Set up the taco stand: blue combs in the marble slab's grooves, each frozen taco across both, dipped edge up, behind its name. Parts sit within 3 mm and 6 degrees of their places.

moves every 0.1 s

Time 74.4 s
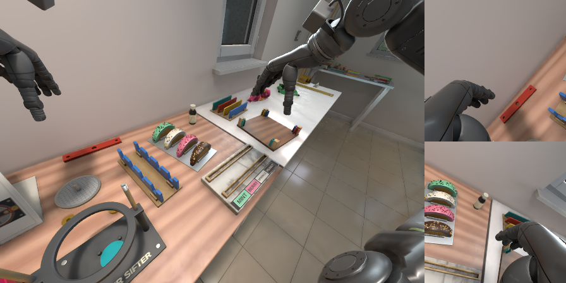C540 R544539343500600500452500588096t515488623i521606624m504606625r487607622l472604602e618519282 L418542321500600500549500413096t515512623i521394624m504394625r487393622l472396602e392528238

R500499498 L500499498
R500495498 L500495498
R500488497501500500500e501488496 L501487497501500500500e503502505
R501480496e502476493 L501479496e506499507
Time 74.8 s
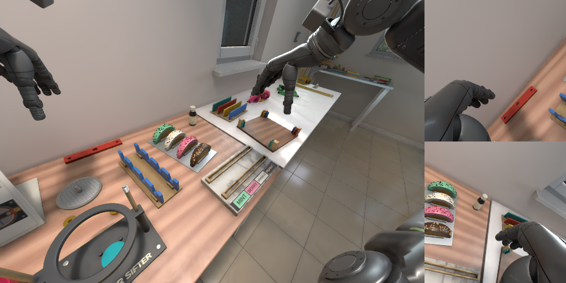C540 R544538343500600500452500587096t515488623i521606624m504606625r487607622l472604602e618519282 L418541321500600500549500413096t515512623i521394624m504394625r487393622l472396602e392529240

R501474496e501468491 L501474496e509492505
R500472497e498466492 L500472497e511489506
R499475499e498470494 L499476499e510489505
R499480500e500474496 L498481501e508488502
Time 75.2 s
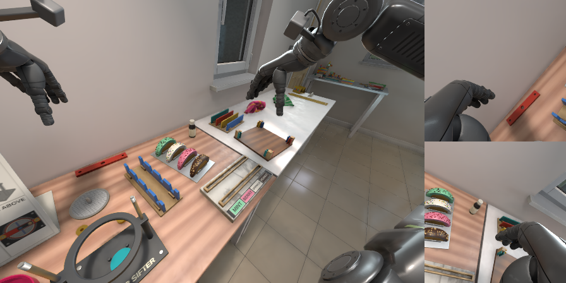C536 R540539350500600500451500587096t515488623i521606624m504606625r487607622l472604602e613518286 L414541327500600501549500413096t515512623i521394624m504394625r487393622l472396602e393538249

R499481500e500474496 L499482500e508487501
R499479500e500473496 L500480499e508486501
R499479499e500474496 L500480499e508487502
R499480499e499475497 L499481500e509488503
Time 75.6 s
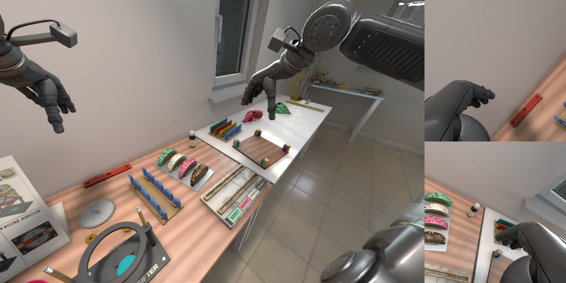C534 R537541355500600500451500587096t515488623i521606624m504606625r487607622l472604602e610517290 L411544332500600501549500413096t515512623i521394624m504394625r487393622l472396602e393543254

R499483500e500477498 L498484500e509492504
R499489500e501481499 L498491500e507497504
R499496500500500500500 Le505502504
L500501499
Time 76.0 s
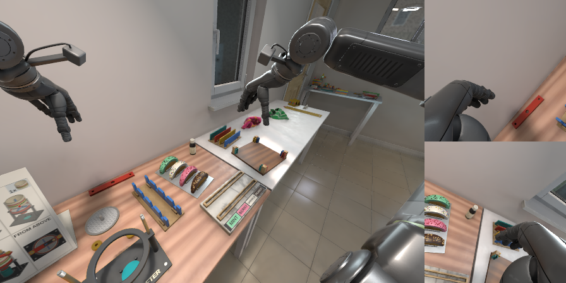C533 R535545359500600500451500587096t515488623i521606624m504606625r487607622l472604602e608516293 L409548336500600500549500413096t515512623i521394624m504394625r487393622l472396602e394549258

R499499499 L500500499499500500500
R499496499500500500500
hold
hold
Rr500498500
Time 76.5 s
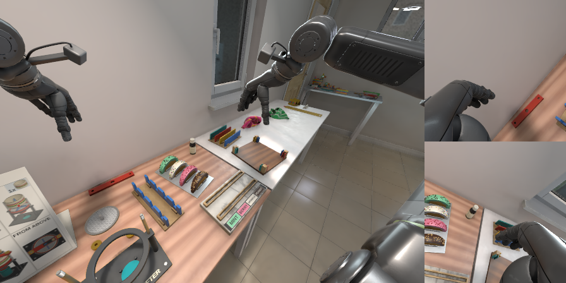C533 R535545359500600500451500587096t515488623i521606624m504606625r487607622l472604602e608516292 L409548336500600499549499413096t515512623i521394624m504394625r487393622l472396602e395548259

Ri501500500m501500500r500475500l501490505
Ri502500500m502500500r501445484l504460505
Ri502500500r502441459l507438483
Rr502462446l506449456
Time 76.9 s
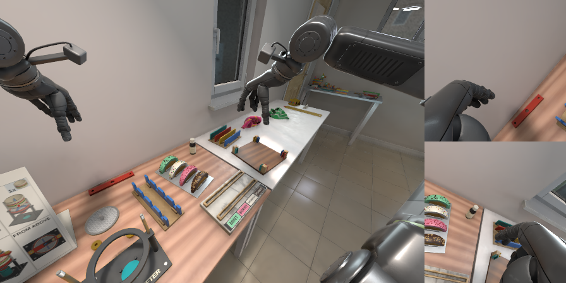C533 R535545359500600500451500587096t515488623i523605624m506606625r488552605l476562606e608516292 L409548336500600499549499413096t515512623i521394624m504394625r487393622l472396602e395548258

Rr501488462l503476456
Rr501499484l500498474
Rl500500494
R500499498r500500499l501500498
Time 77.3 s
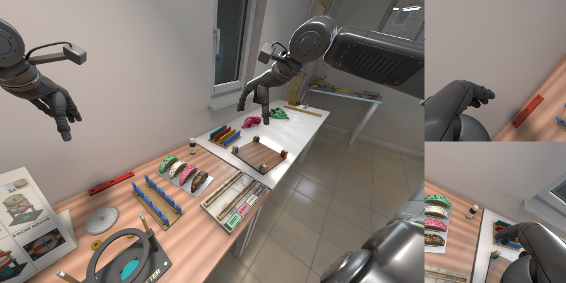C533 R535545359500600500451500587096t515488623i523606624m506606625r490540567l478539562e608516292 L409548336500600500549499413096t515512623i521394624m504394625r487393622l472396602e395548259

R501499498r500500499l501500498
R504501500499501502500
R509504502497501504500
R513507503496501505500e510514499
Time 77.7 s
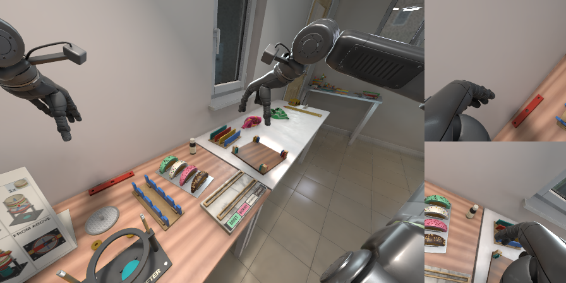C533 R537546360497600498452501588096t515488623i523606624m506606625r490540566l479539560e610519293 L409548336500600500549499413096t515512623i521394624m504394625r487393622l472396602e395548259

R516510504495501507500e512517497
R517513504495501509500e514523498
R517517504493500511500e514529500
R515522505492499512500e513534503
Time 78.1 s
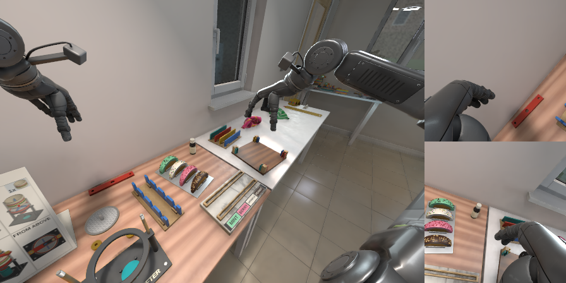C533 R544552362483598489452502588096t515488623i523606624m506606625r490540566l479539560e615529292 L409548336500600500549500413096t515512623i521394624m504394625r487393622l472396602e395548259

R511527505491498514500e511539506
R505531505491496515500e509543507
R496534504491494516500e504546511
R486536502490492516500e498546515
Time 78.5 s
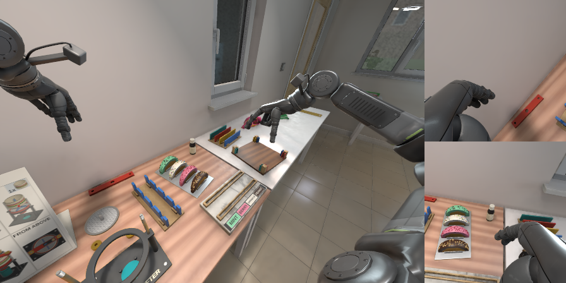C533 R545566364463589474447502585096t515488623i523606624m506606625r490540566l479539560e619548296 L409548336500600500549499413096t515512623i521394624m504394625r487393622l472396602e394549258

R475537501490490517500e492548519
R464535499491488517500e486547521
R453533497494485516500e477544527
R445531496498481514500e469540531
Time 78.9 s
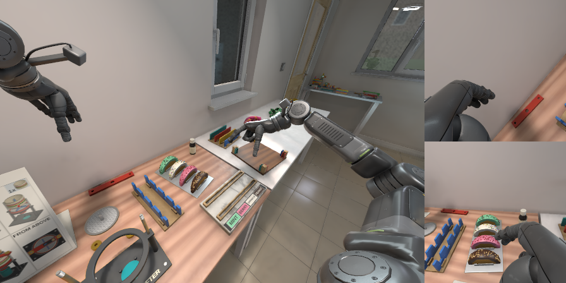C533 R530581363449573455432497573096t515488623i523606624m506606625r490540566l479539560e612568305 L409548336500600499549499413096t515512623i521394624m504394625r487393622l472396602e394549258

R442527496504478510500e462533533
R442524495512475506500e456526534
R441520494518472505500e451518533
R440516492522471504500e447510532
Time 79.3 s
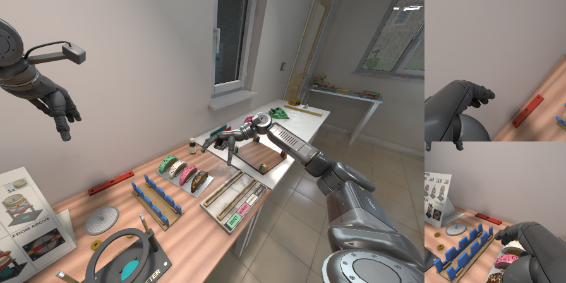C533 R508591361457573447413483546096t515488623i523606624m506606625r490540566l479539560e594579320 L409548335500600499549499413096t515512623i521394624m504394625r487393622l472396602e395548258

R439511490524471503500e446502529
R441507487524471502500e445495526
R444502486524471501500e445489522
R447499485524471501500e446484518
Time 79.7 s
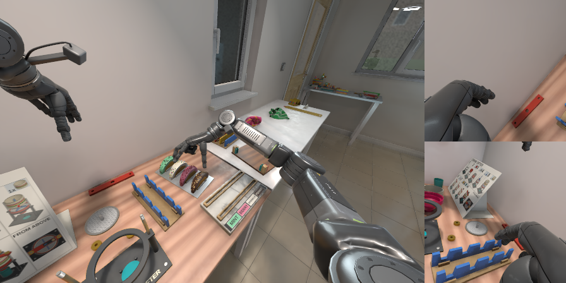C533 R480597357478590463405472488096t515488623i523606624m506606625r490540566l479539560e570578331 L409548335500600500549499413096t515512623i521394624m504394625r487393622l472396602e395548258

R453496485523473501500e451481513
R459494486522475500500e455478509
R464493487520477500500e458478506
R469492489518480500500e463479503
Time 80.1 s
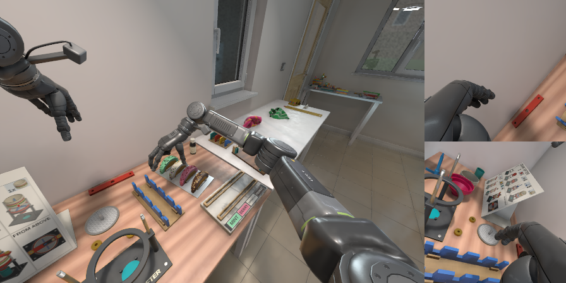C533 R463596353487598485416481449096t515488623i523606624m506606625r490540566l479539560e550569336 L410548335500600500549499413096t515512623i521394624m504394625r487393622l472396602e395548258

R475492491515483499500e469481500
R481493492513485499500e474483499 L500499499
R485494493510488499500e480486498
R490495495507492500500e485490499
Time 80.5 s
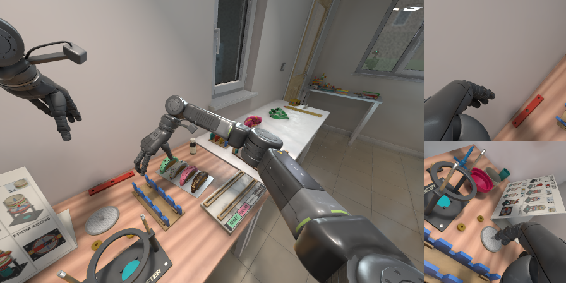C533 R453594350490599503432495427096t515488623i523606624m506606625r490540566l479539560e538561336 L409548335500600500549499413096t515512623i521394624m504394625r487393622l472396602e395548258

R495497497505496500500
R498497499502498500500
R500498499
hold
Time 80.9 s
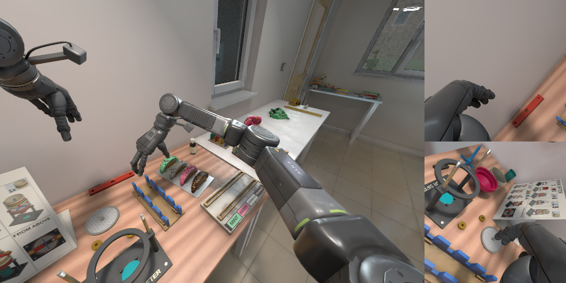C533 R451593350490599508437500423096t515488623i523606624m506606625r490540566l479539560e536560336 L409548335500600500549499413096t515512623i521394624m504394625r487393622l472396602e395548258

hold
hold
hold
R501498498
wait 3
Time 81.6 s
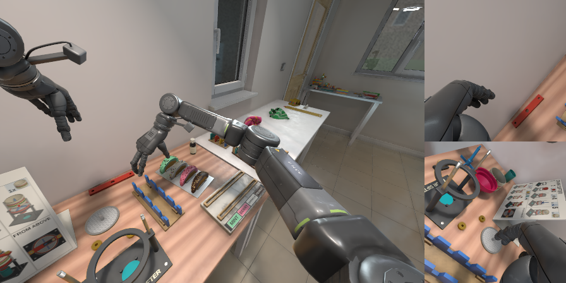C533 R451592350490599508436500423096t515488623i523606624m506606625r490540566l479539560e537560336 L409548335500600500549499413096t515512623i521394624m504394625r487393622l472396602e395548258

R501508499t500504501i500493501m500496500
R500519498t500510501i500487501m500490500
R500533498t500511501i501486501m500488500
R500542499t500513500i501488500m500488500
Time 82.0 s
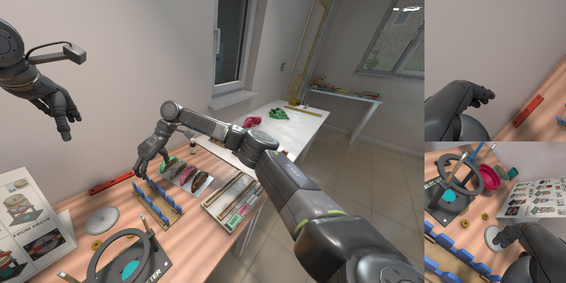C533 R451601349490599508436500423083t515497624i523593626m506597625r490540566l479539560e537564336 L409548335500600500549499413096t515512623i521394624m504394625r487393622l472396602e395548258

R501547499501501500500t500512500i500489500m500488500e502521499
R501545499t500512500i500489500m500488500e502519498
R501535499t500513500i500489500m501488500
R500524498t500512500i500488500m501488500
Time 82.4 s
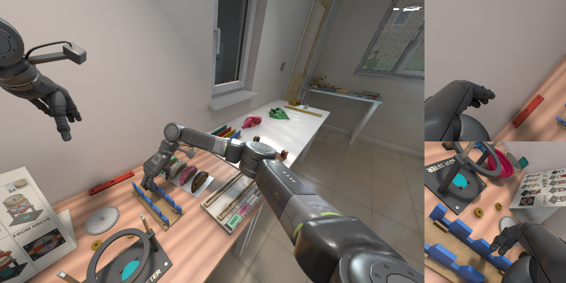C533 R451618349490599509436500423058t515510624i524581626m506584625r490540566l479539560e538573334 L409548335500600500549499413096t515512623i521394624m504394625r487393622l472396602e395548258

R500511498t500510500i500488500m500488500
Rt500509500i500489500m500488500
Rt500509500i500494500m500493500
Rt500508500i500496500m500495500
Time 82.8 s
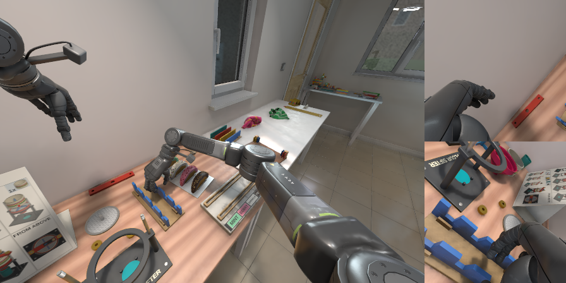C533 R451623349490599509436500423028t515524624i524566626m506568625r490540566l479539560e538575334 L409548335500600500549499413096t515512623i521394624m504394625r487393622l472396602e395548258

Rt500503500m500496500
Rm500499500
R500503500t500505499i499497499m500497499r500500499l500501499
R499510501500499500500t500502500i500500499m500499500r500501500
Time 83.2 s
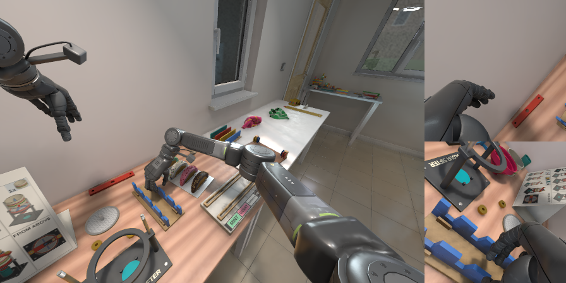C533 R451624349490599509436500423021t515528624i524563626m506565625r490540566l479539560e538575334 L409548335500600500549499413096t515512623i521394624m504394625r487393622l472396602e395548258

R499514501i500501500
R499514500r500500501
R500513499t500504500i500496500m500495500l500499501
R501512499t500505500i500495500
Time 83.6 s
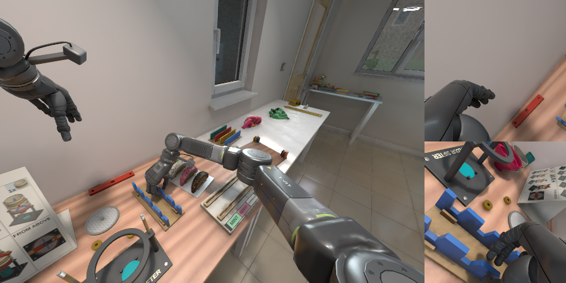C533 R450630350490599508436500423018t515530624i524563625m506563625r490540566l479539559e537578333 L409548335500600500549499413096t515512623i521394624m504394625r487393622l472396602e395548258

R501508499500500500500t500505500i500495500m500495500
Rt500505500i500495500m500495500
Rt500504500i500495500m500495500
Rt500505500i500495500m500494500
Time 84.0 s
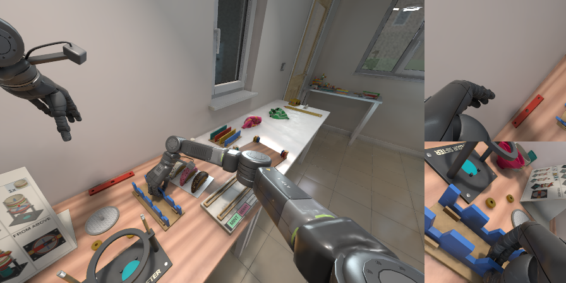C533 R450633350490599508436500423007t515535625i524558625m506557626r490540566l479539560e536580333 L409548335500600500549499413096t515512623i521394624m504394625r487393622l472396602e395548258

Rt500501499i500499499m500499499
Rt500506498i499498499m500498498r500500499l500501499
Rt501511496i499497498m499496497r500500497l501500497
Rt501513495i499495498m499494497l501500497
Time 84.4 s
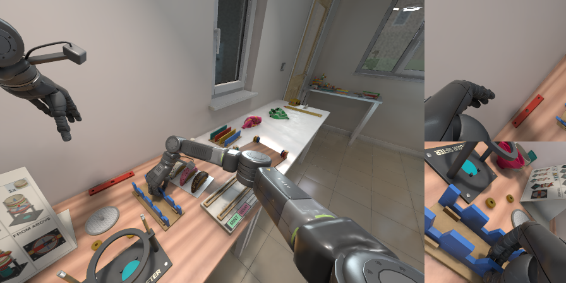C533 R450633350490599508436500423005t515536624i524556625m507556625r490540565l479539559e536580333 L409548335500600500549499413096t515512623i521394624m504394625r487393622l472396602e395548258

Rt501512496r500500497l501501497
Rr500500497l501500497
Rt501510497r500500497l501500498
Rr500500497l500500498
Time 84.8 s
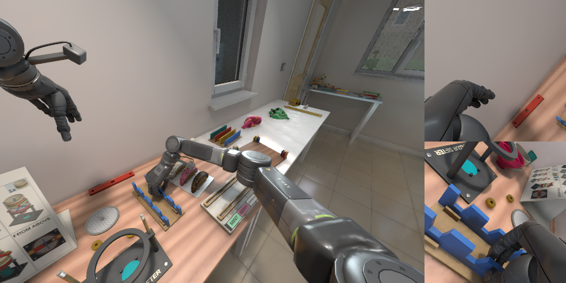C533 R450633350490599508436500423004t515537624i524556625m506556625r490540561l479539555e536580333 L409548335500600500549499413096t515512623i521394624m504394625r487393622l472396602e395548258

R500494499
R500486499t501511497r500500497l500500498
R504477500500503500500
R511471501500507500500r500501498l500501498e518485506
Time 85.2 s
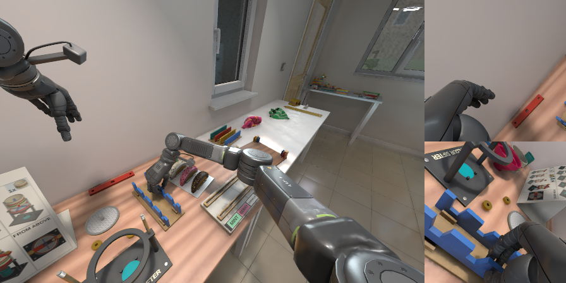C533 R451627350490599508435500424004t515537624i524556625m506556625r491540558l479539553e538578333 L409548335500600500549499413096t515512623i521394624m504394625r487393622l472396602e396548258

R519471502500512500500
R525479503500516500500
R527486504500518500500r499501499l500501499
R527489504500518500500
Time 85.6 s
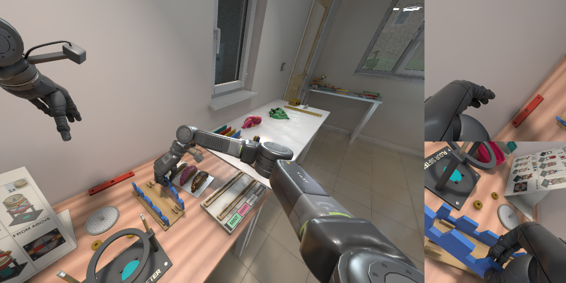C533 R461618352492599511420500440004t515537624i524556625m506556625r490541557l479541552e553573335 L409548335500600500549499413096t515512623i521394624m504394625r487393622l472396602e395548258

R527492504500518500500
R527494503500518500500r500501499
R528495503499518500500e534492494
R528496504499518500500
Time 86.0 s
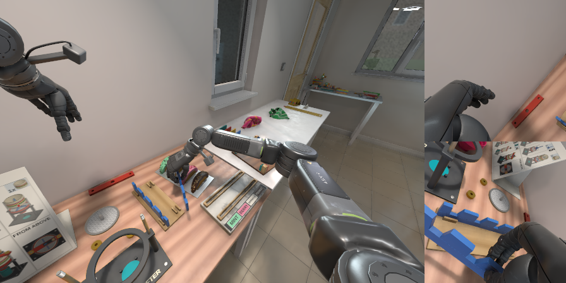C533 R473616354496599512407500464004t515537624i524556625m506556625r490542556l478541551e569570333 L409548335500600500549499413096t515512623i521394624m504394625r487393622l472396602e395548258

R527496504500519500500
R526497503500518500500
R527497503500518500500
R527498503500518499500
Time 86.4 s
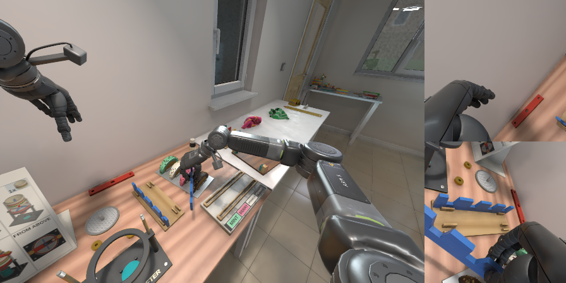C533 R485615356499599512400500491004t515537624i524556625m506556625r490542556l478541551e582568329 L409548336500600499549499413096t515512623i521394624m504394625r487393622l472396602e395548258

R527499504500518499500
R526499504500518500500
R526499503500518500500
R527500503500519500500
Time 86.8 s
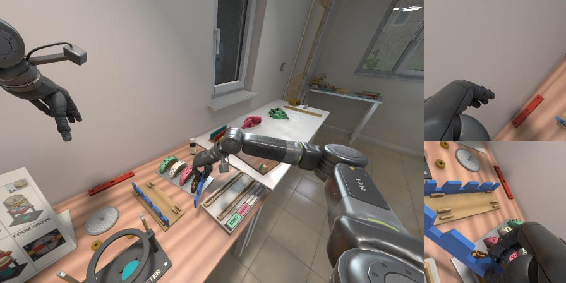C533 R496615358502599512402500519004t515537624i524556625m506556625r490542556l478541551e592566324 L409548336500600500549499413096t515512623i521394624m504394625r487393622l472396602e395548258

R527500504500519499500
R527500504500518499500
R526501504500518500500
R527503504500518500500
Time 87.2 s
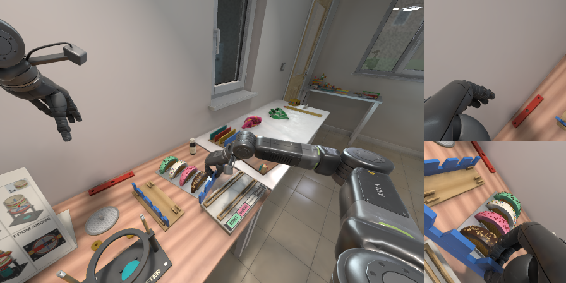C533 R507616360506599511409500542004t515537624i524556625m506556625r490542556l478541551e601565318 L409548336500600500549499413096t515512623i521394624m504394625r487393622l472396602e395548258

R526504503500518500500
R525506503501517500500
R521509503501514499500
R514511501500510499500
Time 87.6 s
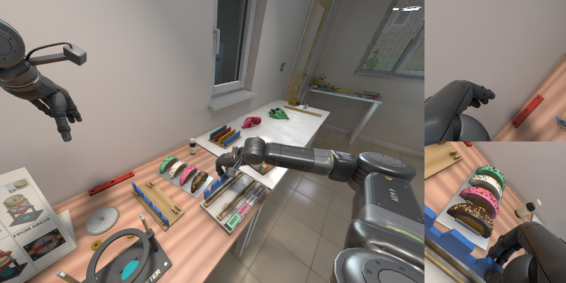C533 R519619362508599510425500566004t515537624i524556625m506556625r490542556l478541551e607564313 L409548336500600500549499413096t515512623i521394624m504394625r487393622l472396602e395549258

R508509500500506500500
hold
R500500499
R499498499
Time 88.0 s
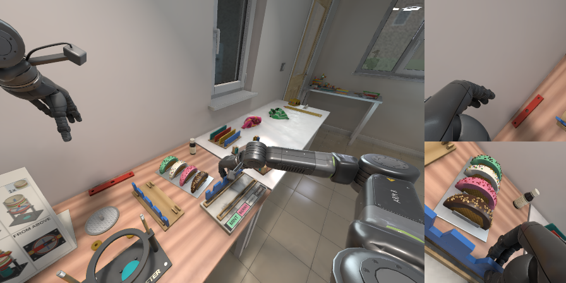C533 R522622363509599509428500570004t515537624i524556625m506556625r490542556l478541551e607565312 L409548336500600500549499413096t515512623i521394624m504394625r487393622l472396602e395549258

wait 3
R499498499
hold
R499498499
hold
hold
R500500498502499498500
R500503497504499497500
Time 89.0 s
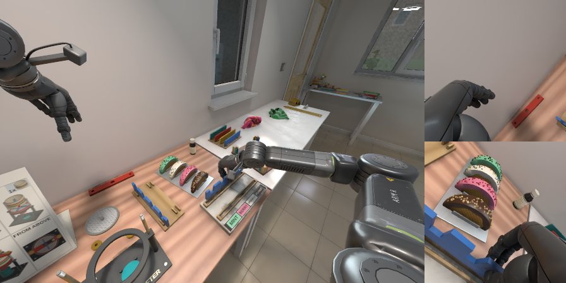C533 R521622363509599510428500570004t515537624i524556625m506556625r490542556l478541551e607565312 L409548336500600500549499413096t515512623i521394624m504394625r487393622l472396602e395549258

R500506497504499498500
R500507498503499499500
R499506498
R498505497500500500500
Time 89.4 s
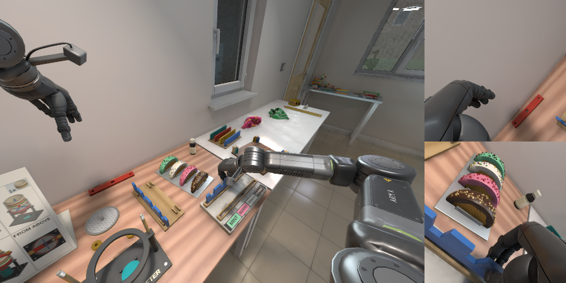C533 R521625362512598515427499569004t515537624i524556625m506556625r490542556l478541551e607566312 L409548336500600500549499413096t515512623i521394624m504394625r487393622l472396602e395549258

R499505498498500501500
R500505499498500502500
R501505500498500503500
R501505500497500503500
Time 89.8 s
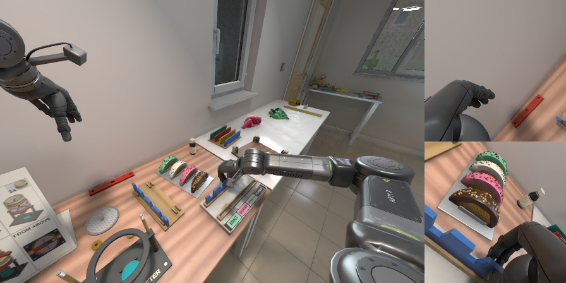C533 R521628362509599512427499569004t515537624i524556625m506556625r490542556l478541551e607566312 L409548336500600500549499413096t515512623i521394624m504394625r487393622l472396602e395549258

R501502500
hold
hold
hold
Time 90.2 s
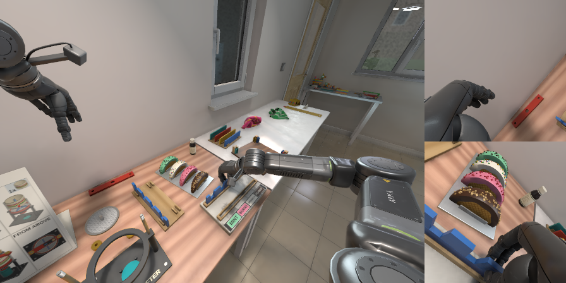C533 R522629362508599510427499569004t515537624i524556625m506556625r490542556l478541551e607566312 L409548336500600500549499413096t515512623i521394624m504394625r487393622l472396602e395549258

R500500499t500506498i499497499m500498499
R500501499t500501500i500499500m500499500
Rt500499500i500501500m500501500
Rt500498500i500502500m500502500
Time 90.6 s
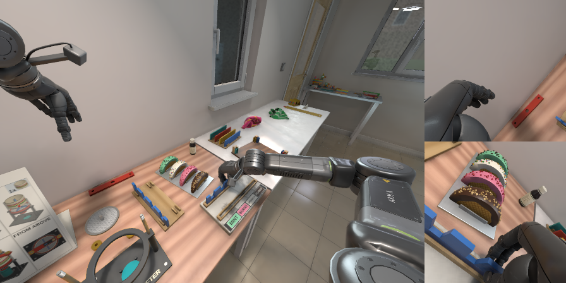C533 R522630363508599510427499569007t515535625i524557625m506557625r490542556l478541551e607567312 L409548336500600500549499413096t515512623i521394624m504394625r487393622l472396602e395549258

Rt500498500i500503500m500503500
Rt500497500i500503500m500503500
Rt500495500i500505500m500506500r500500503l500500502
R499495499r500499504l500499503
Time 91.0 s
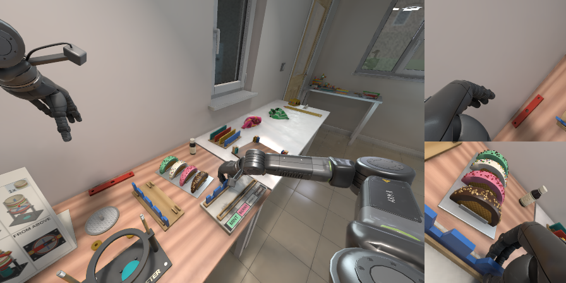C533 R522630363508599510427499569016t515531625i524562625m506562625r490542558l478541552e607567312 L409548336500600499549499413096t515512623i521394624m504394625r487393622l472396602e395549258

R499487499i500503500r500498507l500498506
R495479497500498500500i500502500
R487474494500493500500r500500504l500500503e496492505
R478475492500487500500r500500502l501500502
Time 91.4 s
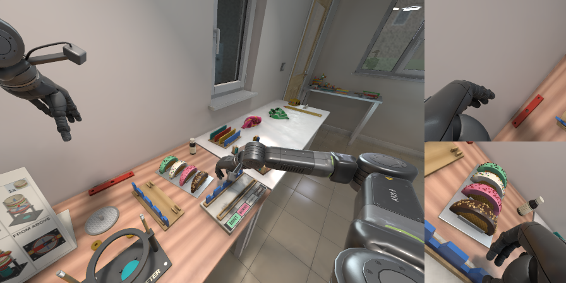C533 R518621361507599511422499563020t515530625i524564625m506564625r490540564l478540557e607564312 L409548336500600500549499413096t515512623i521394624m504394625r487393622l472396602e395548258

R472482491500484500500r500500502
R470489490500483500500r500500502
R469493490500482500500l500500501
R469496490500482500500
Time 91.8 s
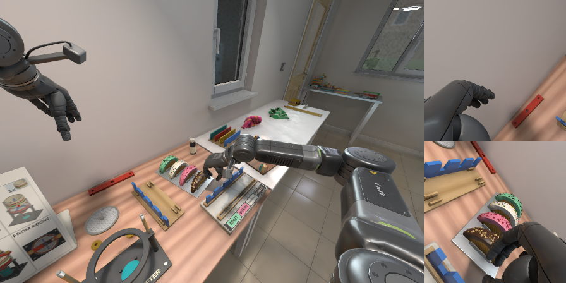C533 R505617357504599512409499540020t515530625i524564625m506564625r490540566l479539559e600564318 L409548336500600500549499413096t515512623i521394624m504394625r487393622l472396602e395548258

R469497490500482500500
R468498489500482500500
R469499489500483500500
R469500490500482500500
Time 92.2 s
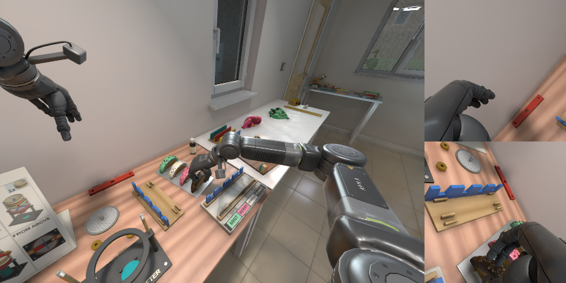C533 R491617353501599512401500515020t515530625i524564625m506564625r490540566l478539559e591566325 L409548335500600500549499413096t515512623i521394624m504394625r487393622l472396602e395548258

R469501490500482500500
R470501490500482500500
R469501489500482500500e472503512
R470502489501483501500e471502511
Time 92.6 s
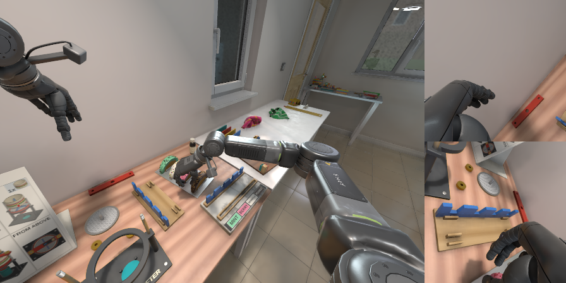C533 R478618349498599512401500487020t515530625i524564625m506564625r490540566l478539559e579568330 L409548335500600500549499413096t515512623i521394624m504394625r487393622l472396602e395548258

R470502490501483501500
R470502490500482500500
R469502489500482500500
R469502490500482500500
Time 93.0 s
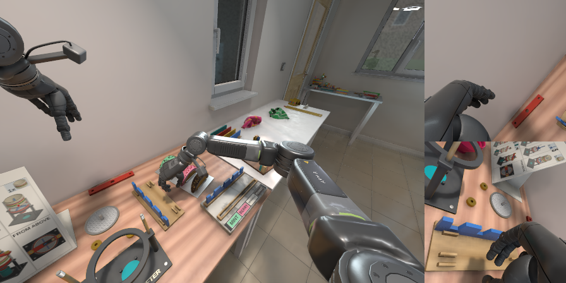C533 R464619345495599511408499461020t515530625i524564625m506564625r490540566l478539559e565571334 L409548335500600500549499413096t515512623i521394624m504394625r487393622l472396602e395548258

R469502490501482500500
R469502490501482500500
R470503490500483500500
R471504490500483500500
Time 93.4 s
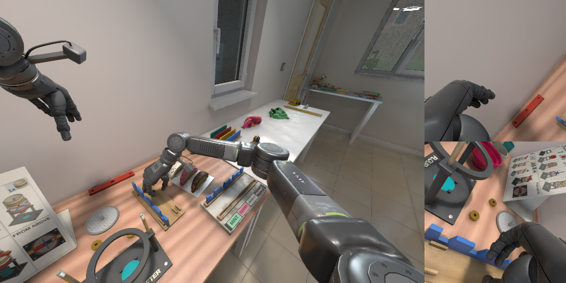C533 R451621341492599510422500438020t515530625i524564625m506564625r490540566l478539559e548573335 L409548335500600500549499413096t515512623i521394624m504394625r487393622l472396602e395548258

R472504490501483500500e460501496
R475503492501486500500e465500495
R482503494500490501500e473500496
R490504496500494500500e483503496
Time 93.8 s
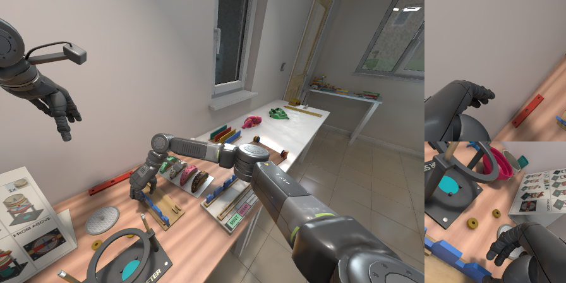C533 R441623339490599508435500424020t515530625i524564625m506564625r490540566l478539559e534574334 L409548335500600500549499413096t515512623i521394624m504394625r487393622l472396602e396548258

R496501498500497500500e491502498
R500500499
hold
hold
hold
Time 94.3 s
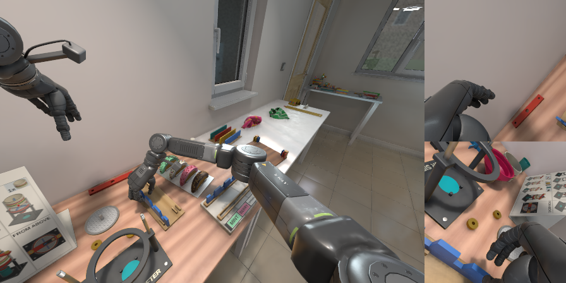C533 R441623338490599508436500423020t515530625i524564625m506564625r490540566l478539559e532574333 L409548335500600500549499413096t515512623i521394624m504394625r487393622l472396602e395548258

hold
R502499500
hold
R501499499
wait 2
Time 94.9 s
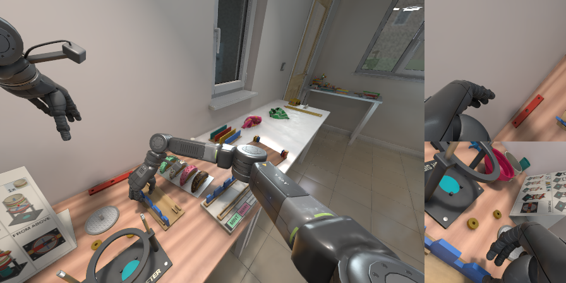C533 R441623338490599508436500423020t515530625i524564625m506564625r490540566l478539559e532575333 L409548335500600500549499413096t515512623i521394624m504394625r487393622l472396602e395548258

R500506499
R500513499
R501515499
R501513499t500503500i500498500m500497500
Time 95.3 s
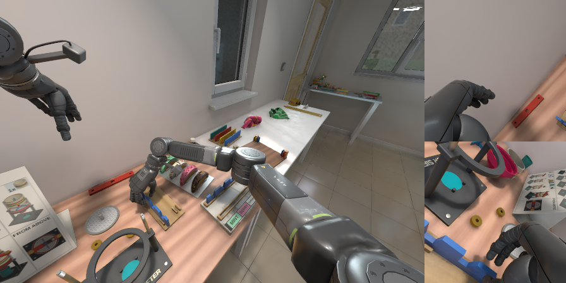C533 R441628338490599508436500423020t515530625i524564625m506564625r490540566l478539559e532577332 L409548335500600500549499413096t515512623i521394624m504394625r487393622l472396602e396548258

R501511499t500506500i500496500m500495500
R501509499i500496500m500495500
R501505500t500505500i500495500m500495500
Rt500505500i500495500m500495500
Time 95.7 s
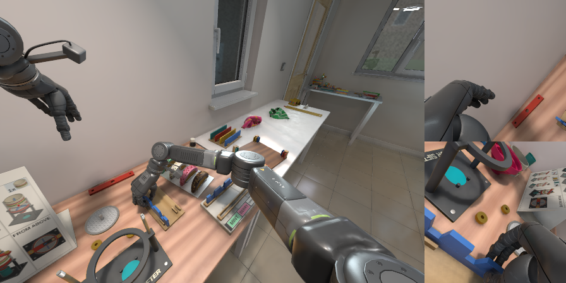C533 R441632338490599508436500423009t515535625i524560625m506559626r490540566l478539559e532579332 L409548335500600500549499413096t515512623i521394624m504394625r487393622l472396602e396548258

R500499499t500505500i500495500m500495500
Rt500500499i500495500m500499500
Rt500504499i500499500m500498499
Rt501509497i499498499m500496498r500500499l501500499
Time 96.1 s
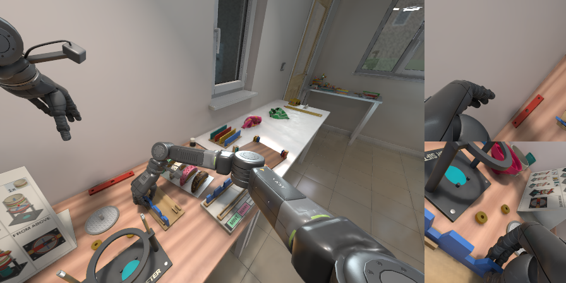C533 R441632338490599508436500423006t515535625i524556626m506556626r490540566l478539559e531579332 L409548335500600500549499413096t515512623i521394624m504394625r487393622l472396602e395548258

Rt501514496i499497498m500494497r500500497l501500497
Rt501514496i499495498
Rt501513496m499493497r500500497
Rr500500497l500500498
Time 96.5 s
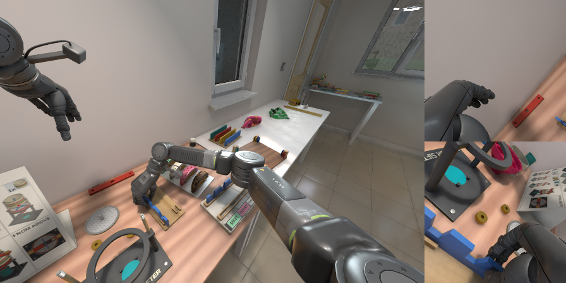C533 R441632338490599508436500423004t515537625i524557625m507556626r490540563l479539556e531579332 L409548335500600500549499413096t515512623i521394624m504394625r487393622l472396602e396548258

Rl500500498
R501497499r500500497l500501498
R500490499
R502482500500501500500r500501497l500501498
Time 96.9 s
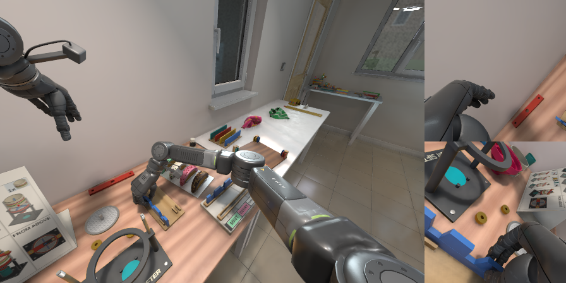C533 R441631338490599508436500423004t515537625i524557625m506556626r490540560l479540554e532579332 L409548335500600500549499413096t515512623i521394624m504394625r487393622l472396602e396548258

R512480501500506500500
R525481501500512500500e535489508
R533484503500516500500i498494498r499501498l500501498
R537486503500518500500
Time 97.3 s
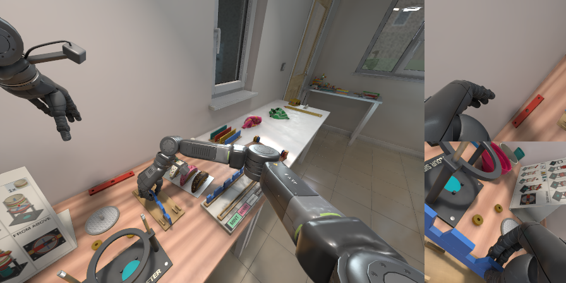C533 R448624339491599509427500431004t515537625i524557625m506556626r490541558l478541552e545575335 L410548335500600500549499413096t515512623i521394624m504394625r487393622l472396602e396548258

R537488503500519500500
R536489503500518500500r500502499
R537489503500518500500
R537490502500518500500e543489493
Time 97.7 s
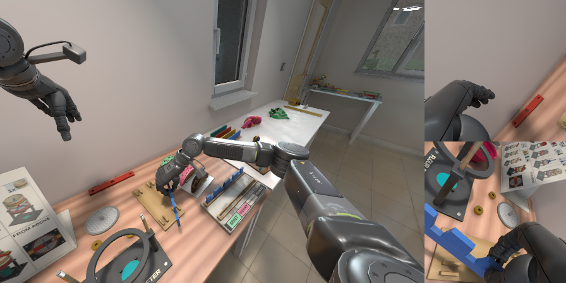C533 R464619341494599512411500454004t515537625i523557626m506556626r490543556l478542551e565571334 L409548335500600500549499413096t515512623i521394624m504394625r487393622l472396602e395548258

R536490503500519500500e541488491
R536490503499518500500e537490489
R536490503499518500500
R536491503500518500500
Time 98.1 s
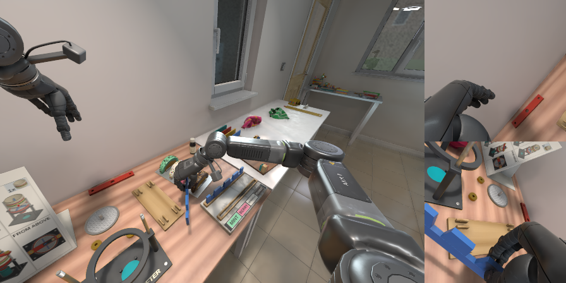C533 R482615343497599512401499484004t515537625i523557626m506556626r490543556l478542551e583567329 L409548335500600500549499413096t515512623i521394624m504394625r487393622l472396602e395548258

R536491503500518500500
R536491503500518500500
R536492503500519499500
R536493503500519499500
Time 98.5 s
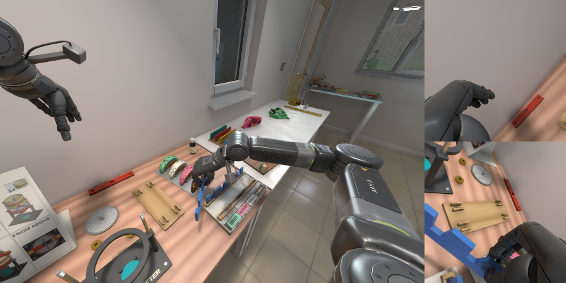C533 R498612345501599513401499513004t515537625i523557626m506556626r490543556l478542551e598564320 L409548335500600500549499413096t515512623i521394624m504394625r487393622l472396602e395548258

R535494503500518500500
R536495503500518500500
R536496503500518500500
R536498503499518499500
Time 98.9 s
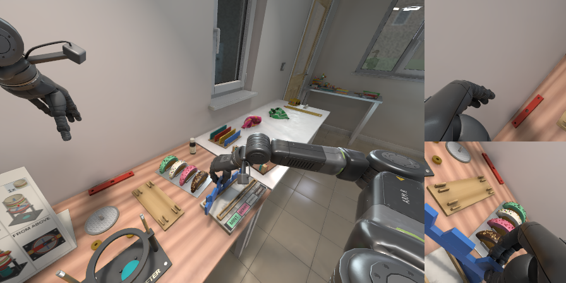C533 R514610347504599512408499539004t515537625i523557626m506556626r490543556l478542551e610561310 L409548335500600500549499413096t515512623i521394624m504394625r487393622l472396602e395548258

R536502503499518499500
R536506503500518500500
R534514502500517500500
R529521502500515499500
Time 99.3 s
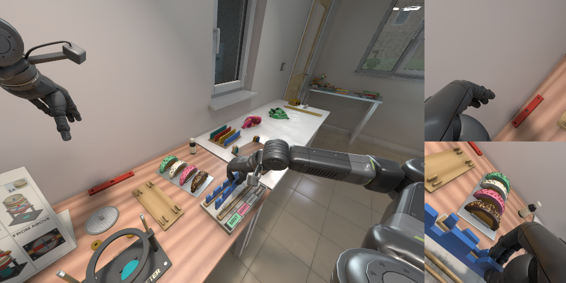C533 R530613349507599510422499563004t515537625i523557626m506556626r490543556l478542551e618559299 L409548336500600500549499413096t515512623i521394624m504394625r487393622l472396602e395548259

R518522501500510499500
R508519500500505500500
R502511500
hold
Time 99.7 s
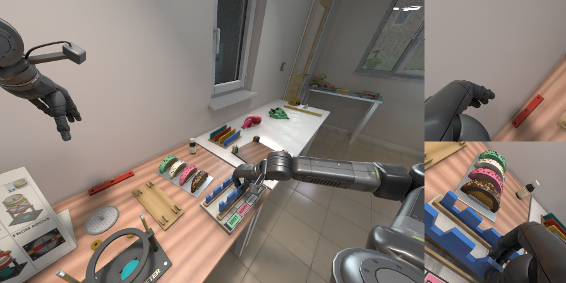C533 R535622349508599509429500570004t515537625i523557626m506556626r490543556l478542551e619558296 L409548336500600500549499413096t515512623i521394624m504394625r487393622l472396602e395548258

hold
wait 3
R499498499t500512496
hold
hold
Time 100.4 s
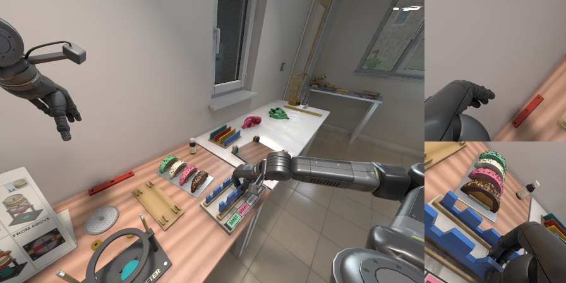C533 R535622349508599509429500570004t515537625i523557625m506556626r490543556l478542551e619558297 L409548336500600500549499413096t515512623i521394624m504394625r487393622l472396602e395548258

hold
R499500498503499499500
R500502497505497498500
R501505497505497499500
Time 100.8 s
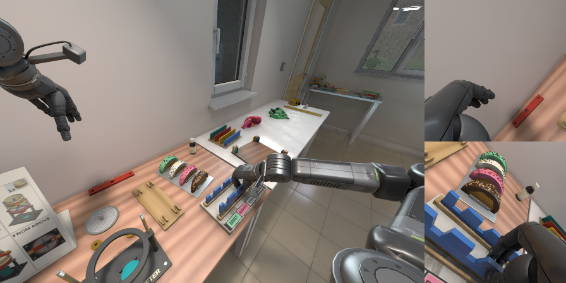C533 R535622349509599513427498568004t515537625i523557625m506556626r490543556l478542551e619558296 L409548336500600500549499413096t515512623i521394624m504394625r487393622l472396602e395548258

R501507497504498499500
R499507497
R498505497500500501500
R499505498499500502500
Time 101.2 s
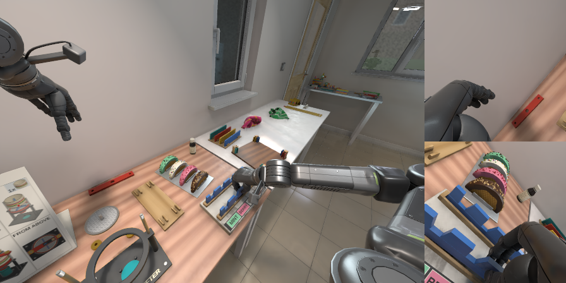C533 R535626348509598516426496567004t515537625i523557625m506556626r490543556l478542551e619559296 L409548336500600500549499413096t515512623i521394624m504394625r487393622l472396602e395548258

R500505499498500502500
R501505500497500502500
R501505501497500503500
R501503500
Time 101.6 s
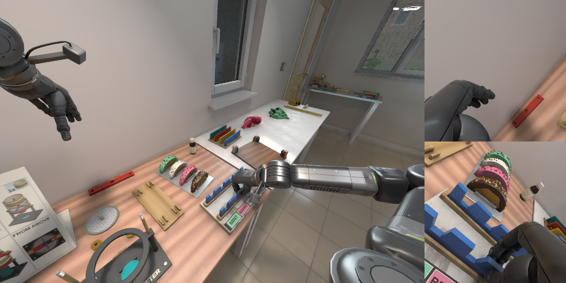C533 R535629349505599512426496567004t515537625i523557625m506556626r490543556l478542551e619559296 L409548336500600500549499413096t515512623i521394624m504394625r487393622l472396602e395548258

R500500499
hold
hold
R500499499t500506498i500497499m500497498
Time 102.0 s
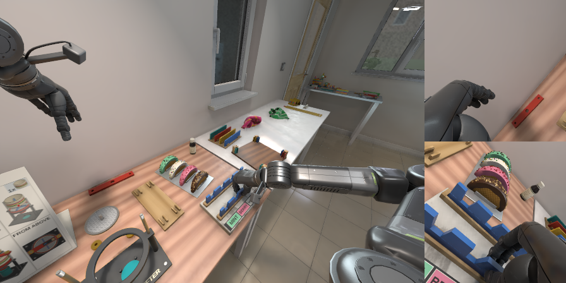C533 R535629349505599512426496567004t515537625i523557625m506556626r490543556l478542551e620559296 L409548336500600500549499413096t515512623i521394624m504394625r487393622l472396602e395548259

R500500499t500501500i500499500m500499500
Rt500499500i500501500m500501500
Rt500499500i500502500m500502500
Rt500498500i500503500m500503500
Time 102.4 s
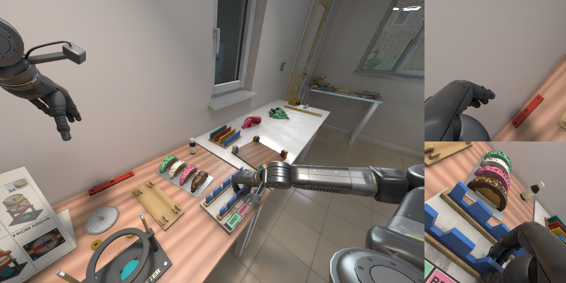C533 R535629349505599512426496567008t515535625i523558626m506558626r490543556l478542551e620559296 L409548336500600500549499413096t515512623i521394624m504394625r487393622l472396602e395548259

Rt500497500i500503500m500503500
Rt500493500i500506500m500507500r500498504l500499503
Rt500495500m500505500r500499503
R499497499i500503500r500498507l501498506
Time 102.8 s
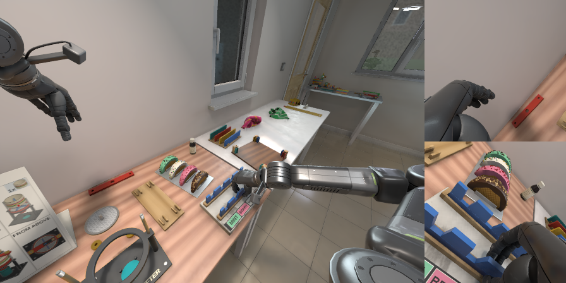C533 R535629349505599512426496567020t514530625i524564626m506564626r490542559l478541553e620559296 L409548336500600500549499413096t515512623i521394624m504394625r487393622l472396602e395548258

R499491498r500500504
R497483499r500500504l500500503
R487477504501499499500r500500502l500500502
R475474510501497498500t501499500i500501500m500501500r500500502l500500502
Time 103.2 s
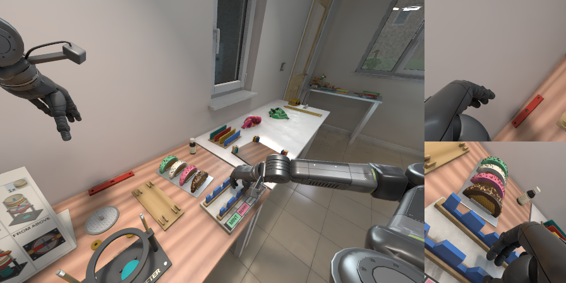C533 R532622350506599513425496566020t514529625i523564626m506564626r490541564l478540558e619559297 L409548336500600500549500413096t515512623i521394624m504394625r487393622l472396602e395548259

R465478516502496497500t501493499i500506499m500507499
R458484520502496497500t500491499i500509499m500509499r500499501e468509540
R454489520502496497500i500507500r500499501e463507541
R454492520503495496500m500503500e461507538
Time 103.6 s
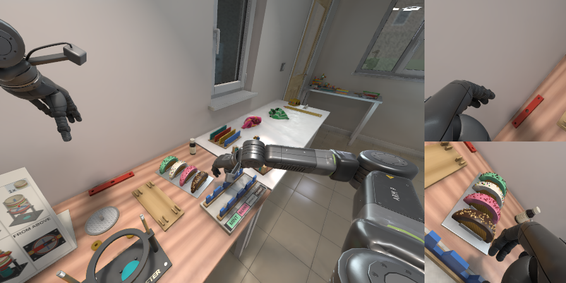C533 R514616359510598515421498561037t515521624i524573625m506573625r490541565l478540559e606563313 L409548336500600500549499413096t515512623i521394624m504394625r487393622l472396602e395548258

R455495519503495496500e459507534
R457496519504495497500r500500501e459505529
R459501517503496497500e459505525
R464506515503496498500e464506519
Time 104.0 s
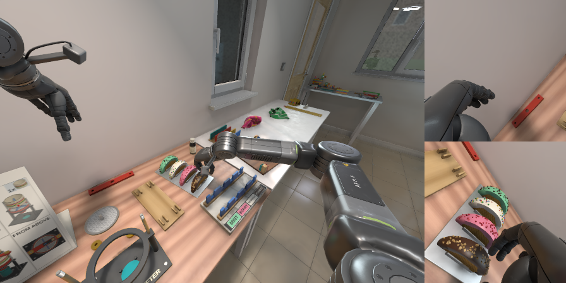C533 R495616368514597520417500556038t515520624i524573625m506573625r490540566l478540559e588565326 L409548335500600500549499413096t515512623i521394624m504394625r487393622l472396602e395548258

R475510510502497499500
R487513505501499499500
R495508501
R499502499
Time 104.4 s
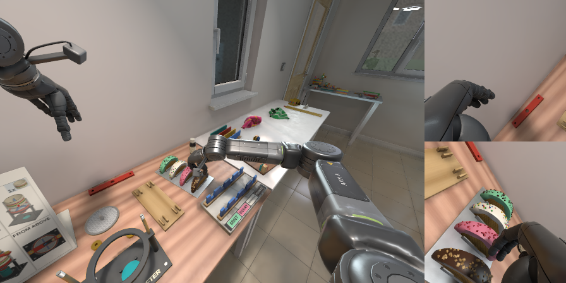C533 R490621370514597522416501554038t515520624i524573625m506573625r490540566l478540559e581568330 L409548335500600500549499413096t515512623i521394624m504394625r487393622l472396602e395548258

hold
hold
hold
hold
R500504499
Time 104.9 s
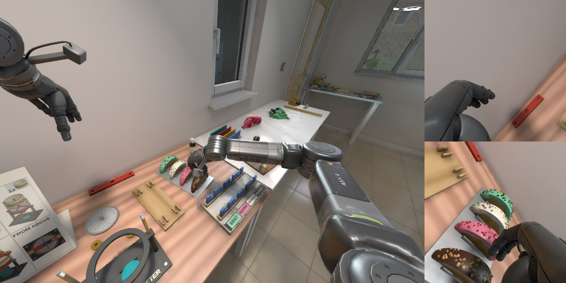C533 R490621370514597522416500554038t515520624i524573625m506573625r490540566l478540559e581568330 L409548335500600500549499413096t515512623i521394624m504394625r487393622l472396602e395548258

R500509499
R500511499
R500510499t500502500i500497500m500498500
R500510498501499500500t500504500i500495500m500495500
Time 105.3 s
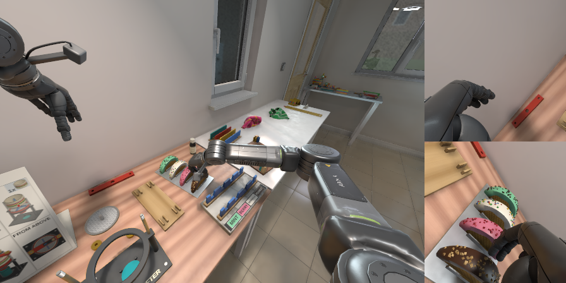C533 R490626371514597522416500554036t515521624i524571625m506572625r490540566l478540559e581570329 L409548335500600500549499413096t515512623i521394624m504394625r487393622l472396602e395548258

R500508498i500495500
R500504498t500504500i500495500m500495500
Rt500499500i500495500m501500500
Rt501501500i500499500m500499500
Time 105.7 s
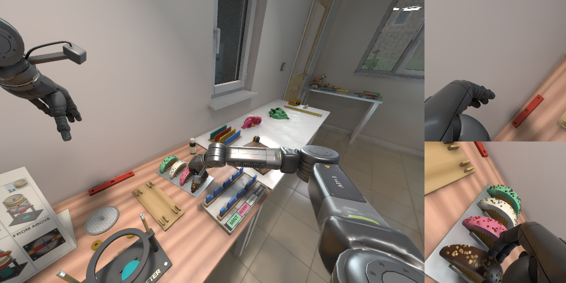C533 R490628370514596523415500553030t514522624i524567626m507568625r490540566l478540559e581571329 L409548335500600500549499413096t515512623i521394624m504394625r487393622l472396602e395548258

Rt501506499i500498499m500498499r500500498l501500499
Rt501512498i499497499m499496499r500500497l501500497
Ri499496499m500495499
Rt501511498i499494499m500494499r500500497
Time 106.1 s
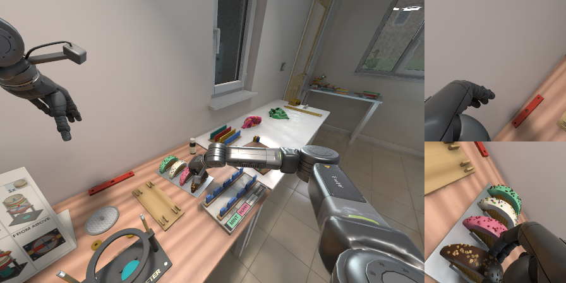C533 R491628370514596522415500553028t515525624i523567625m506568625r490540563l479540556e581571329 L409548335500600500549499413096t515512623i521394624m504394625r487393622l472396602e395548258

R500499499m500494498r500500497l500500498
Rl500500498
Rr500500497l500501498
hold
Rr500501497l500501498
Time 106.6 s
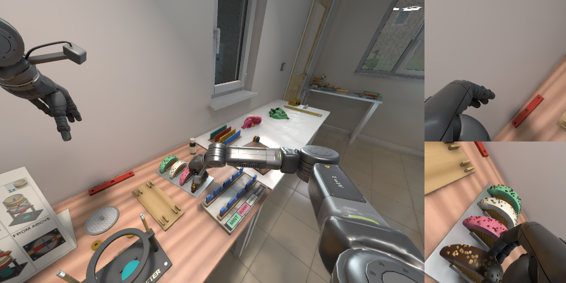C533 R491628370514596522415500553027t515524624i523566625m506567625r490540560l479540554e581571329 L409548335500600500549499413096t515512623i521394624m504394625r487393622l472396602e395548258

R500495499
R500486499
R502474499500498500500r500501498l500501498
R506464498500496500500
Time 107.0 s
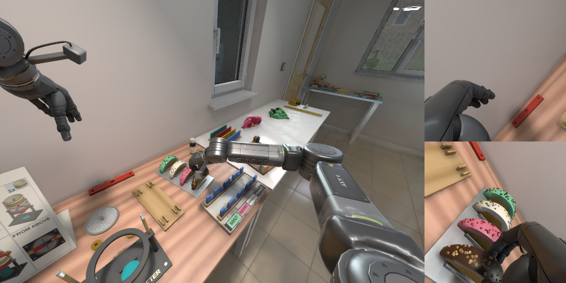C533 R492621370514596523414500552028t515524624i523567626m506567625r490542557l478542552e582569329 L409548335500600499549499413096t515512623i521394624m504394625r487393622l472396602e395548258

R512461498501491500500
R520467499500486500500r499501499
R525476500500483500500
R527484500500481500500
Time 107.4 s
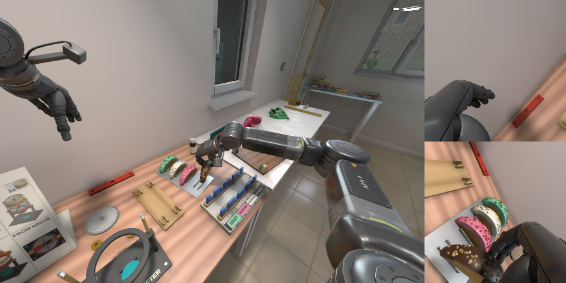C533 R500609370508596526405500532028t515524624i523567626m506567625r490542556l478542551e591563325 L409548335500600500549499413096t515512623i521394624m504394625r487393622l472396602e395548258

R526489500500481500500
R526492500500481500500
R526495500500481500500
R526497500500482500500
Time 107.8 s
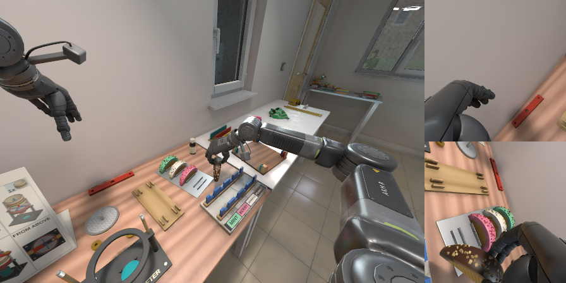C533 R512606371501596527400499504028t515524624i523567626m506567625r490542556l478542551e600562319 L409548335500600500549499413096t515512623i521394624m504394625r487393622l472396602e395548258

R526498499500482500500
R526499499500481500500
R526500500500481499500t500511498r500501500e507496494
R526500500500481499500
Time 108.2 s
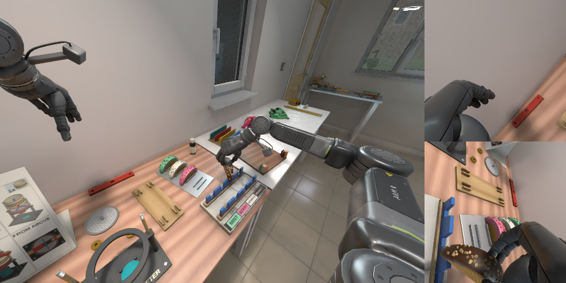C533 R523607371494596526403500477028t515524624i523566626m506567625r490543556l478542551e604562315 L409548335500600500549499413096t515512623i521394624m504394625r487393622l472396602e395548258

R526499500500481500500
R526501500500481500500
R526501500500481500500
R526501500500481499500
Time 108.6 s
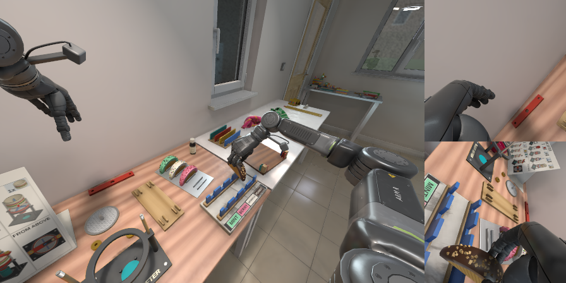C533 R533607372487596523412499453028t515524624i523566626m506567625r490543556l478542551e605562314 L409548335500600500549499413096t515512623i521394624m504394625r487393622l472396602e395548258

R525501500500482499500
R524502500500483500500
R521502500500485500500
R515503499500489500500
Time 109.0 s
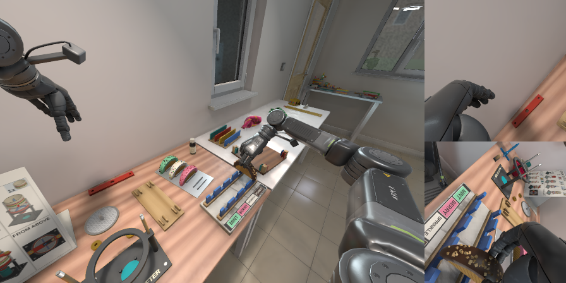C533 R543609372481596519426499432028t515524624i523566626m506567625r490543556l478542551e604563315 L409548335500600500549499413096t515512623i521394624m504394625r487393622l472396602e395548258

R508502499500493499500
R503500499
hold
hold
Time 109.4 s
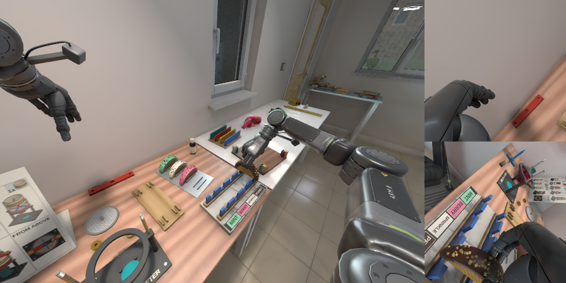C533 R545610372481596518431499428028t515524624i523566626m506567625r490543556l478542551e603563316 L409548335500600500549499413096t515512623i521394624m504394625r487393622l472396602e395548258

R499505498500501499500
R499511498499501499500
R500512498
R500511498
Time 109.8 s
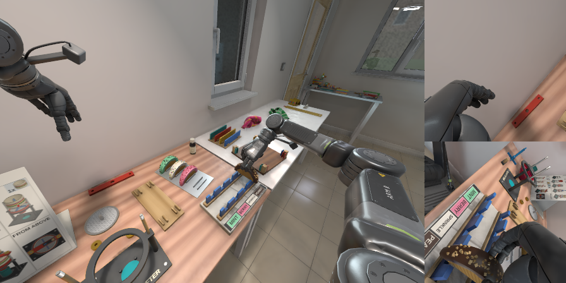C533 R545615372482597517430499429028t515524624i523566626m506567625r490543556l478542551e603564316 L409548335500600499549499413096t515512623i521394624m504394625r487393622l472396602e395548258

R500510498
R500509498
R499505499
R499500499
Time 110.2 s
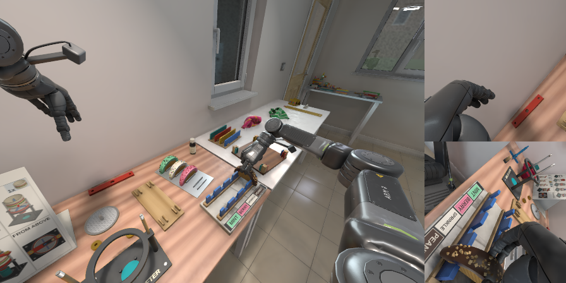C533 R545618372482597517430499429027t515524624i523566626m506567625r490543556l478542551e603565316 L409548335500600500549499413096t515512623i521394624m504394625r487393622l472396602e395548258

hold
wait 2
R500499499t500509498i500496499m500497499
Rt500503500i500499500m500499500
Rt500499500i500501500m500501500
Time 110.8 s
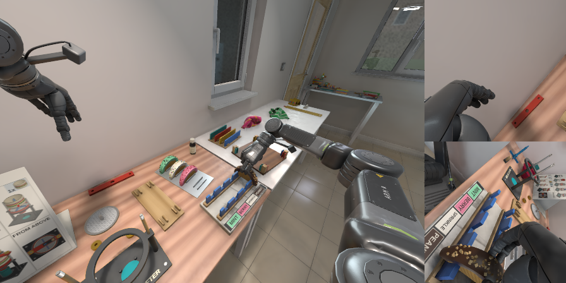C533 R545618372482597517430499429029t514523625i524567626m507568625r490543556l478542551e603565316 L409548335500600500549499413096t515512623i521394624m504394625r487393622l472396602e395548258

Rt500498500i500501500m500501500
Rt500498500i500502500m500502500
Rt500498500i500503500m500502500
Rt500497500i500504500m500503500
R499494499t500498500i500504500m500503500r500499502l500499501
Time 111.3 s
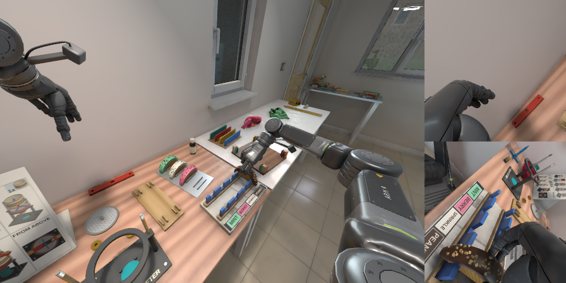C533 R545618372482597517430499429036t514520624i524571626m507571625r490543556l478542551e603565316 L409548335500600499549499413096t515512623i521394624m504394625r487393622l472396602e395548258

R498486499500501500500t501499500r500500504l501498505
R488481500500505500500t501500500r500499504l500499504
R474483503501511500500r500497504l501498504
R463488505501516500500r500498504l501498503
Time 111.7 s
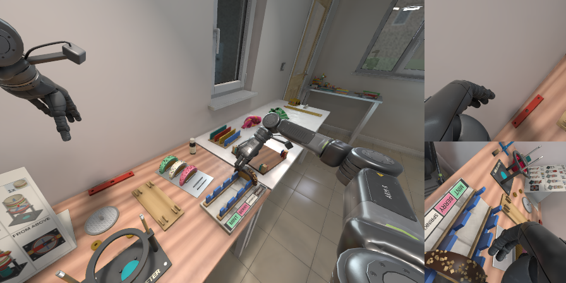C533 R538612373484597519422500437038t515520624i524573626m507573625r490541561l478539556e602564317 L409548335500600500549500413096t515512623i521394624m504394625r487393622l472396602e395548258

R459493507500519500500r500499505l501499503e491496508
R458497507500519500500t500501500e489498509
R458500507501519500500l500500502e488501509
R457502506501519501500r500500501
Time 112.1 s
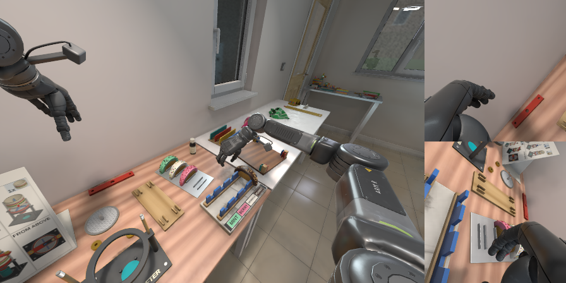C533 R520612377490597523407500462037t515521624i524573626m507573625r490540565l479539559e597564321 L409548335500600500549499413096t515512623i521394624m504394625r487393622l472396602e395548258

R458502507501519501500l500500501
R458503507501519500500
R458503507501519500500
R457504507501519500500
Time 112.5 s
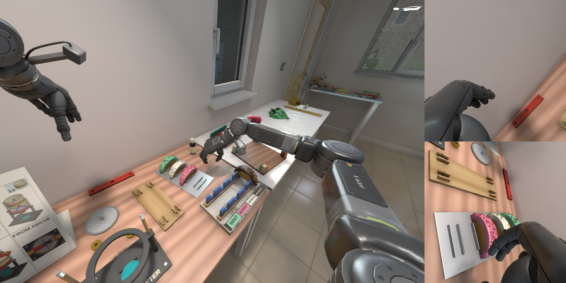C533 R502613381497597525401500490037t515521624i524573626m507573625r490540566l478539559e589564326 L409548335500600499549499413096t515512623i521394624m504394625r487393622l472396602e395548258

R457505507500519500500e472497514
R457504507500520500500
R457504507501520500500
R457505507501519500500
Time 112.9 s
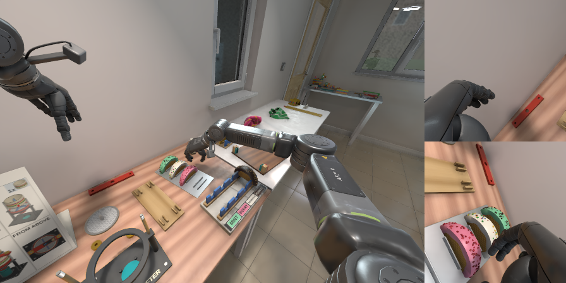C533 R483616385505597525402500519037t515521624i524573626m507573625r490540566l478539559e575563332 L409548335500600500549499413096t515512623i521394624m504394625r487393622l472396602e395548258

R458505508501519500500
R459505508501519500500
R460506507501519500500
R466507506501516499500
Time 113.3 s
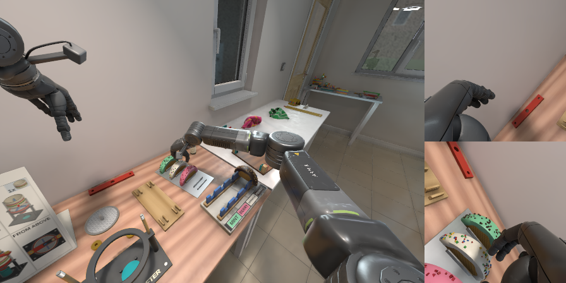C533 R466619388511597523411500545037t515521624i524573626m507573625r490540566l478539559e557564336 L409548335500600500549499413096t515512623i521394624m504394625r487393622l472396602e395548258

R476506505501512499500
R487504503501507500500e480499500
R495502500
hold
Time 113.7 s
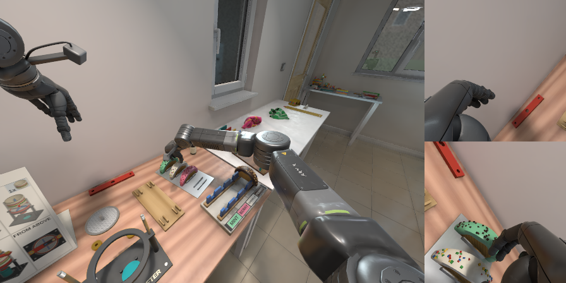C533 R461621389514596523415500552037t515521624i524573626m507573625r490540566l478539559e547564336 L409548335500600500549499413096t515512623i521394624m504394625r487393622l472396602e395548258

R501499499500500500500
hold
R500502499
R501507499
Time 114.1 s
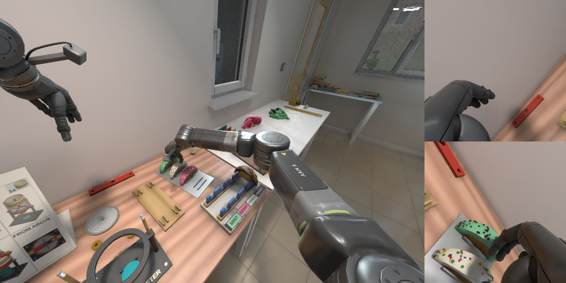C533 R461622389514596523415500552037t515521624i524573626m507573625r490540566l478539559e547564336 L409548335500600500549499413096t515512623i521394624m504394625r487393622l472396602e395548258

R501511499
R501511499
R500510498t500505500i500494500m500495500
R500509499
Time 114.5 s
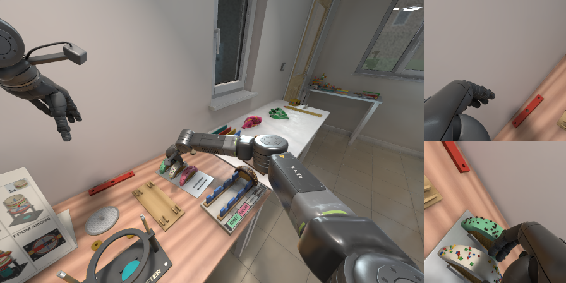C533 R461626389514596523415500552035t515522624i524572626m507572625r490540566l478539559e547567336 L409548335500600500549499413096t515512623i521394624m504394625r487393622l472396602e395548258

R500506499t500505500i500494500m500495500
Rt500499500i500496500m500499500
Rt500505499i500497499m500498499
Rt501510498i500496499m500497499r500500498l501501498
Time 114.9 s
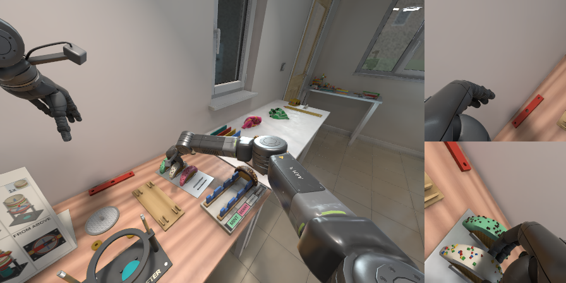C533 R461628390513596523415500552030t515523625i524567626m507568625r490540566l478539559e547568336 L409548335500600500549499413096t515512623i521394624m504394625r487393622l472396602e395548258

Rt501514497i499495498m500495498r500500497
R500495499t501512497l501501497
R500486499t501512497i499493498m499494498r500500497
R503474498500499500500r500500497l500500498
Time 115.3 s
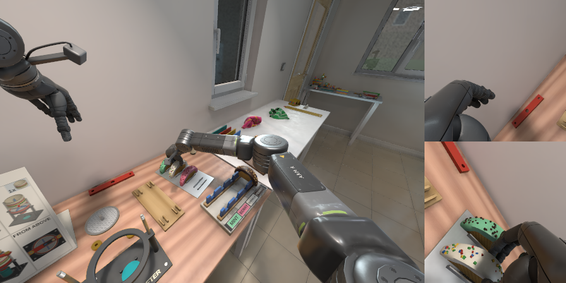C533 R461625389514597522415500552027t515525624i524567625m506568625r490540562l479540556e547567336 L409548335500600499549499413096t515512623i521394624m504394625r487393622l472396602e395548258

R508465496500496500500l500500498
R517463493500492500500r500500497l500500498
R527466489500486500500e534484499
R534474486500483500500r500501497l500501498
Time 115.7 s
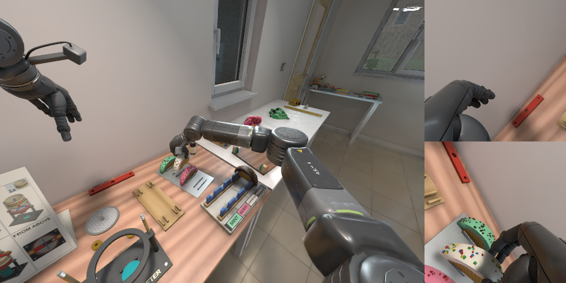C533 R470610386510596525408500538027t515525624i524567625m506568625r490540559l479540554e558560336 L409548335500600500549499413096t515512623i521394624m504394625r487393622l472396602e395548258

R535483485500482500500
R536489485500481500500
R535493486499481500500r500501498l500501498
R535495486499481500500
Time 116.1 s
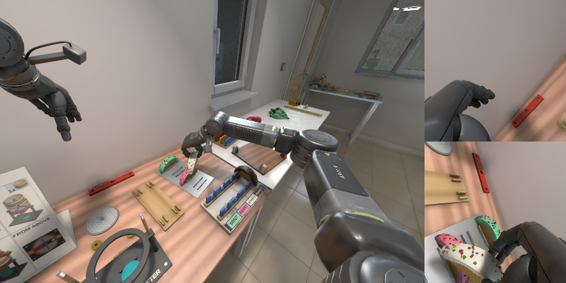C533 R485606380502596526401499511027t515525624i524567625m506568625r490542557l478541551e575560332 L409548335500600500549499413096t515512623i521394624m504394625r487393622l472396602e395548258

R535497485500482500500
R536499485500482500500r499501499
R536499485499481500500
R535500485499481499500
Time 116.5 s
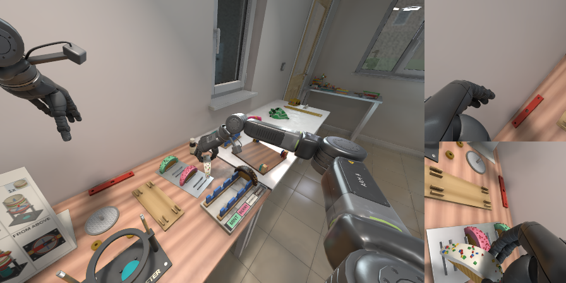C533 R498606375496596526401499487027t515525624i524567625m506568625r490542556l478542551e589562326 L409548335500600500549499413096t515512623i521394624m504394625r487393622l472396602e395548258

R535500485500482500500
R535501485499482500500
R535501486499481499500e517499488
R535501486500481499500e515498489
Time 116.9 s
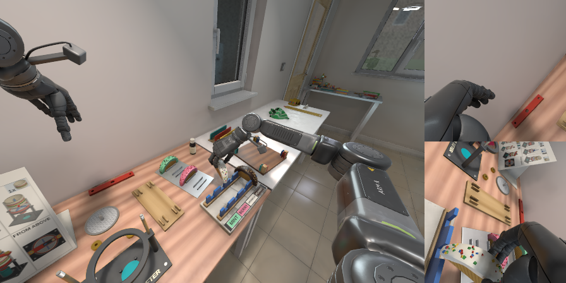C533 R515607368488596524410500457027t515525624i524567625m506568625r489542556l478542551e598562320 L409548335500600500549499413096t515512623i521394624m504394625r487393622l472396602e395548258

R535501486500482500500e515499488
R534502486499482500500e513500489
R533502487500482500500e511498491
R527503489500485499500
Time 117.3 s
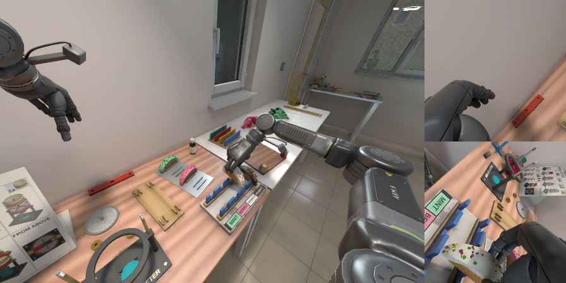C533 R530608362482596520425499434027t515525624i524567625m506568625r489542556l478542551e604561315 L409548335500600499549499413096t515512623i521394624m504394625r487393622l472396602e395548258

R520503492500489499500
R512502494500494499500
hold
hold
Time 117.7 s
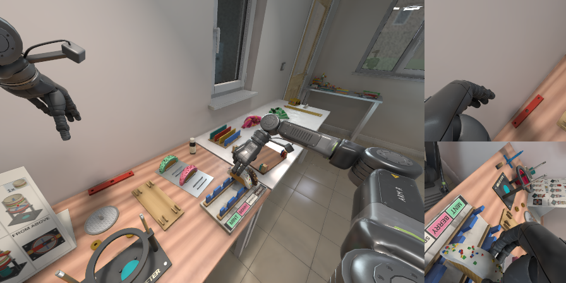C533 R534609361481596519430500429027t515525624i524567625m506568625r489542556l478542551e606561313 L409547335500600500549499413096t515512623i521394624m504394625r487393622l472396602e395548258

R499498499499500500500
hold
hold
R500505499500499500500
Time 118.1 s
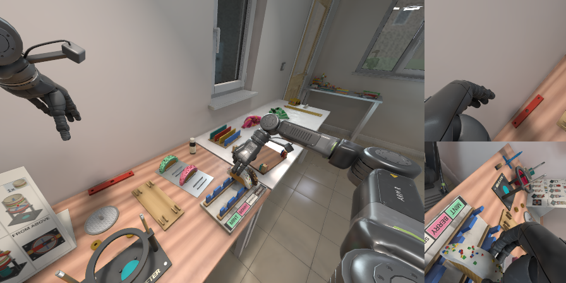C533 R534609361481597518430499429027t515525624i524567625m506568625r489542556l478542551e606561313 L409547335500600500549499413096t515512623i521394624m504394625r487393622l472396602e395548258

R500511499500498500500
R500513499
R500512499
R500511498
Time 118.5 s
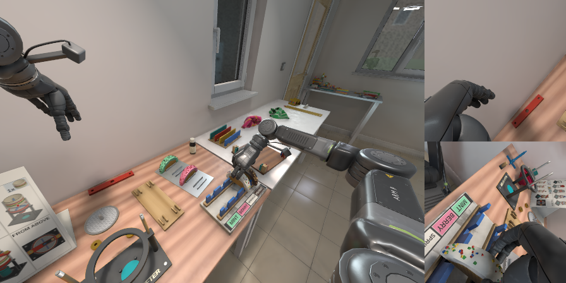C533 R534615361480597517431499427027t515525624i524567625m506568625r489542556l478542551e605563314 L409547335500600499549499413096t515512623i521394624m504394625r487393622l472396602e395548258

R500509498
R500505499
hold
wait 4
R499497498
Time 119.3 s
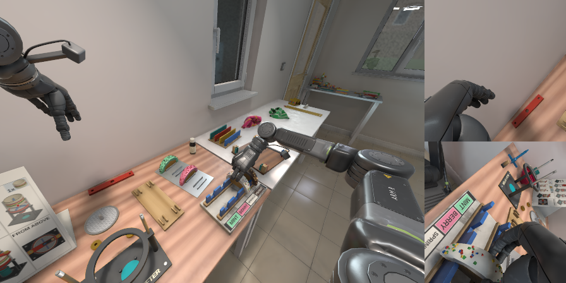C533 R534618361481597517431499427027t515525624i524567625m506568625r489542556l478542551e605563314 L409547335500600500549499413096t515512623i521394624m504394625r487393622l472396602e395548258

hold
hold
hold
R500500499t500506499i499497499m500497499
R500501499t500499500i500499500m500499500
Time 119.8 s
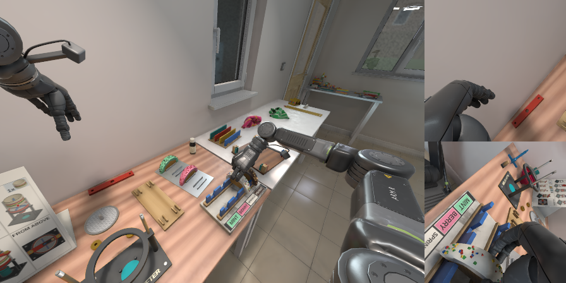C533 R534618361480597517431499428028t515525624i524567625m506568625r489542556l478542551e605563314 L409547335500600500549499413096t515512623i521394624m504394625r487393622l472396602e395548258

R499500499500499501500i500501500m500501500
Rt500499500i500502500m500502500
Rt500499500i500503500m500503500
Rt500498500i500503500m500503500
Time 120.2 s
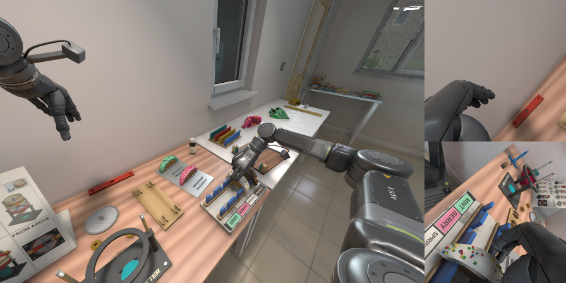C533 R534618361479596517432498427032t515523624i524569625m506570625r489542556l478542551e605563314 L409547335500600500549499413096t515512623i521394624m504394625r487393622l472396602e395548258

Rt500497500m500503500
R500494498500501499500t500498500i500503500r500498503l500499501
R499487498r500498506l501498505
R494484500500504500500m500501500r500499505l501499504
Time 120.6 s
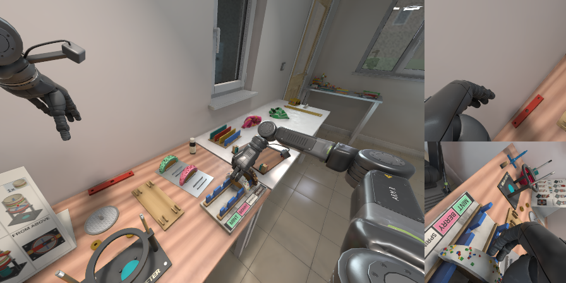C533 R534616361480597517431499427037t515521624i524573625m506573625r490541558l478541552e605563314 L409547335500600499549499413096t515512623i521394624m504394625r487393622l472396602e395548258

R485488503500510500500r500500503l501498504
R477493506501515500500r500500502l500499504
R474496506501517500500r500500502l500499504
R473498506500518500500r500500502
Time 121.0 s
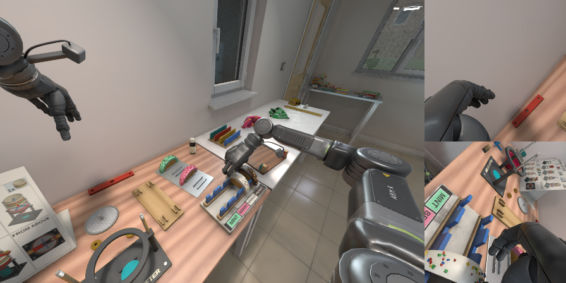C533 R526613363484597521418499442038t515520624i524573625m506573625r490541563l478539558e604563315 L409547335500600500549499413096t515512623i521394624m504394625r487393622l472396602e395548258

R473500507500518500500r500500502
R473501507501518500500r500500502
R473501507501518500500r500500502
R473501507500518500500
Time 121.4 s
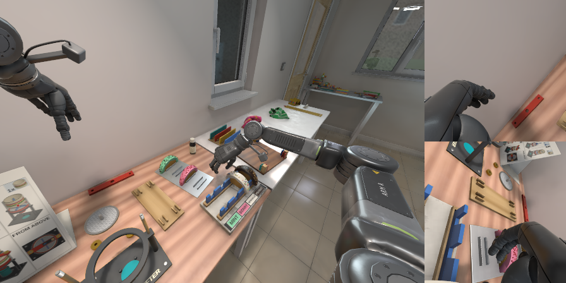C533 R515613367490597524407499464038t515520624i524573625m506573625r490541565l478539559e600563318 L409547335500600499549499413096t515512623i521394624m504394625r487393622l472396602e395548258

R473502506500517500500e487496510
R473502507501517500500e486497510
R473501507501518500500e485499510
R473503506500518500500e481500512
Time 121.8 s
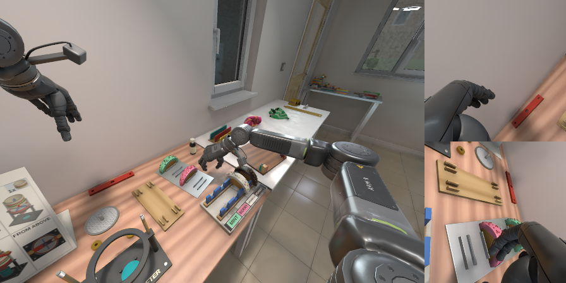C533 R502615371498597526400500493038t515520624i524573625m506573625r490540566l478539559e593563323 L409548336500600500549499413096t515512623i521394624m504394625r487393622l472396602e395548258

R473502507500518500500
R473502507500518500500
R473502507501518500500
R473503507501518500500
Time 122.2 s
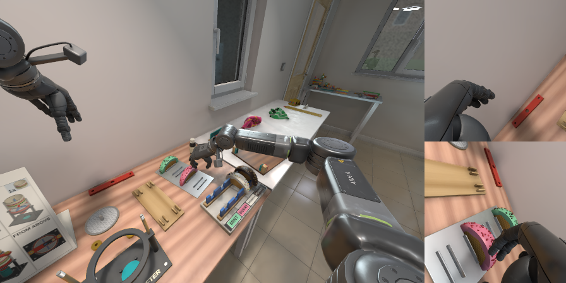C533 R491617375505597525402500520038t515520624i524573625m506573625r490540566l478539559e584563329 L409548335500600499549499413096t515512623i521394624m504394625r487393622l472396602e395548258

R473503507500518500500
R474503507500518500500
R475503507501517500500
R479504506501514500500
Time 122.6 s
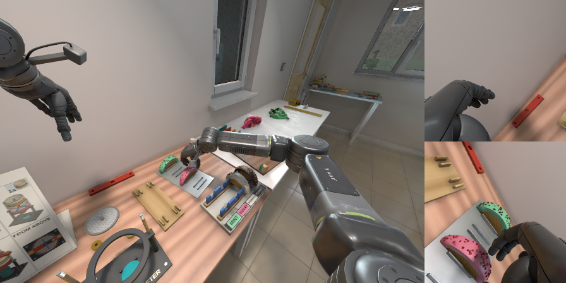C533 R480619379512597523411500545038t515520624i524573625m506573625r490540566l478539559e571565333 L409548335500600500549499413096t515512623i521394624m504394625r487393622l472396602e395548258

R485504503501510500500e479500505
R491503501500506500500
R496500500
hold
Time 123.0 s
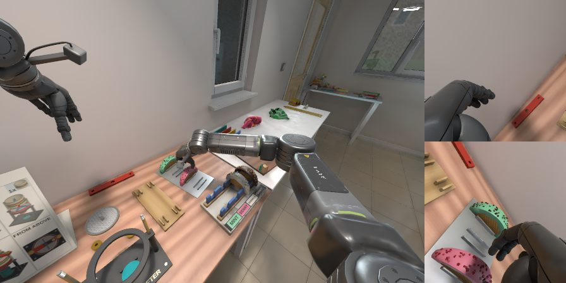C533 R476621380514597522416500554038t515520624i524573625m506573625r490540566l478539559e565565335 L409548335500600500549499413096t515512623i521394624m504394625r487393622l472396602e395548258

hold
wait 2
R501499499
R501500499
hold
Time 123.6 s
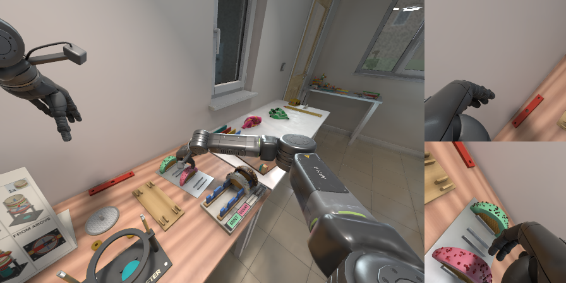C533 R476621380514597522416500554038t515520624i524573625m506573625r490540566l478539559e565565335 L409548335500600500549499413096t515512623i521394624m504394625r487393622l472396602e395548258

hold
R500498499
R500499499
R500504499
R500509499
R500510499
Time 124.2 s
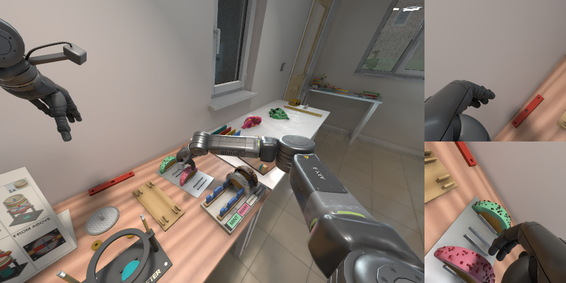C533 R476623380514597522416500554038t515520624i524573625m506573625r490540566l478539559e565566335 L409548335500600500549499413096t515512623i521394624m504394625r487393622l472396602e395548258

R500510499t500503500i500497500m500497500
R500510498t500505500i500495500m500495500
R500508498i500495500m500495500
R500504499t500504500i500495500m500495500
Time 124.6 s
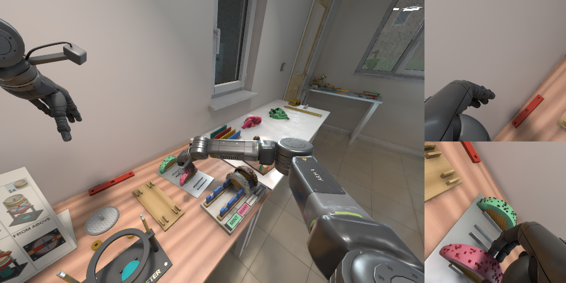C533 R476628380514597522416500554031t515524624i524569626m506570625r490540566l478539559e564568335 L409548335500600500549499413096t515512623i521394624m504394625r487393622l472396602e395548258

Rt500499500i500494500m501500500
Rt500503499i500499499m500499499
Rt501508499i500498499m500497499r500500499l501501499
R500498499t501513497i499497498m499495498r500500497l501501497
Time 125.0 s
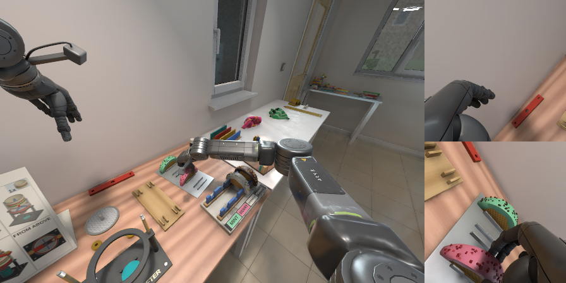C533 R476628380514597522416500554028t515525624i524568625m506568625r490541565l479539559e564569335 L409548335500600500549499413096t515512623i521394624m504394625r487393622l472396602e395548258

R500490499i499495499
R501482498i499494499m500494498r500500497
R507478494501495500500t501510498r500500497l501500498
R514478490501489500500l500500498
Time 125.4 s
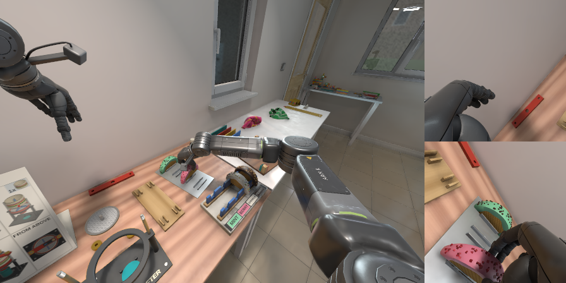C533 R478622378513596523413500549027t515525624i524568625m506568625r490540561l479540555e567566334 L409548335500600500549499413096t515512623i521394624m504394625r487393622l472396602e395548258

R519480487500485500500r500500497l500500498
R521483486499482500500l500500498
R522485485500481500500r500501497l500501498
R523486485500482500500
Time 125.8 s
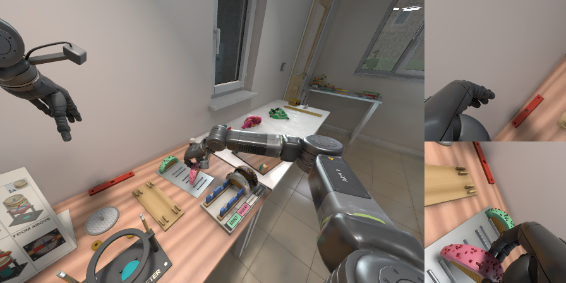C533 R486616374508596526404500528027t515525624i524567625m507568625r490541559l478540553e579563331 L409548335500600500549499413096t515512623i521394624m504394625r487393622l472396602e395548258

R523487484499482500500e526492489
R522487485499482500500r500501498l500501498
R522487485500482500500
R522488485500482500500
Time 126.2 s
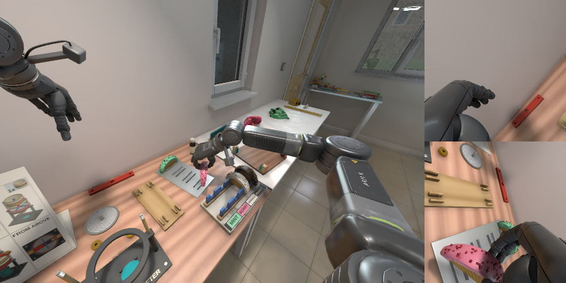C533 R497610366499596527400500497027t515525624i524567625m507568625r490542556l478542551e590560325 L409548335500600500549499413096t515512623i521394624m504394625r487393622l472396602e395548258

R522489485500482500500
R522489485500482499500
R522489485500481499500
R522490485500481500500
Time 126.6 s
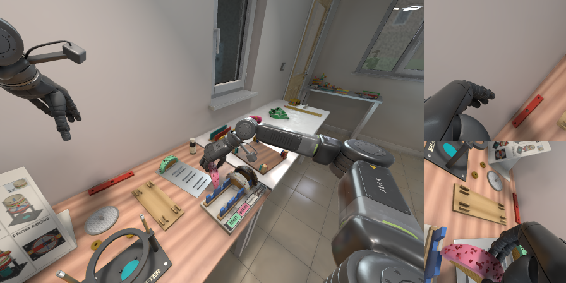C533 R506605360492596526405500470027t515525624i524567625m507568625r490542556l478542551e598560320 L409548335500600500549499413096t515512623i521394624m504394625r487393622l472396602e395548258

R522491485499482500500
R522492485499482500500
R522495486500481500500
R522497486500482499500
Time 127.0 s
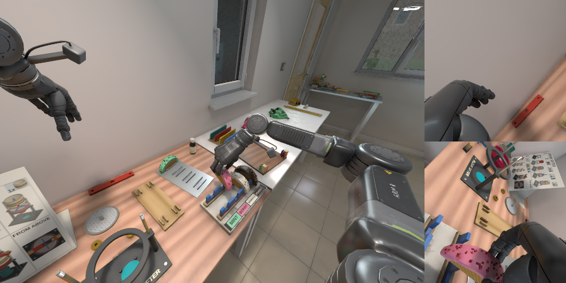C533 R516603354485596522417500445027t515525624i524567625m507568625r490542556l478542551e603560316 L409548335500600500549499413096t515512623i521394624m504394625r487393622l472396602e395548258

R521503486500483499500
R519508487500484499500
R513513491500489500500
R507515495500494500500
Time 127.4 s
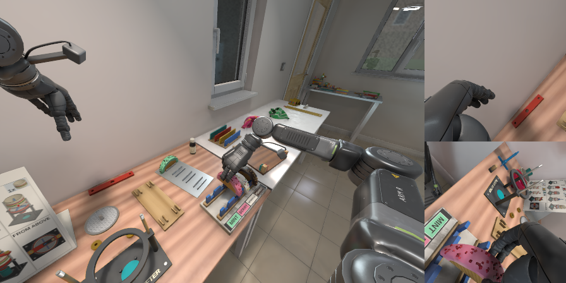C533 R523608350481596519429500430027t515525624i524567625m507568625r490542556l478542551e606561313 L409548335500600500549499413096t515512623i521394624m504394625r487393622l472396602e395548258

R503509497
R500502498500499499500
hold
hold
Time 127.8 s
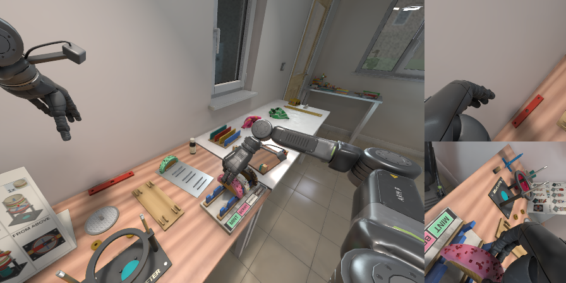C533 R523610349481597518430500428027t515525624i524567625m507568625r490542556l478542551e606562313 L409548335500600500549499413096t515512623i521394624m504394625r487393622l472396602e395548258

hold
hold
R500505499
R500511498499500499500
R500512498e498499502
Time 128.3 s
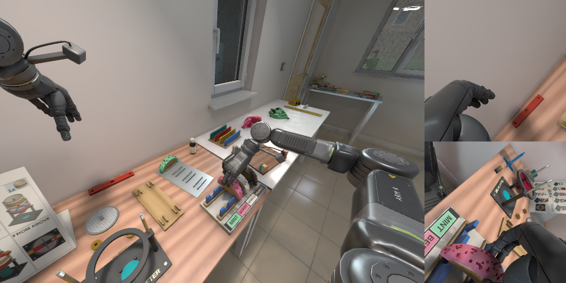C533 R523612349482597518430500428027t515525624i524567625m507568625r490542556l478542551e606562313 L409548335500600500549499413096t515512623i521394624m504394625r487393622l472396602e395548258

R499511499
R499510499
R500510498
R500505499
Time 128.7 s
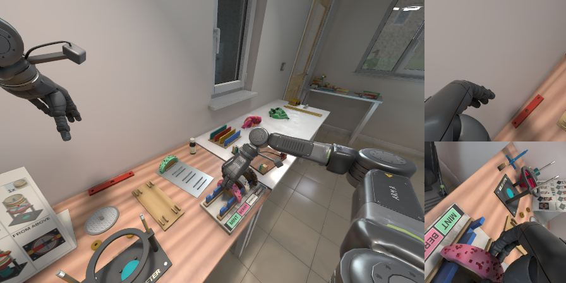C533 R523618349482597517430500428027t515525624i524567625m507568625r490542556l478542551e606562314 L409548335500600500549499413096t515512623i521394624m504394625r487393622l472396602e395548258

hold
hold
Rt500511498r500501500
hold
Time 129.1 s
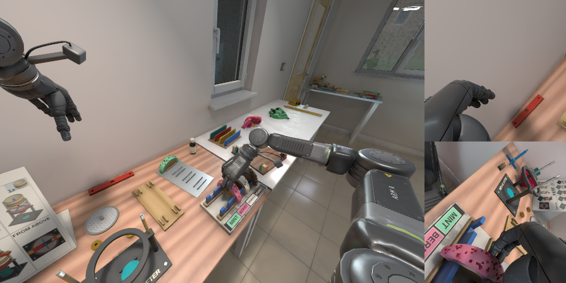C533 R523618350482597517430500428027t515525624i524567625m507568625r490542556l478542551e605562314 L409548335500600500549499413096t515512623i521394624m504394625r487393622l472396602e395548258

hold
R500500498t500506499i500497500m500497500
Rt501500500i500501500m500499500r500499500
Rt500499500m500501500
R500499499t500498500i500502500m500502500
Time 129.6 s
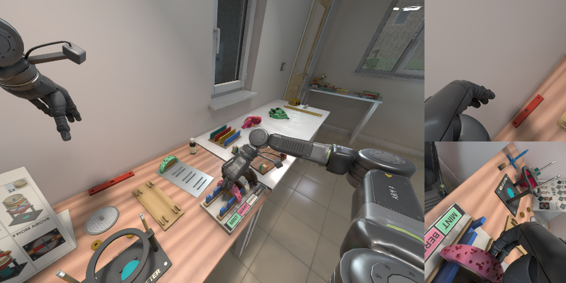C533 R523618349482597517430500428030t515523625i524569625m507569625r490542556l478542551e606562314 L409548335500600500549499413096t515512623i521394624m504394625r487393622l472396602e395548258

Rt500498500i500502500m500503500
Rt500497500i500503500m500503500
Ri500504500r500499502l500499502
R499496499m500502500r500499503l500499503
R497488500500501500500r500499507l501498506
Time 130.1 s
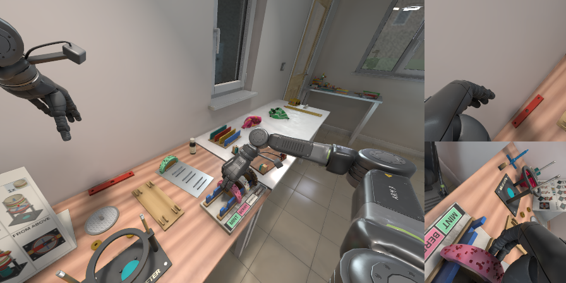C533 R523618349482597517430500428037t514521624i524573626m507573625r490541558l478541552e605562314 L409548335500600500549499413096t515512623i521394624m504394625r487393622l472396602e395548258

R491484504500504500500l500500504
R479488512500511500500r500500504l500500502
R468493518500516500500r500500502l500500502
R462497521500518500500r500500502
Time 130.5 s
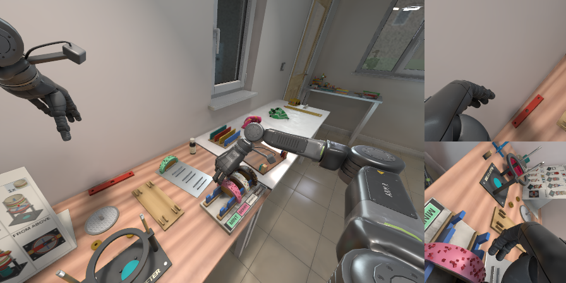C533 R515613355485597519421500439038t514520624i524573626m507573625r490540564l478540557e601562318 L409548336500600500549500413096t515512623i521394624m504394625r487393622l472396602e395548258

R461499523501519500500r500500502
R462500522501519500500l501500501e475498517
R462500522501520501500r500500501l501500501
R462501522501520501500
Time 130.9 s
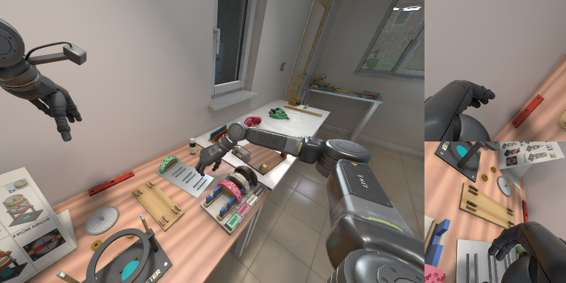C533 R498614365491597523407500464038t514520624i524573626m507573625r490540566l479540558e590563326 L409548336500600500549500413096t515512623i521394624m504394625r487393622l472396602e395548258

R462502522501519500500l500499501
R461502523501519500500
R461502523501519500500e464496514
R461502523501520500500e461494513
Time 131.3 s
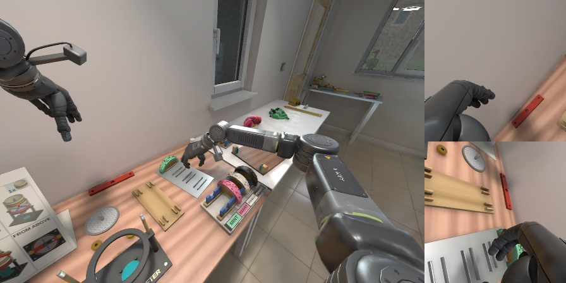C533 R482616376498597524400500492038t514520624i524573626m507573625r490540566l479539559e575562332 L409548335500600499549499413096t515512623i521394624m504394625r487393622l472396602e395548258

R462502523502520500500e459495511
R462503523502519500500e456497509
R462503523501519500500
R461503523501520500500
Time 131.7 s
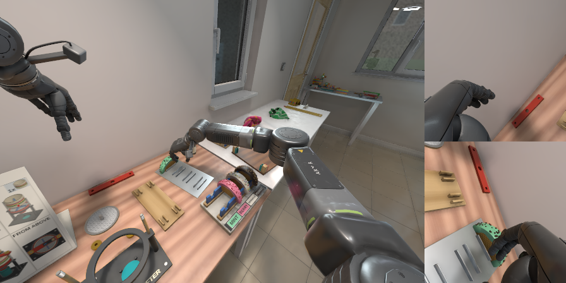C533 R466617386506597524402500522038t514520624i524573626m507573625r490540566l479539559e556560336 L409548335500600500549499413096t515512623i521394624m504394625r487393622l472396602e395548258

R462503523501519500500
R463504522501519500500
R468505520501517500500
R476506514502512500500
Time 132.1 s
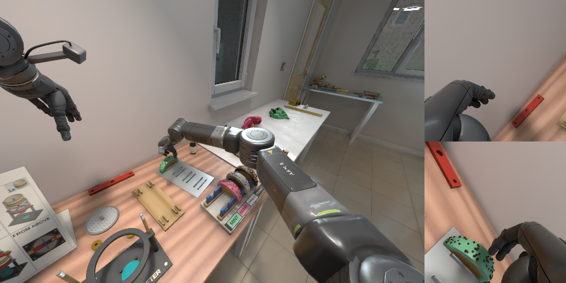C533 R450619396512597522412500547038t514520624i524573626m507573625r490540566l479539559e533562335 L410548335500600500549499413096t515512623i521394624m504394625r487393622l472396602e396548258

R486505508501508500500
R495502504
R500499501501501500500
hold
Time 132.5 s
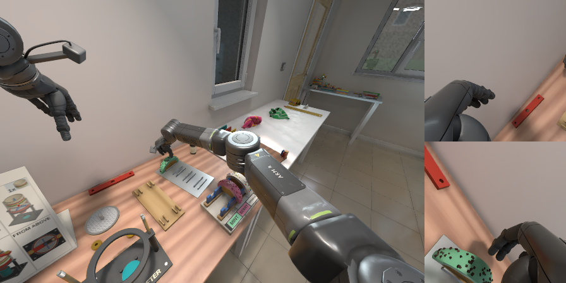C533 R446621398514597522416500554038t514520624i524573626m507573625r490540566l479539559e525563333 L410548335500600500549499413096t515512623i521394624m504394625r487393622l472396602e396548258

hold
hold
R501504499
R501510499
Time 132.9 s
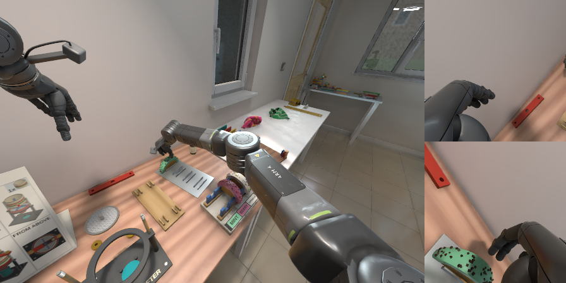C533 R447622399514597522416500554038t514520624i524573626m507573625r490540566l479539559e525564333 L409548335500600500549499413096t515512623i521394624m504394625r487393622l472396602e396548258

R500512499
R500511499t501503500i500496500m500497500
R501509499t501505500i500494500m500495500
R501508498t500505500i500494500m500495500e495502499
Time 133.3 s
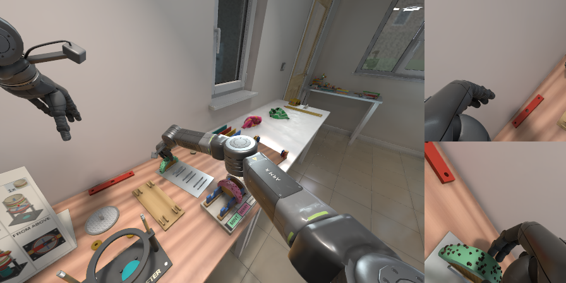C533 R446627399514597522415500553033t515523624i524570626m507571626r490540566l479539559e524567332 L409548335500600500549499413096t515512623i521394624m504394625r487393622l472396602e396548258

Rt500505500i500494500m500494500
R501500499t500499500i500496500m500494500
R501499499t501504499i500498499m500499499
Rt501509498i499497499m499498498r500500498l500501499
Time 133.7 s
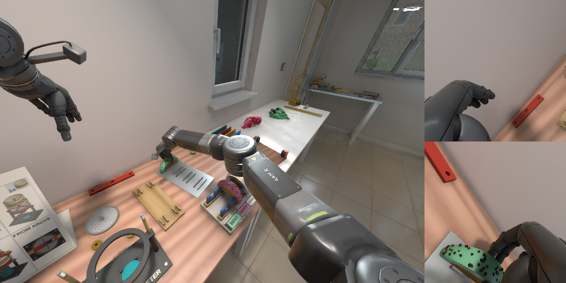C533 R446628399514597522415500553029t515522625i524566626m507567626r490540566l479539559e524566332 L410548335500600500549499413096t515512623i521394624m504394625r487393622l472396602e395548258

Rt501515497i499496499m499497498r500500497l501500497
Rt501513497l501501497
R501494499i499493498m500494498r500500497
R500486499r500500497l501500498
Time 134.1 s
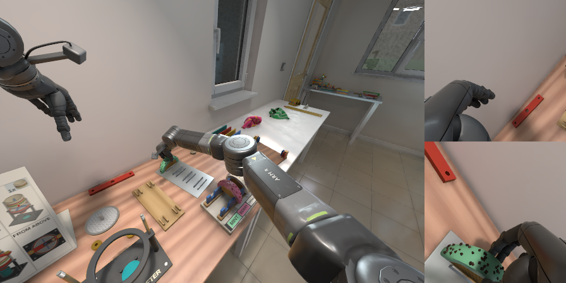C533 R446628399514597522415500553027t515525624i523567626m506568625r490540563l479540556e524566332 L409548335500600500549499413096t515512623i521394624m504394625r487393622l472396602e395548258

R504478495500497500500l500500498
R513473486500492500500r500500497l500500498
R523475479500488500500
R529480474500485500500r500501497l500501498
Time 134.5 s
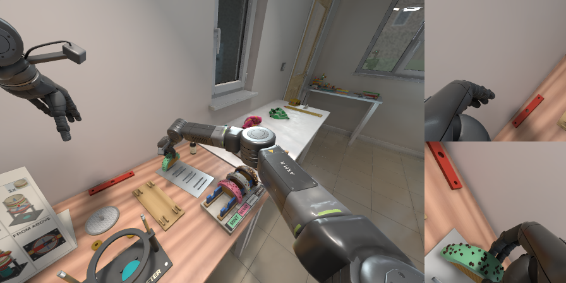C533 R453617392511596524409500542027t515525624i523567625m506567625r491540559l479540554e536561335 L410548335500600500549499413096t515512623i521394624m504394625r487393622l472396602e396548258

R532485471500482500500
R532487470499482500500e548494501
R532489470499482500500r499501498l500501498e545495498
R531490471499481500500e542498495
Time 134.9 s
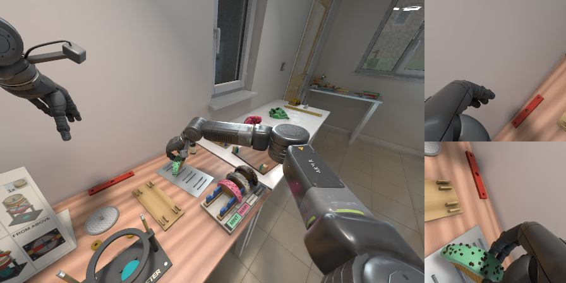C533 R466612380504596527401500516027t515525624i523567625m506567625r490541557l478541552e558558336 L409548335500600500549499413096t515512623i521394624m504394625r487393622l472396602e395548258

R531490470499481500500
R531491470499482500500r500502499
R531492471499482500500
R531493470499481500500
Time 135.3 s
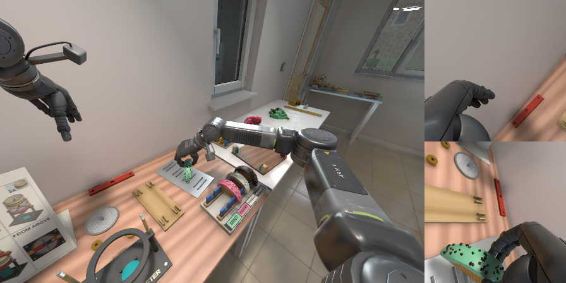C533 R478609370497596526400499492027t515525624i523567625m506567625r490543556l478542551e575559333 L409548335500600500549499413096t515512623i521394624m504394625r487393622l472396602e395548258

R531493470500481499500
R531493471500482499500
R531494471499482500500e529499486
R531495470499481500500
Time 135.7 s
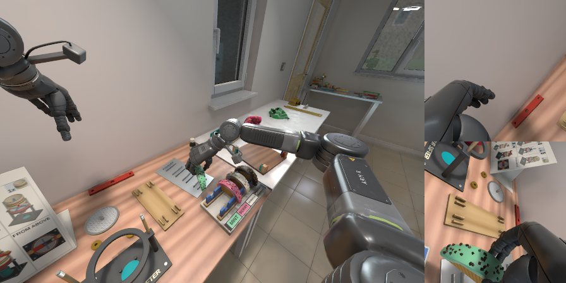C533 R491607357490596525406500465027t515525624i523566625m506567625r490543556l478542551e588559327 L409548335500600500549499413096t515512623i521394624m504394625r487393622l472396602e395548258

R530495471499481500500
R530496471499481500500
R530499472499482499500
R529502472499483499500
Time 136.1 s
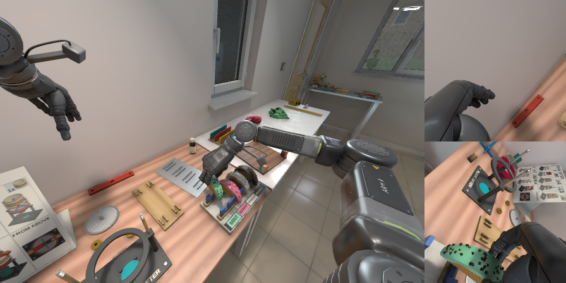C533 R506606344484596521421500438027t515525624i523566625m506567625r490543556l478542551e599560320 L409547335500600500549499413096t515512623i521394624m504394625r487393622l472396602e395548258

R523504477500486500500
R516509484500490500500
R509508491499494499500
R503504496
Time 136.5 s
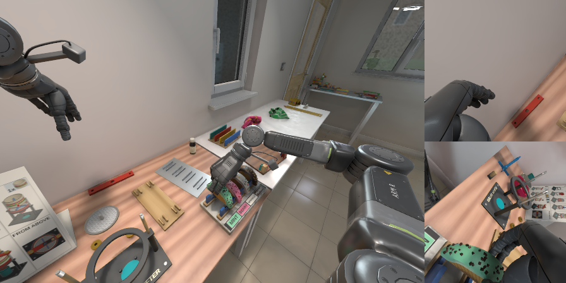C533 R512609338481597518430500428027t515525624i523566625m506567625r490543556l478542551e604561315 L409547335500600500549499413096t515512623i521394624m504394625r487393622l472396602e395548258

hold
hold
hold
R500505498t500512498m500495499
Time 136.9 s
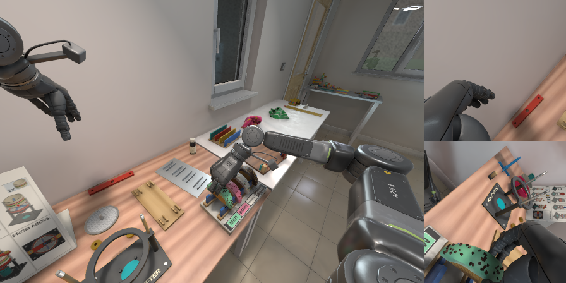C533 R512610338481597518430500428027t515525624i523566625m506567625r490543556l478542551e604561316 L409548335500600500549499413096t515512623i521394624m504394625r487393622l472396602e395548258

R500511498500500499500
R500513499
R500511499
R500511499500500500500e500500500
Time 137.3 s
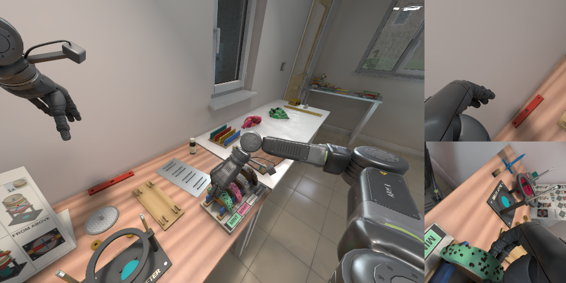C533 R512616338482597517430500428027t514525625i523566625m507568626r490543556l478542551e604562316 L409548335500600499549499413096t515512623i521394624m504394625r487393622l472396602e395548258

R500509499e500499500
R499505499
hold
hold
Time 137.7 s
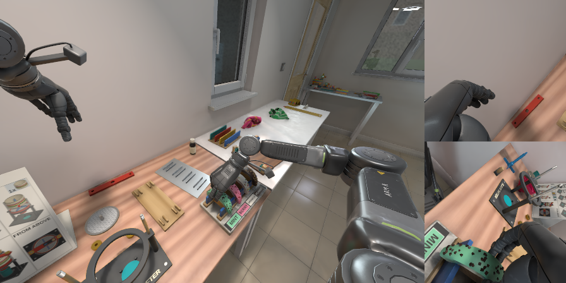C533 R512619338482597517430500428027t514525625i523566625m507568626r490543556l478542551e603563316 L409548336500600499549499413096t515512623i521394624m504394625r487393622l472396602e395548258

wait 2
R500499498t501509498i500496499m500496499
R500500498t500503500i500499500m500499500
Rt500499500i500501500m500501500
Rt500499500i500501500m500501500
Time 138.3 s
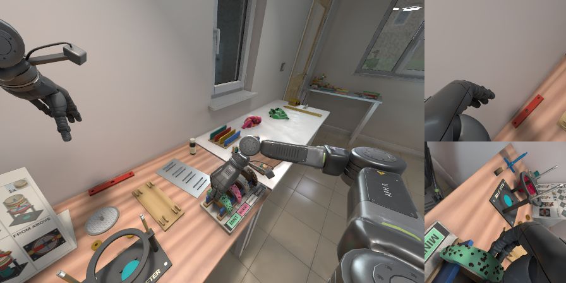C533 R512619338482597517430500428030t514523625i524568626m507569626r490543556l478542551e603563316 L409548336500600500549499413096t515512623i521394624m504394625r487393622l472396602e395548258

Rt500498500i500502500m500502500
Rt500498500i500502500m500503500
Rt500496500i500505500m500505500r500499501l500499501
R499494499r500499502
R499485499t501498500r500498506l500498505
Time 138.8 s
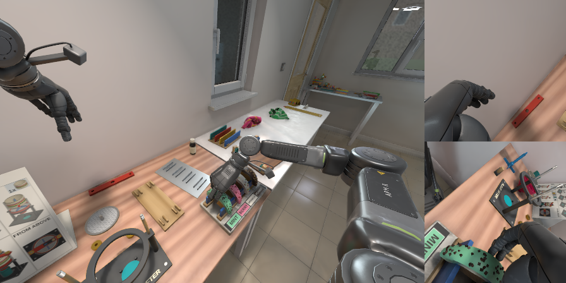C533 R512618338482597517430500428038t514520625i524572626m507573626r490542557l478541552e603562316 L409548336500600500549499413096t515512623i521394624m504394625r487393622l472396602e395548258

R501472498t501500500r500499504
R503459496r500498506
R507453491i500501500r500499505l501499503
R513453486
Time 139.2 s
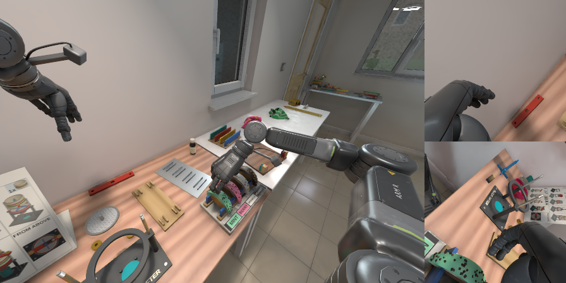C533 R514602336482597517430500428039t515520625i524573626m507574626r490540564l478539556e605559314 L409548336500600499549499413096t515512623i521394624m504394625r487393622l472396602e395548258

R515461485l501499502
R513472487t500499500r500500501l500500502
R508484491
Rl500501501
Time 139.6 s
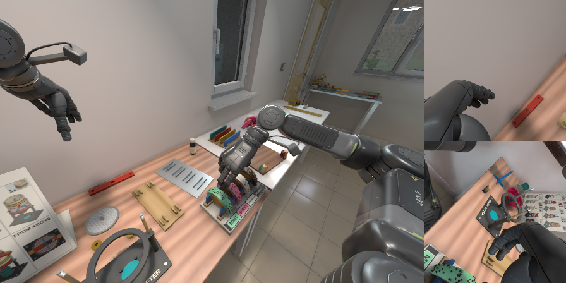C533 R519590332482597518430500428040t515519625i524574626m507574626r490540566l479538559e609557310 L409548336500600500549499413096t515512623i521394624m504394625r487393622l472396602e395548259

R500498498
hold
hold
hold
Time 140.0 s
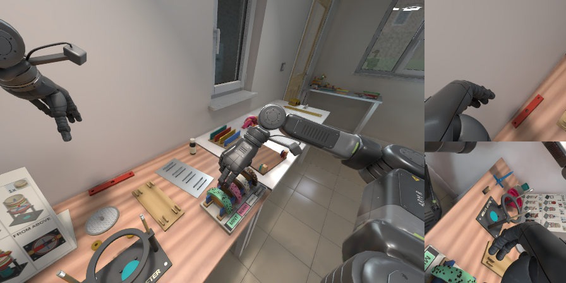C533 R519590331482597517430500428040t515519625i524574626m507574626r490540566l479539559e609557310 L409548336500600499549499413096t515512623i521394624m504394625r487393622l472396602e395548258

hold
hold
hold
hold
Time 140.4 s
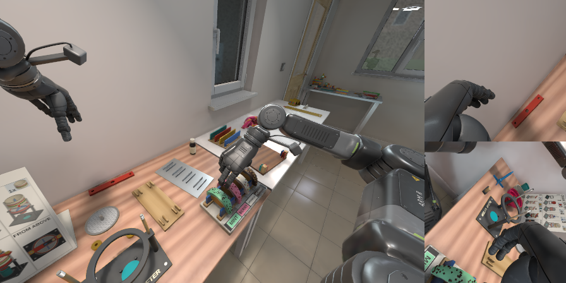C533 R519590331482597517430500428040t515519625i524574626m507574626r490540566l479539559e609557310 L409548336500600500549499413096t515512623i521394624m504394625r487393622l472396602e395548258

hold
hold
hold
hold
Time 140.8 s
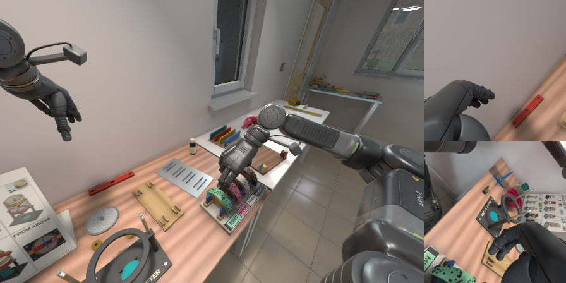C533 R519590331482597517430500428040t515519625i524574626m507574626r490540566l479539559e609557310 L409548336500600500549499413096t515512623i521394624m504394625r487393622l472396602e395548258

done
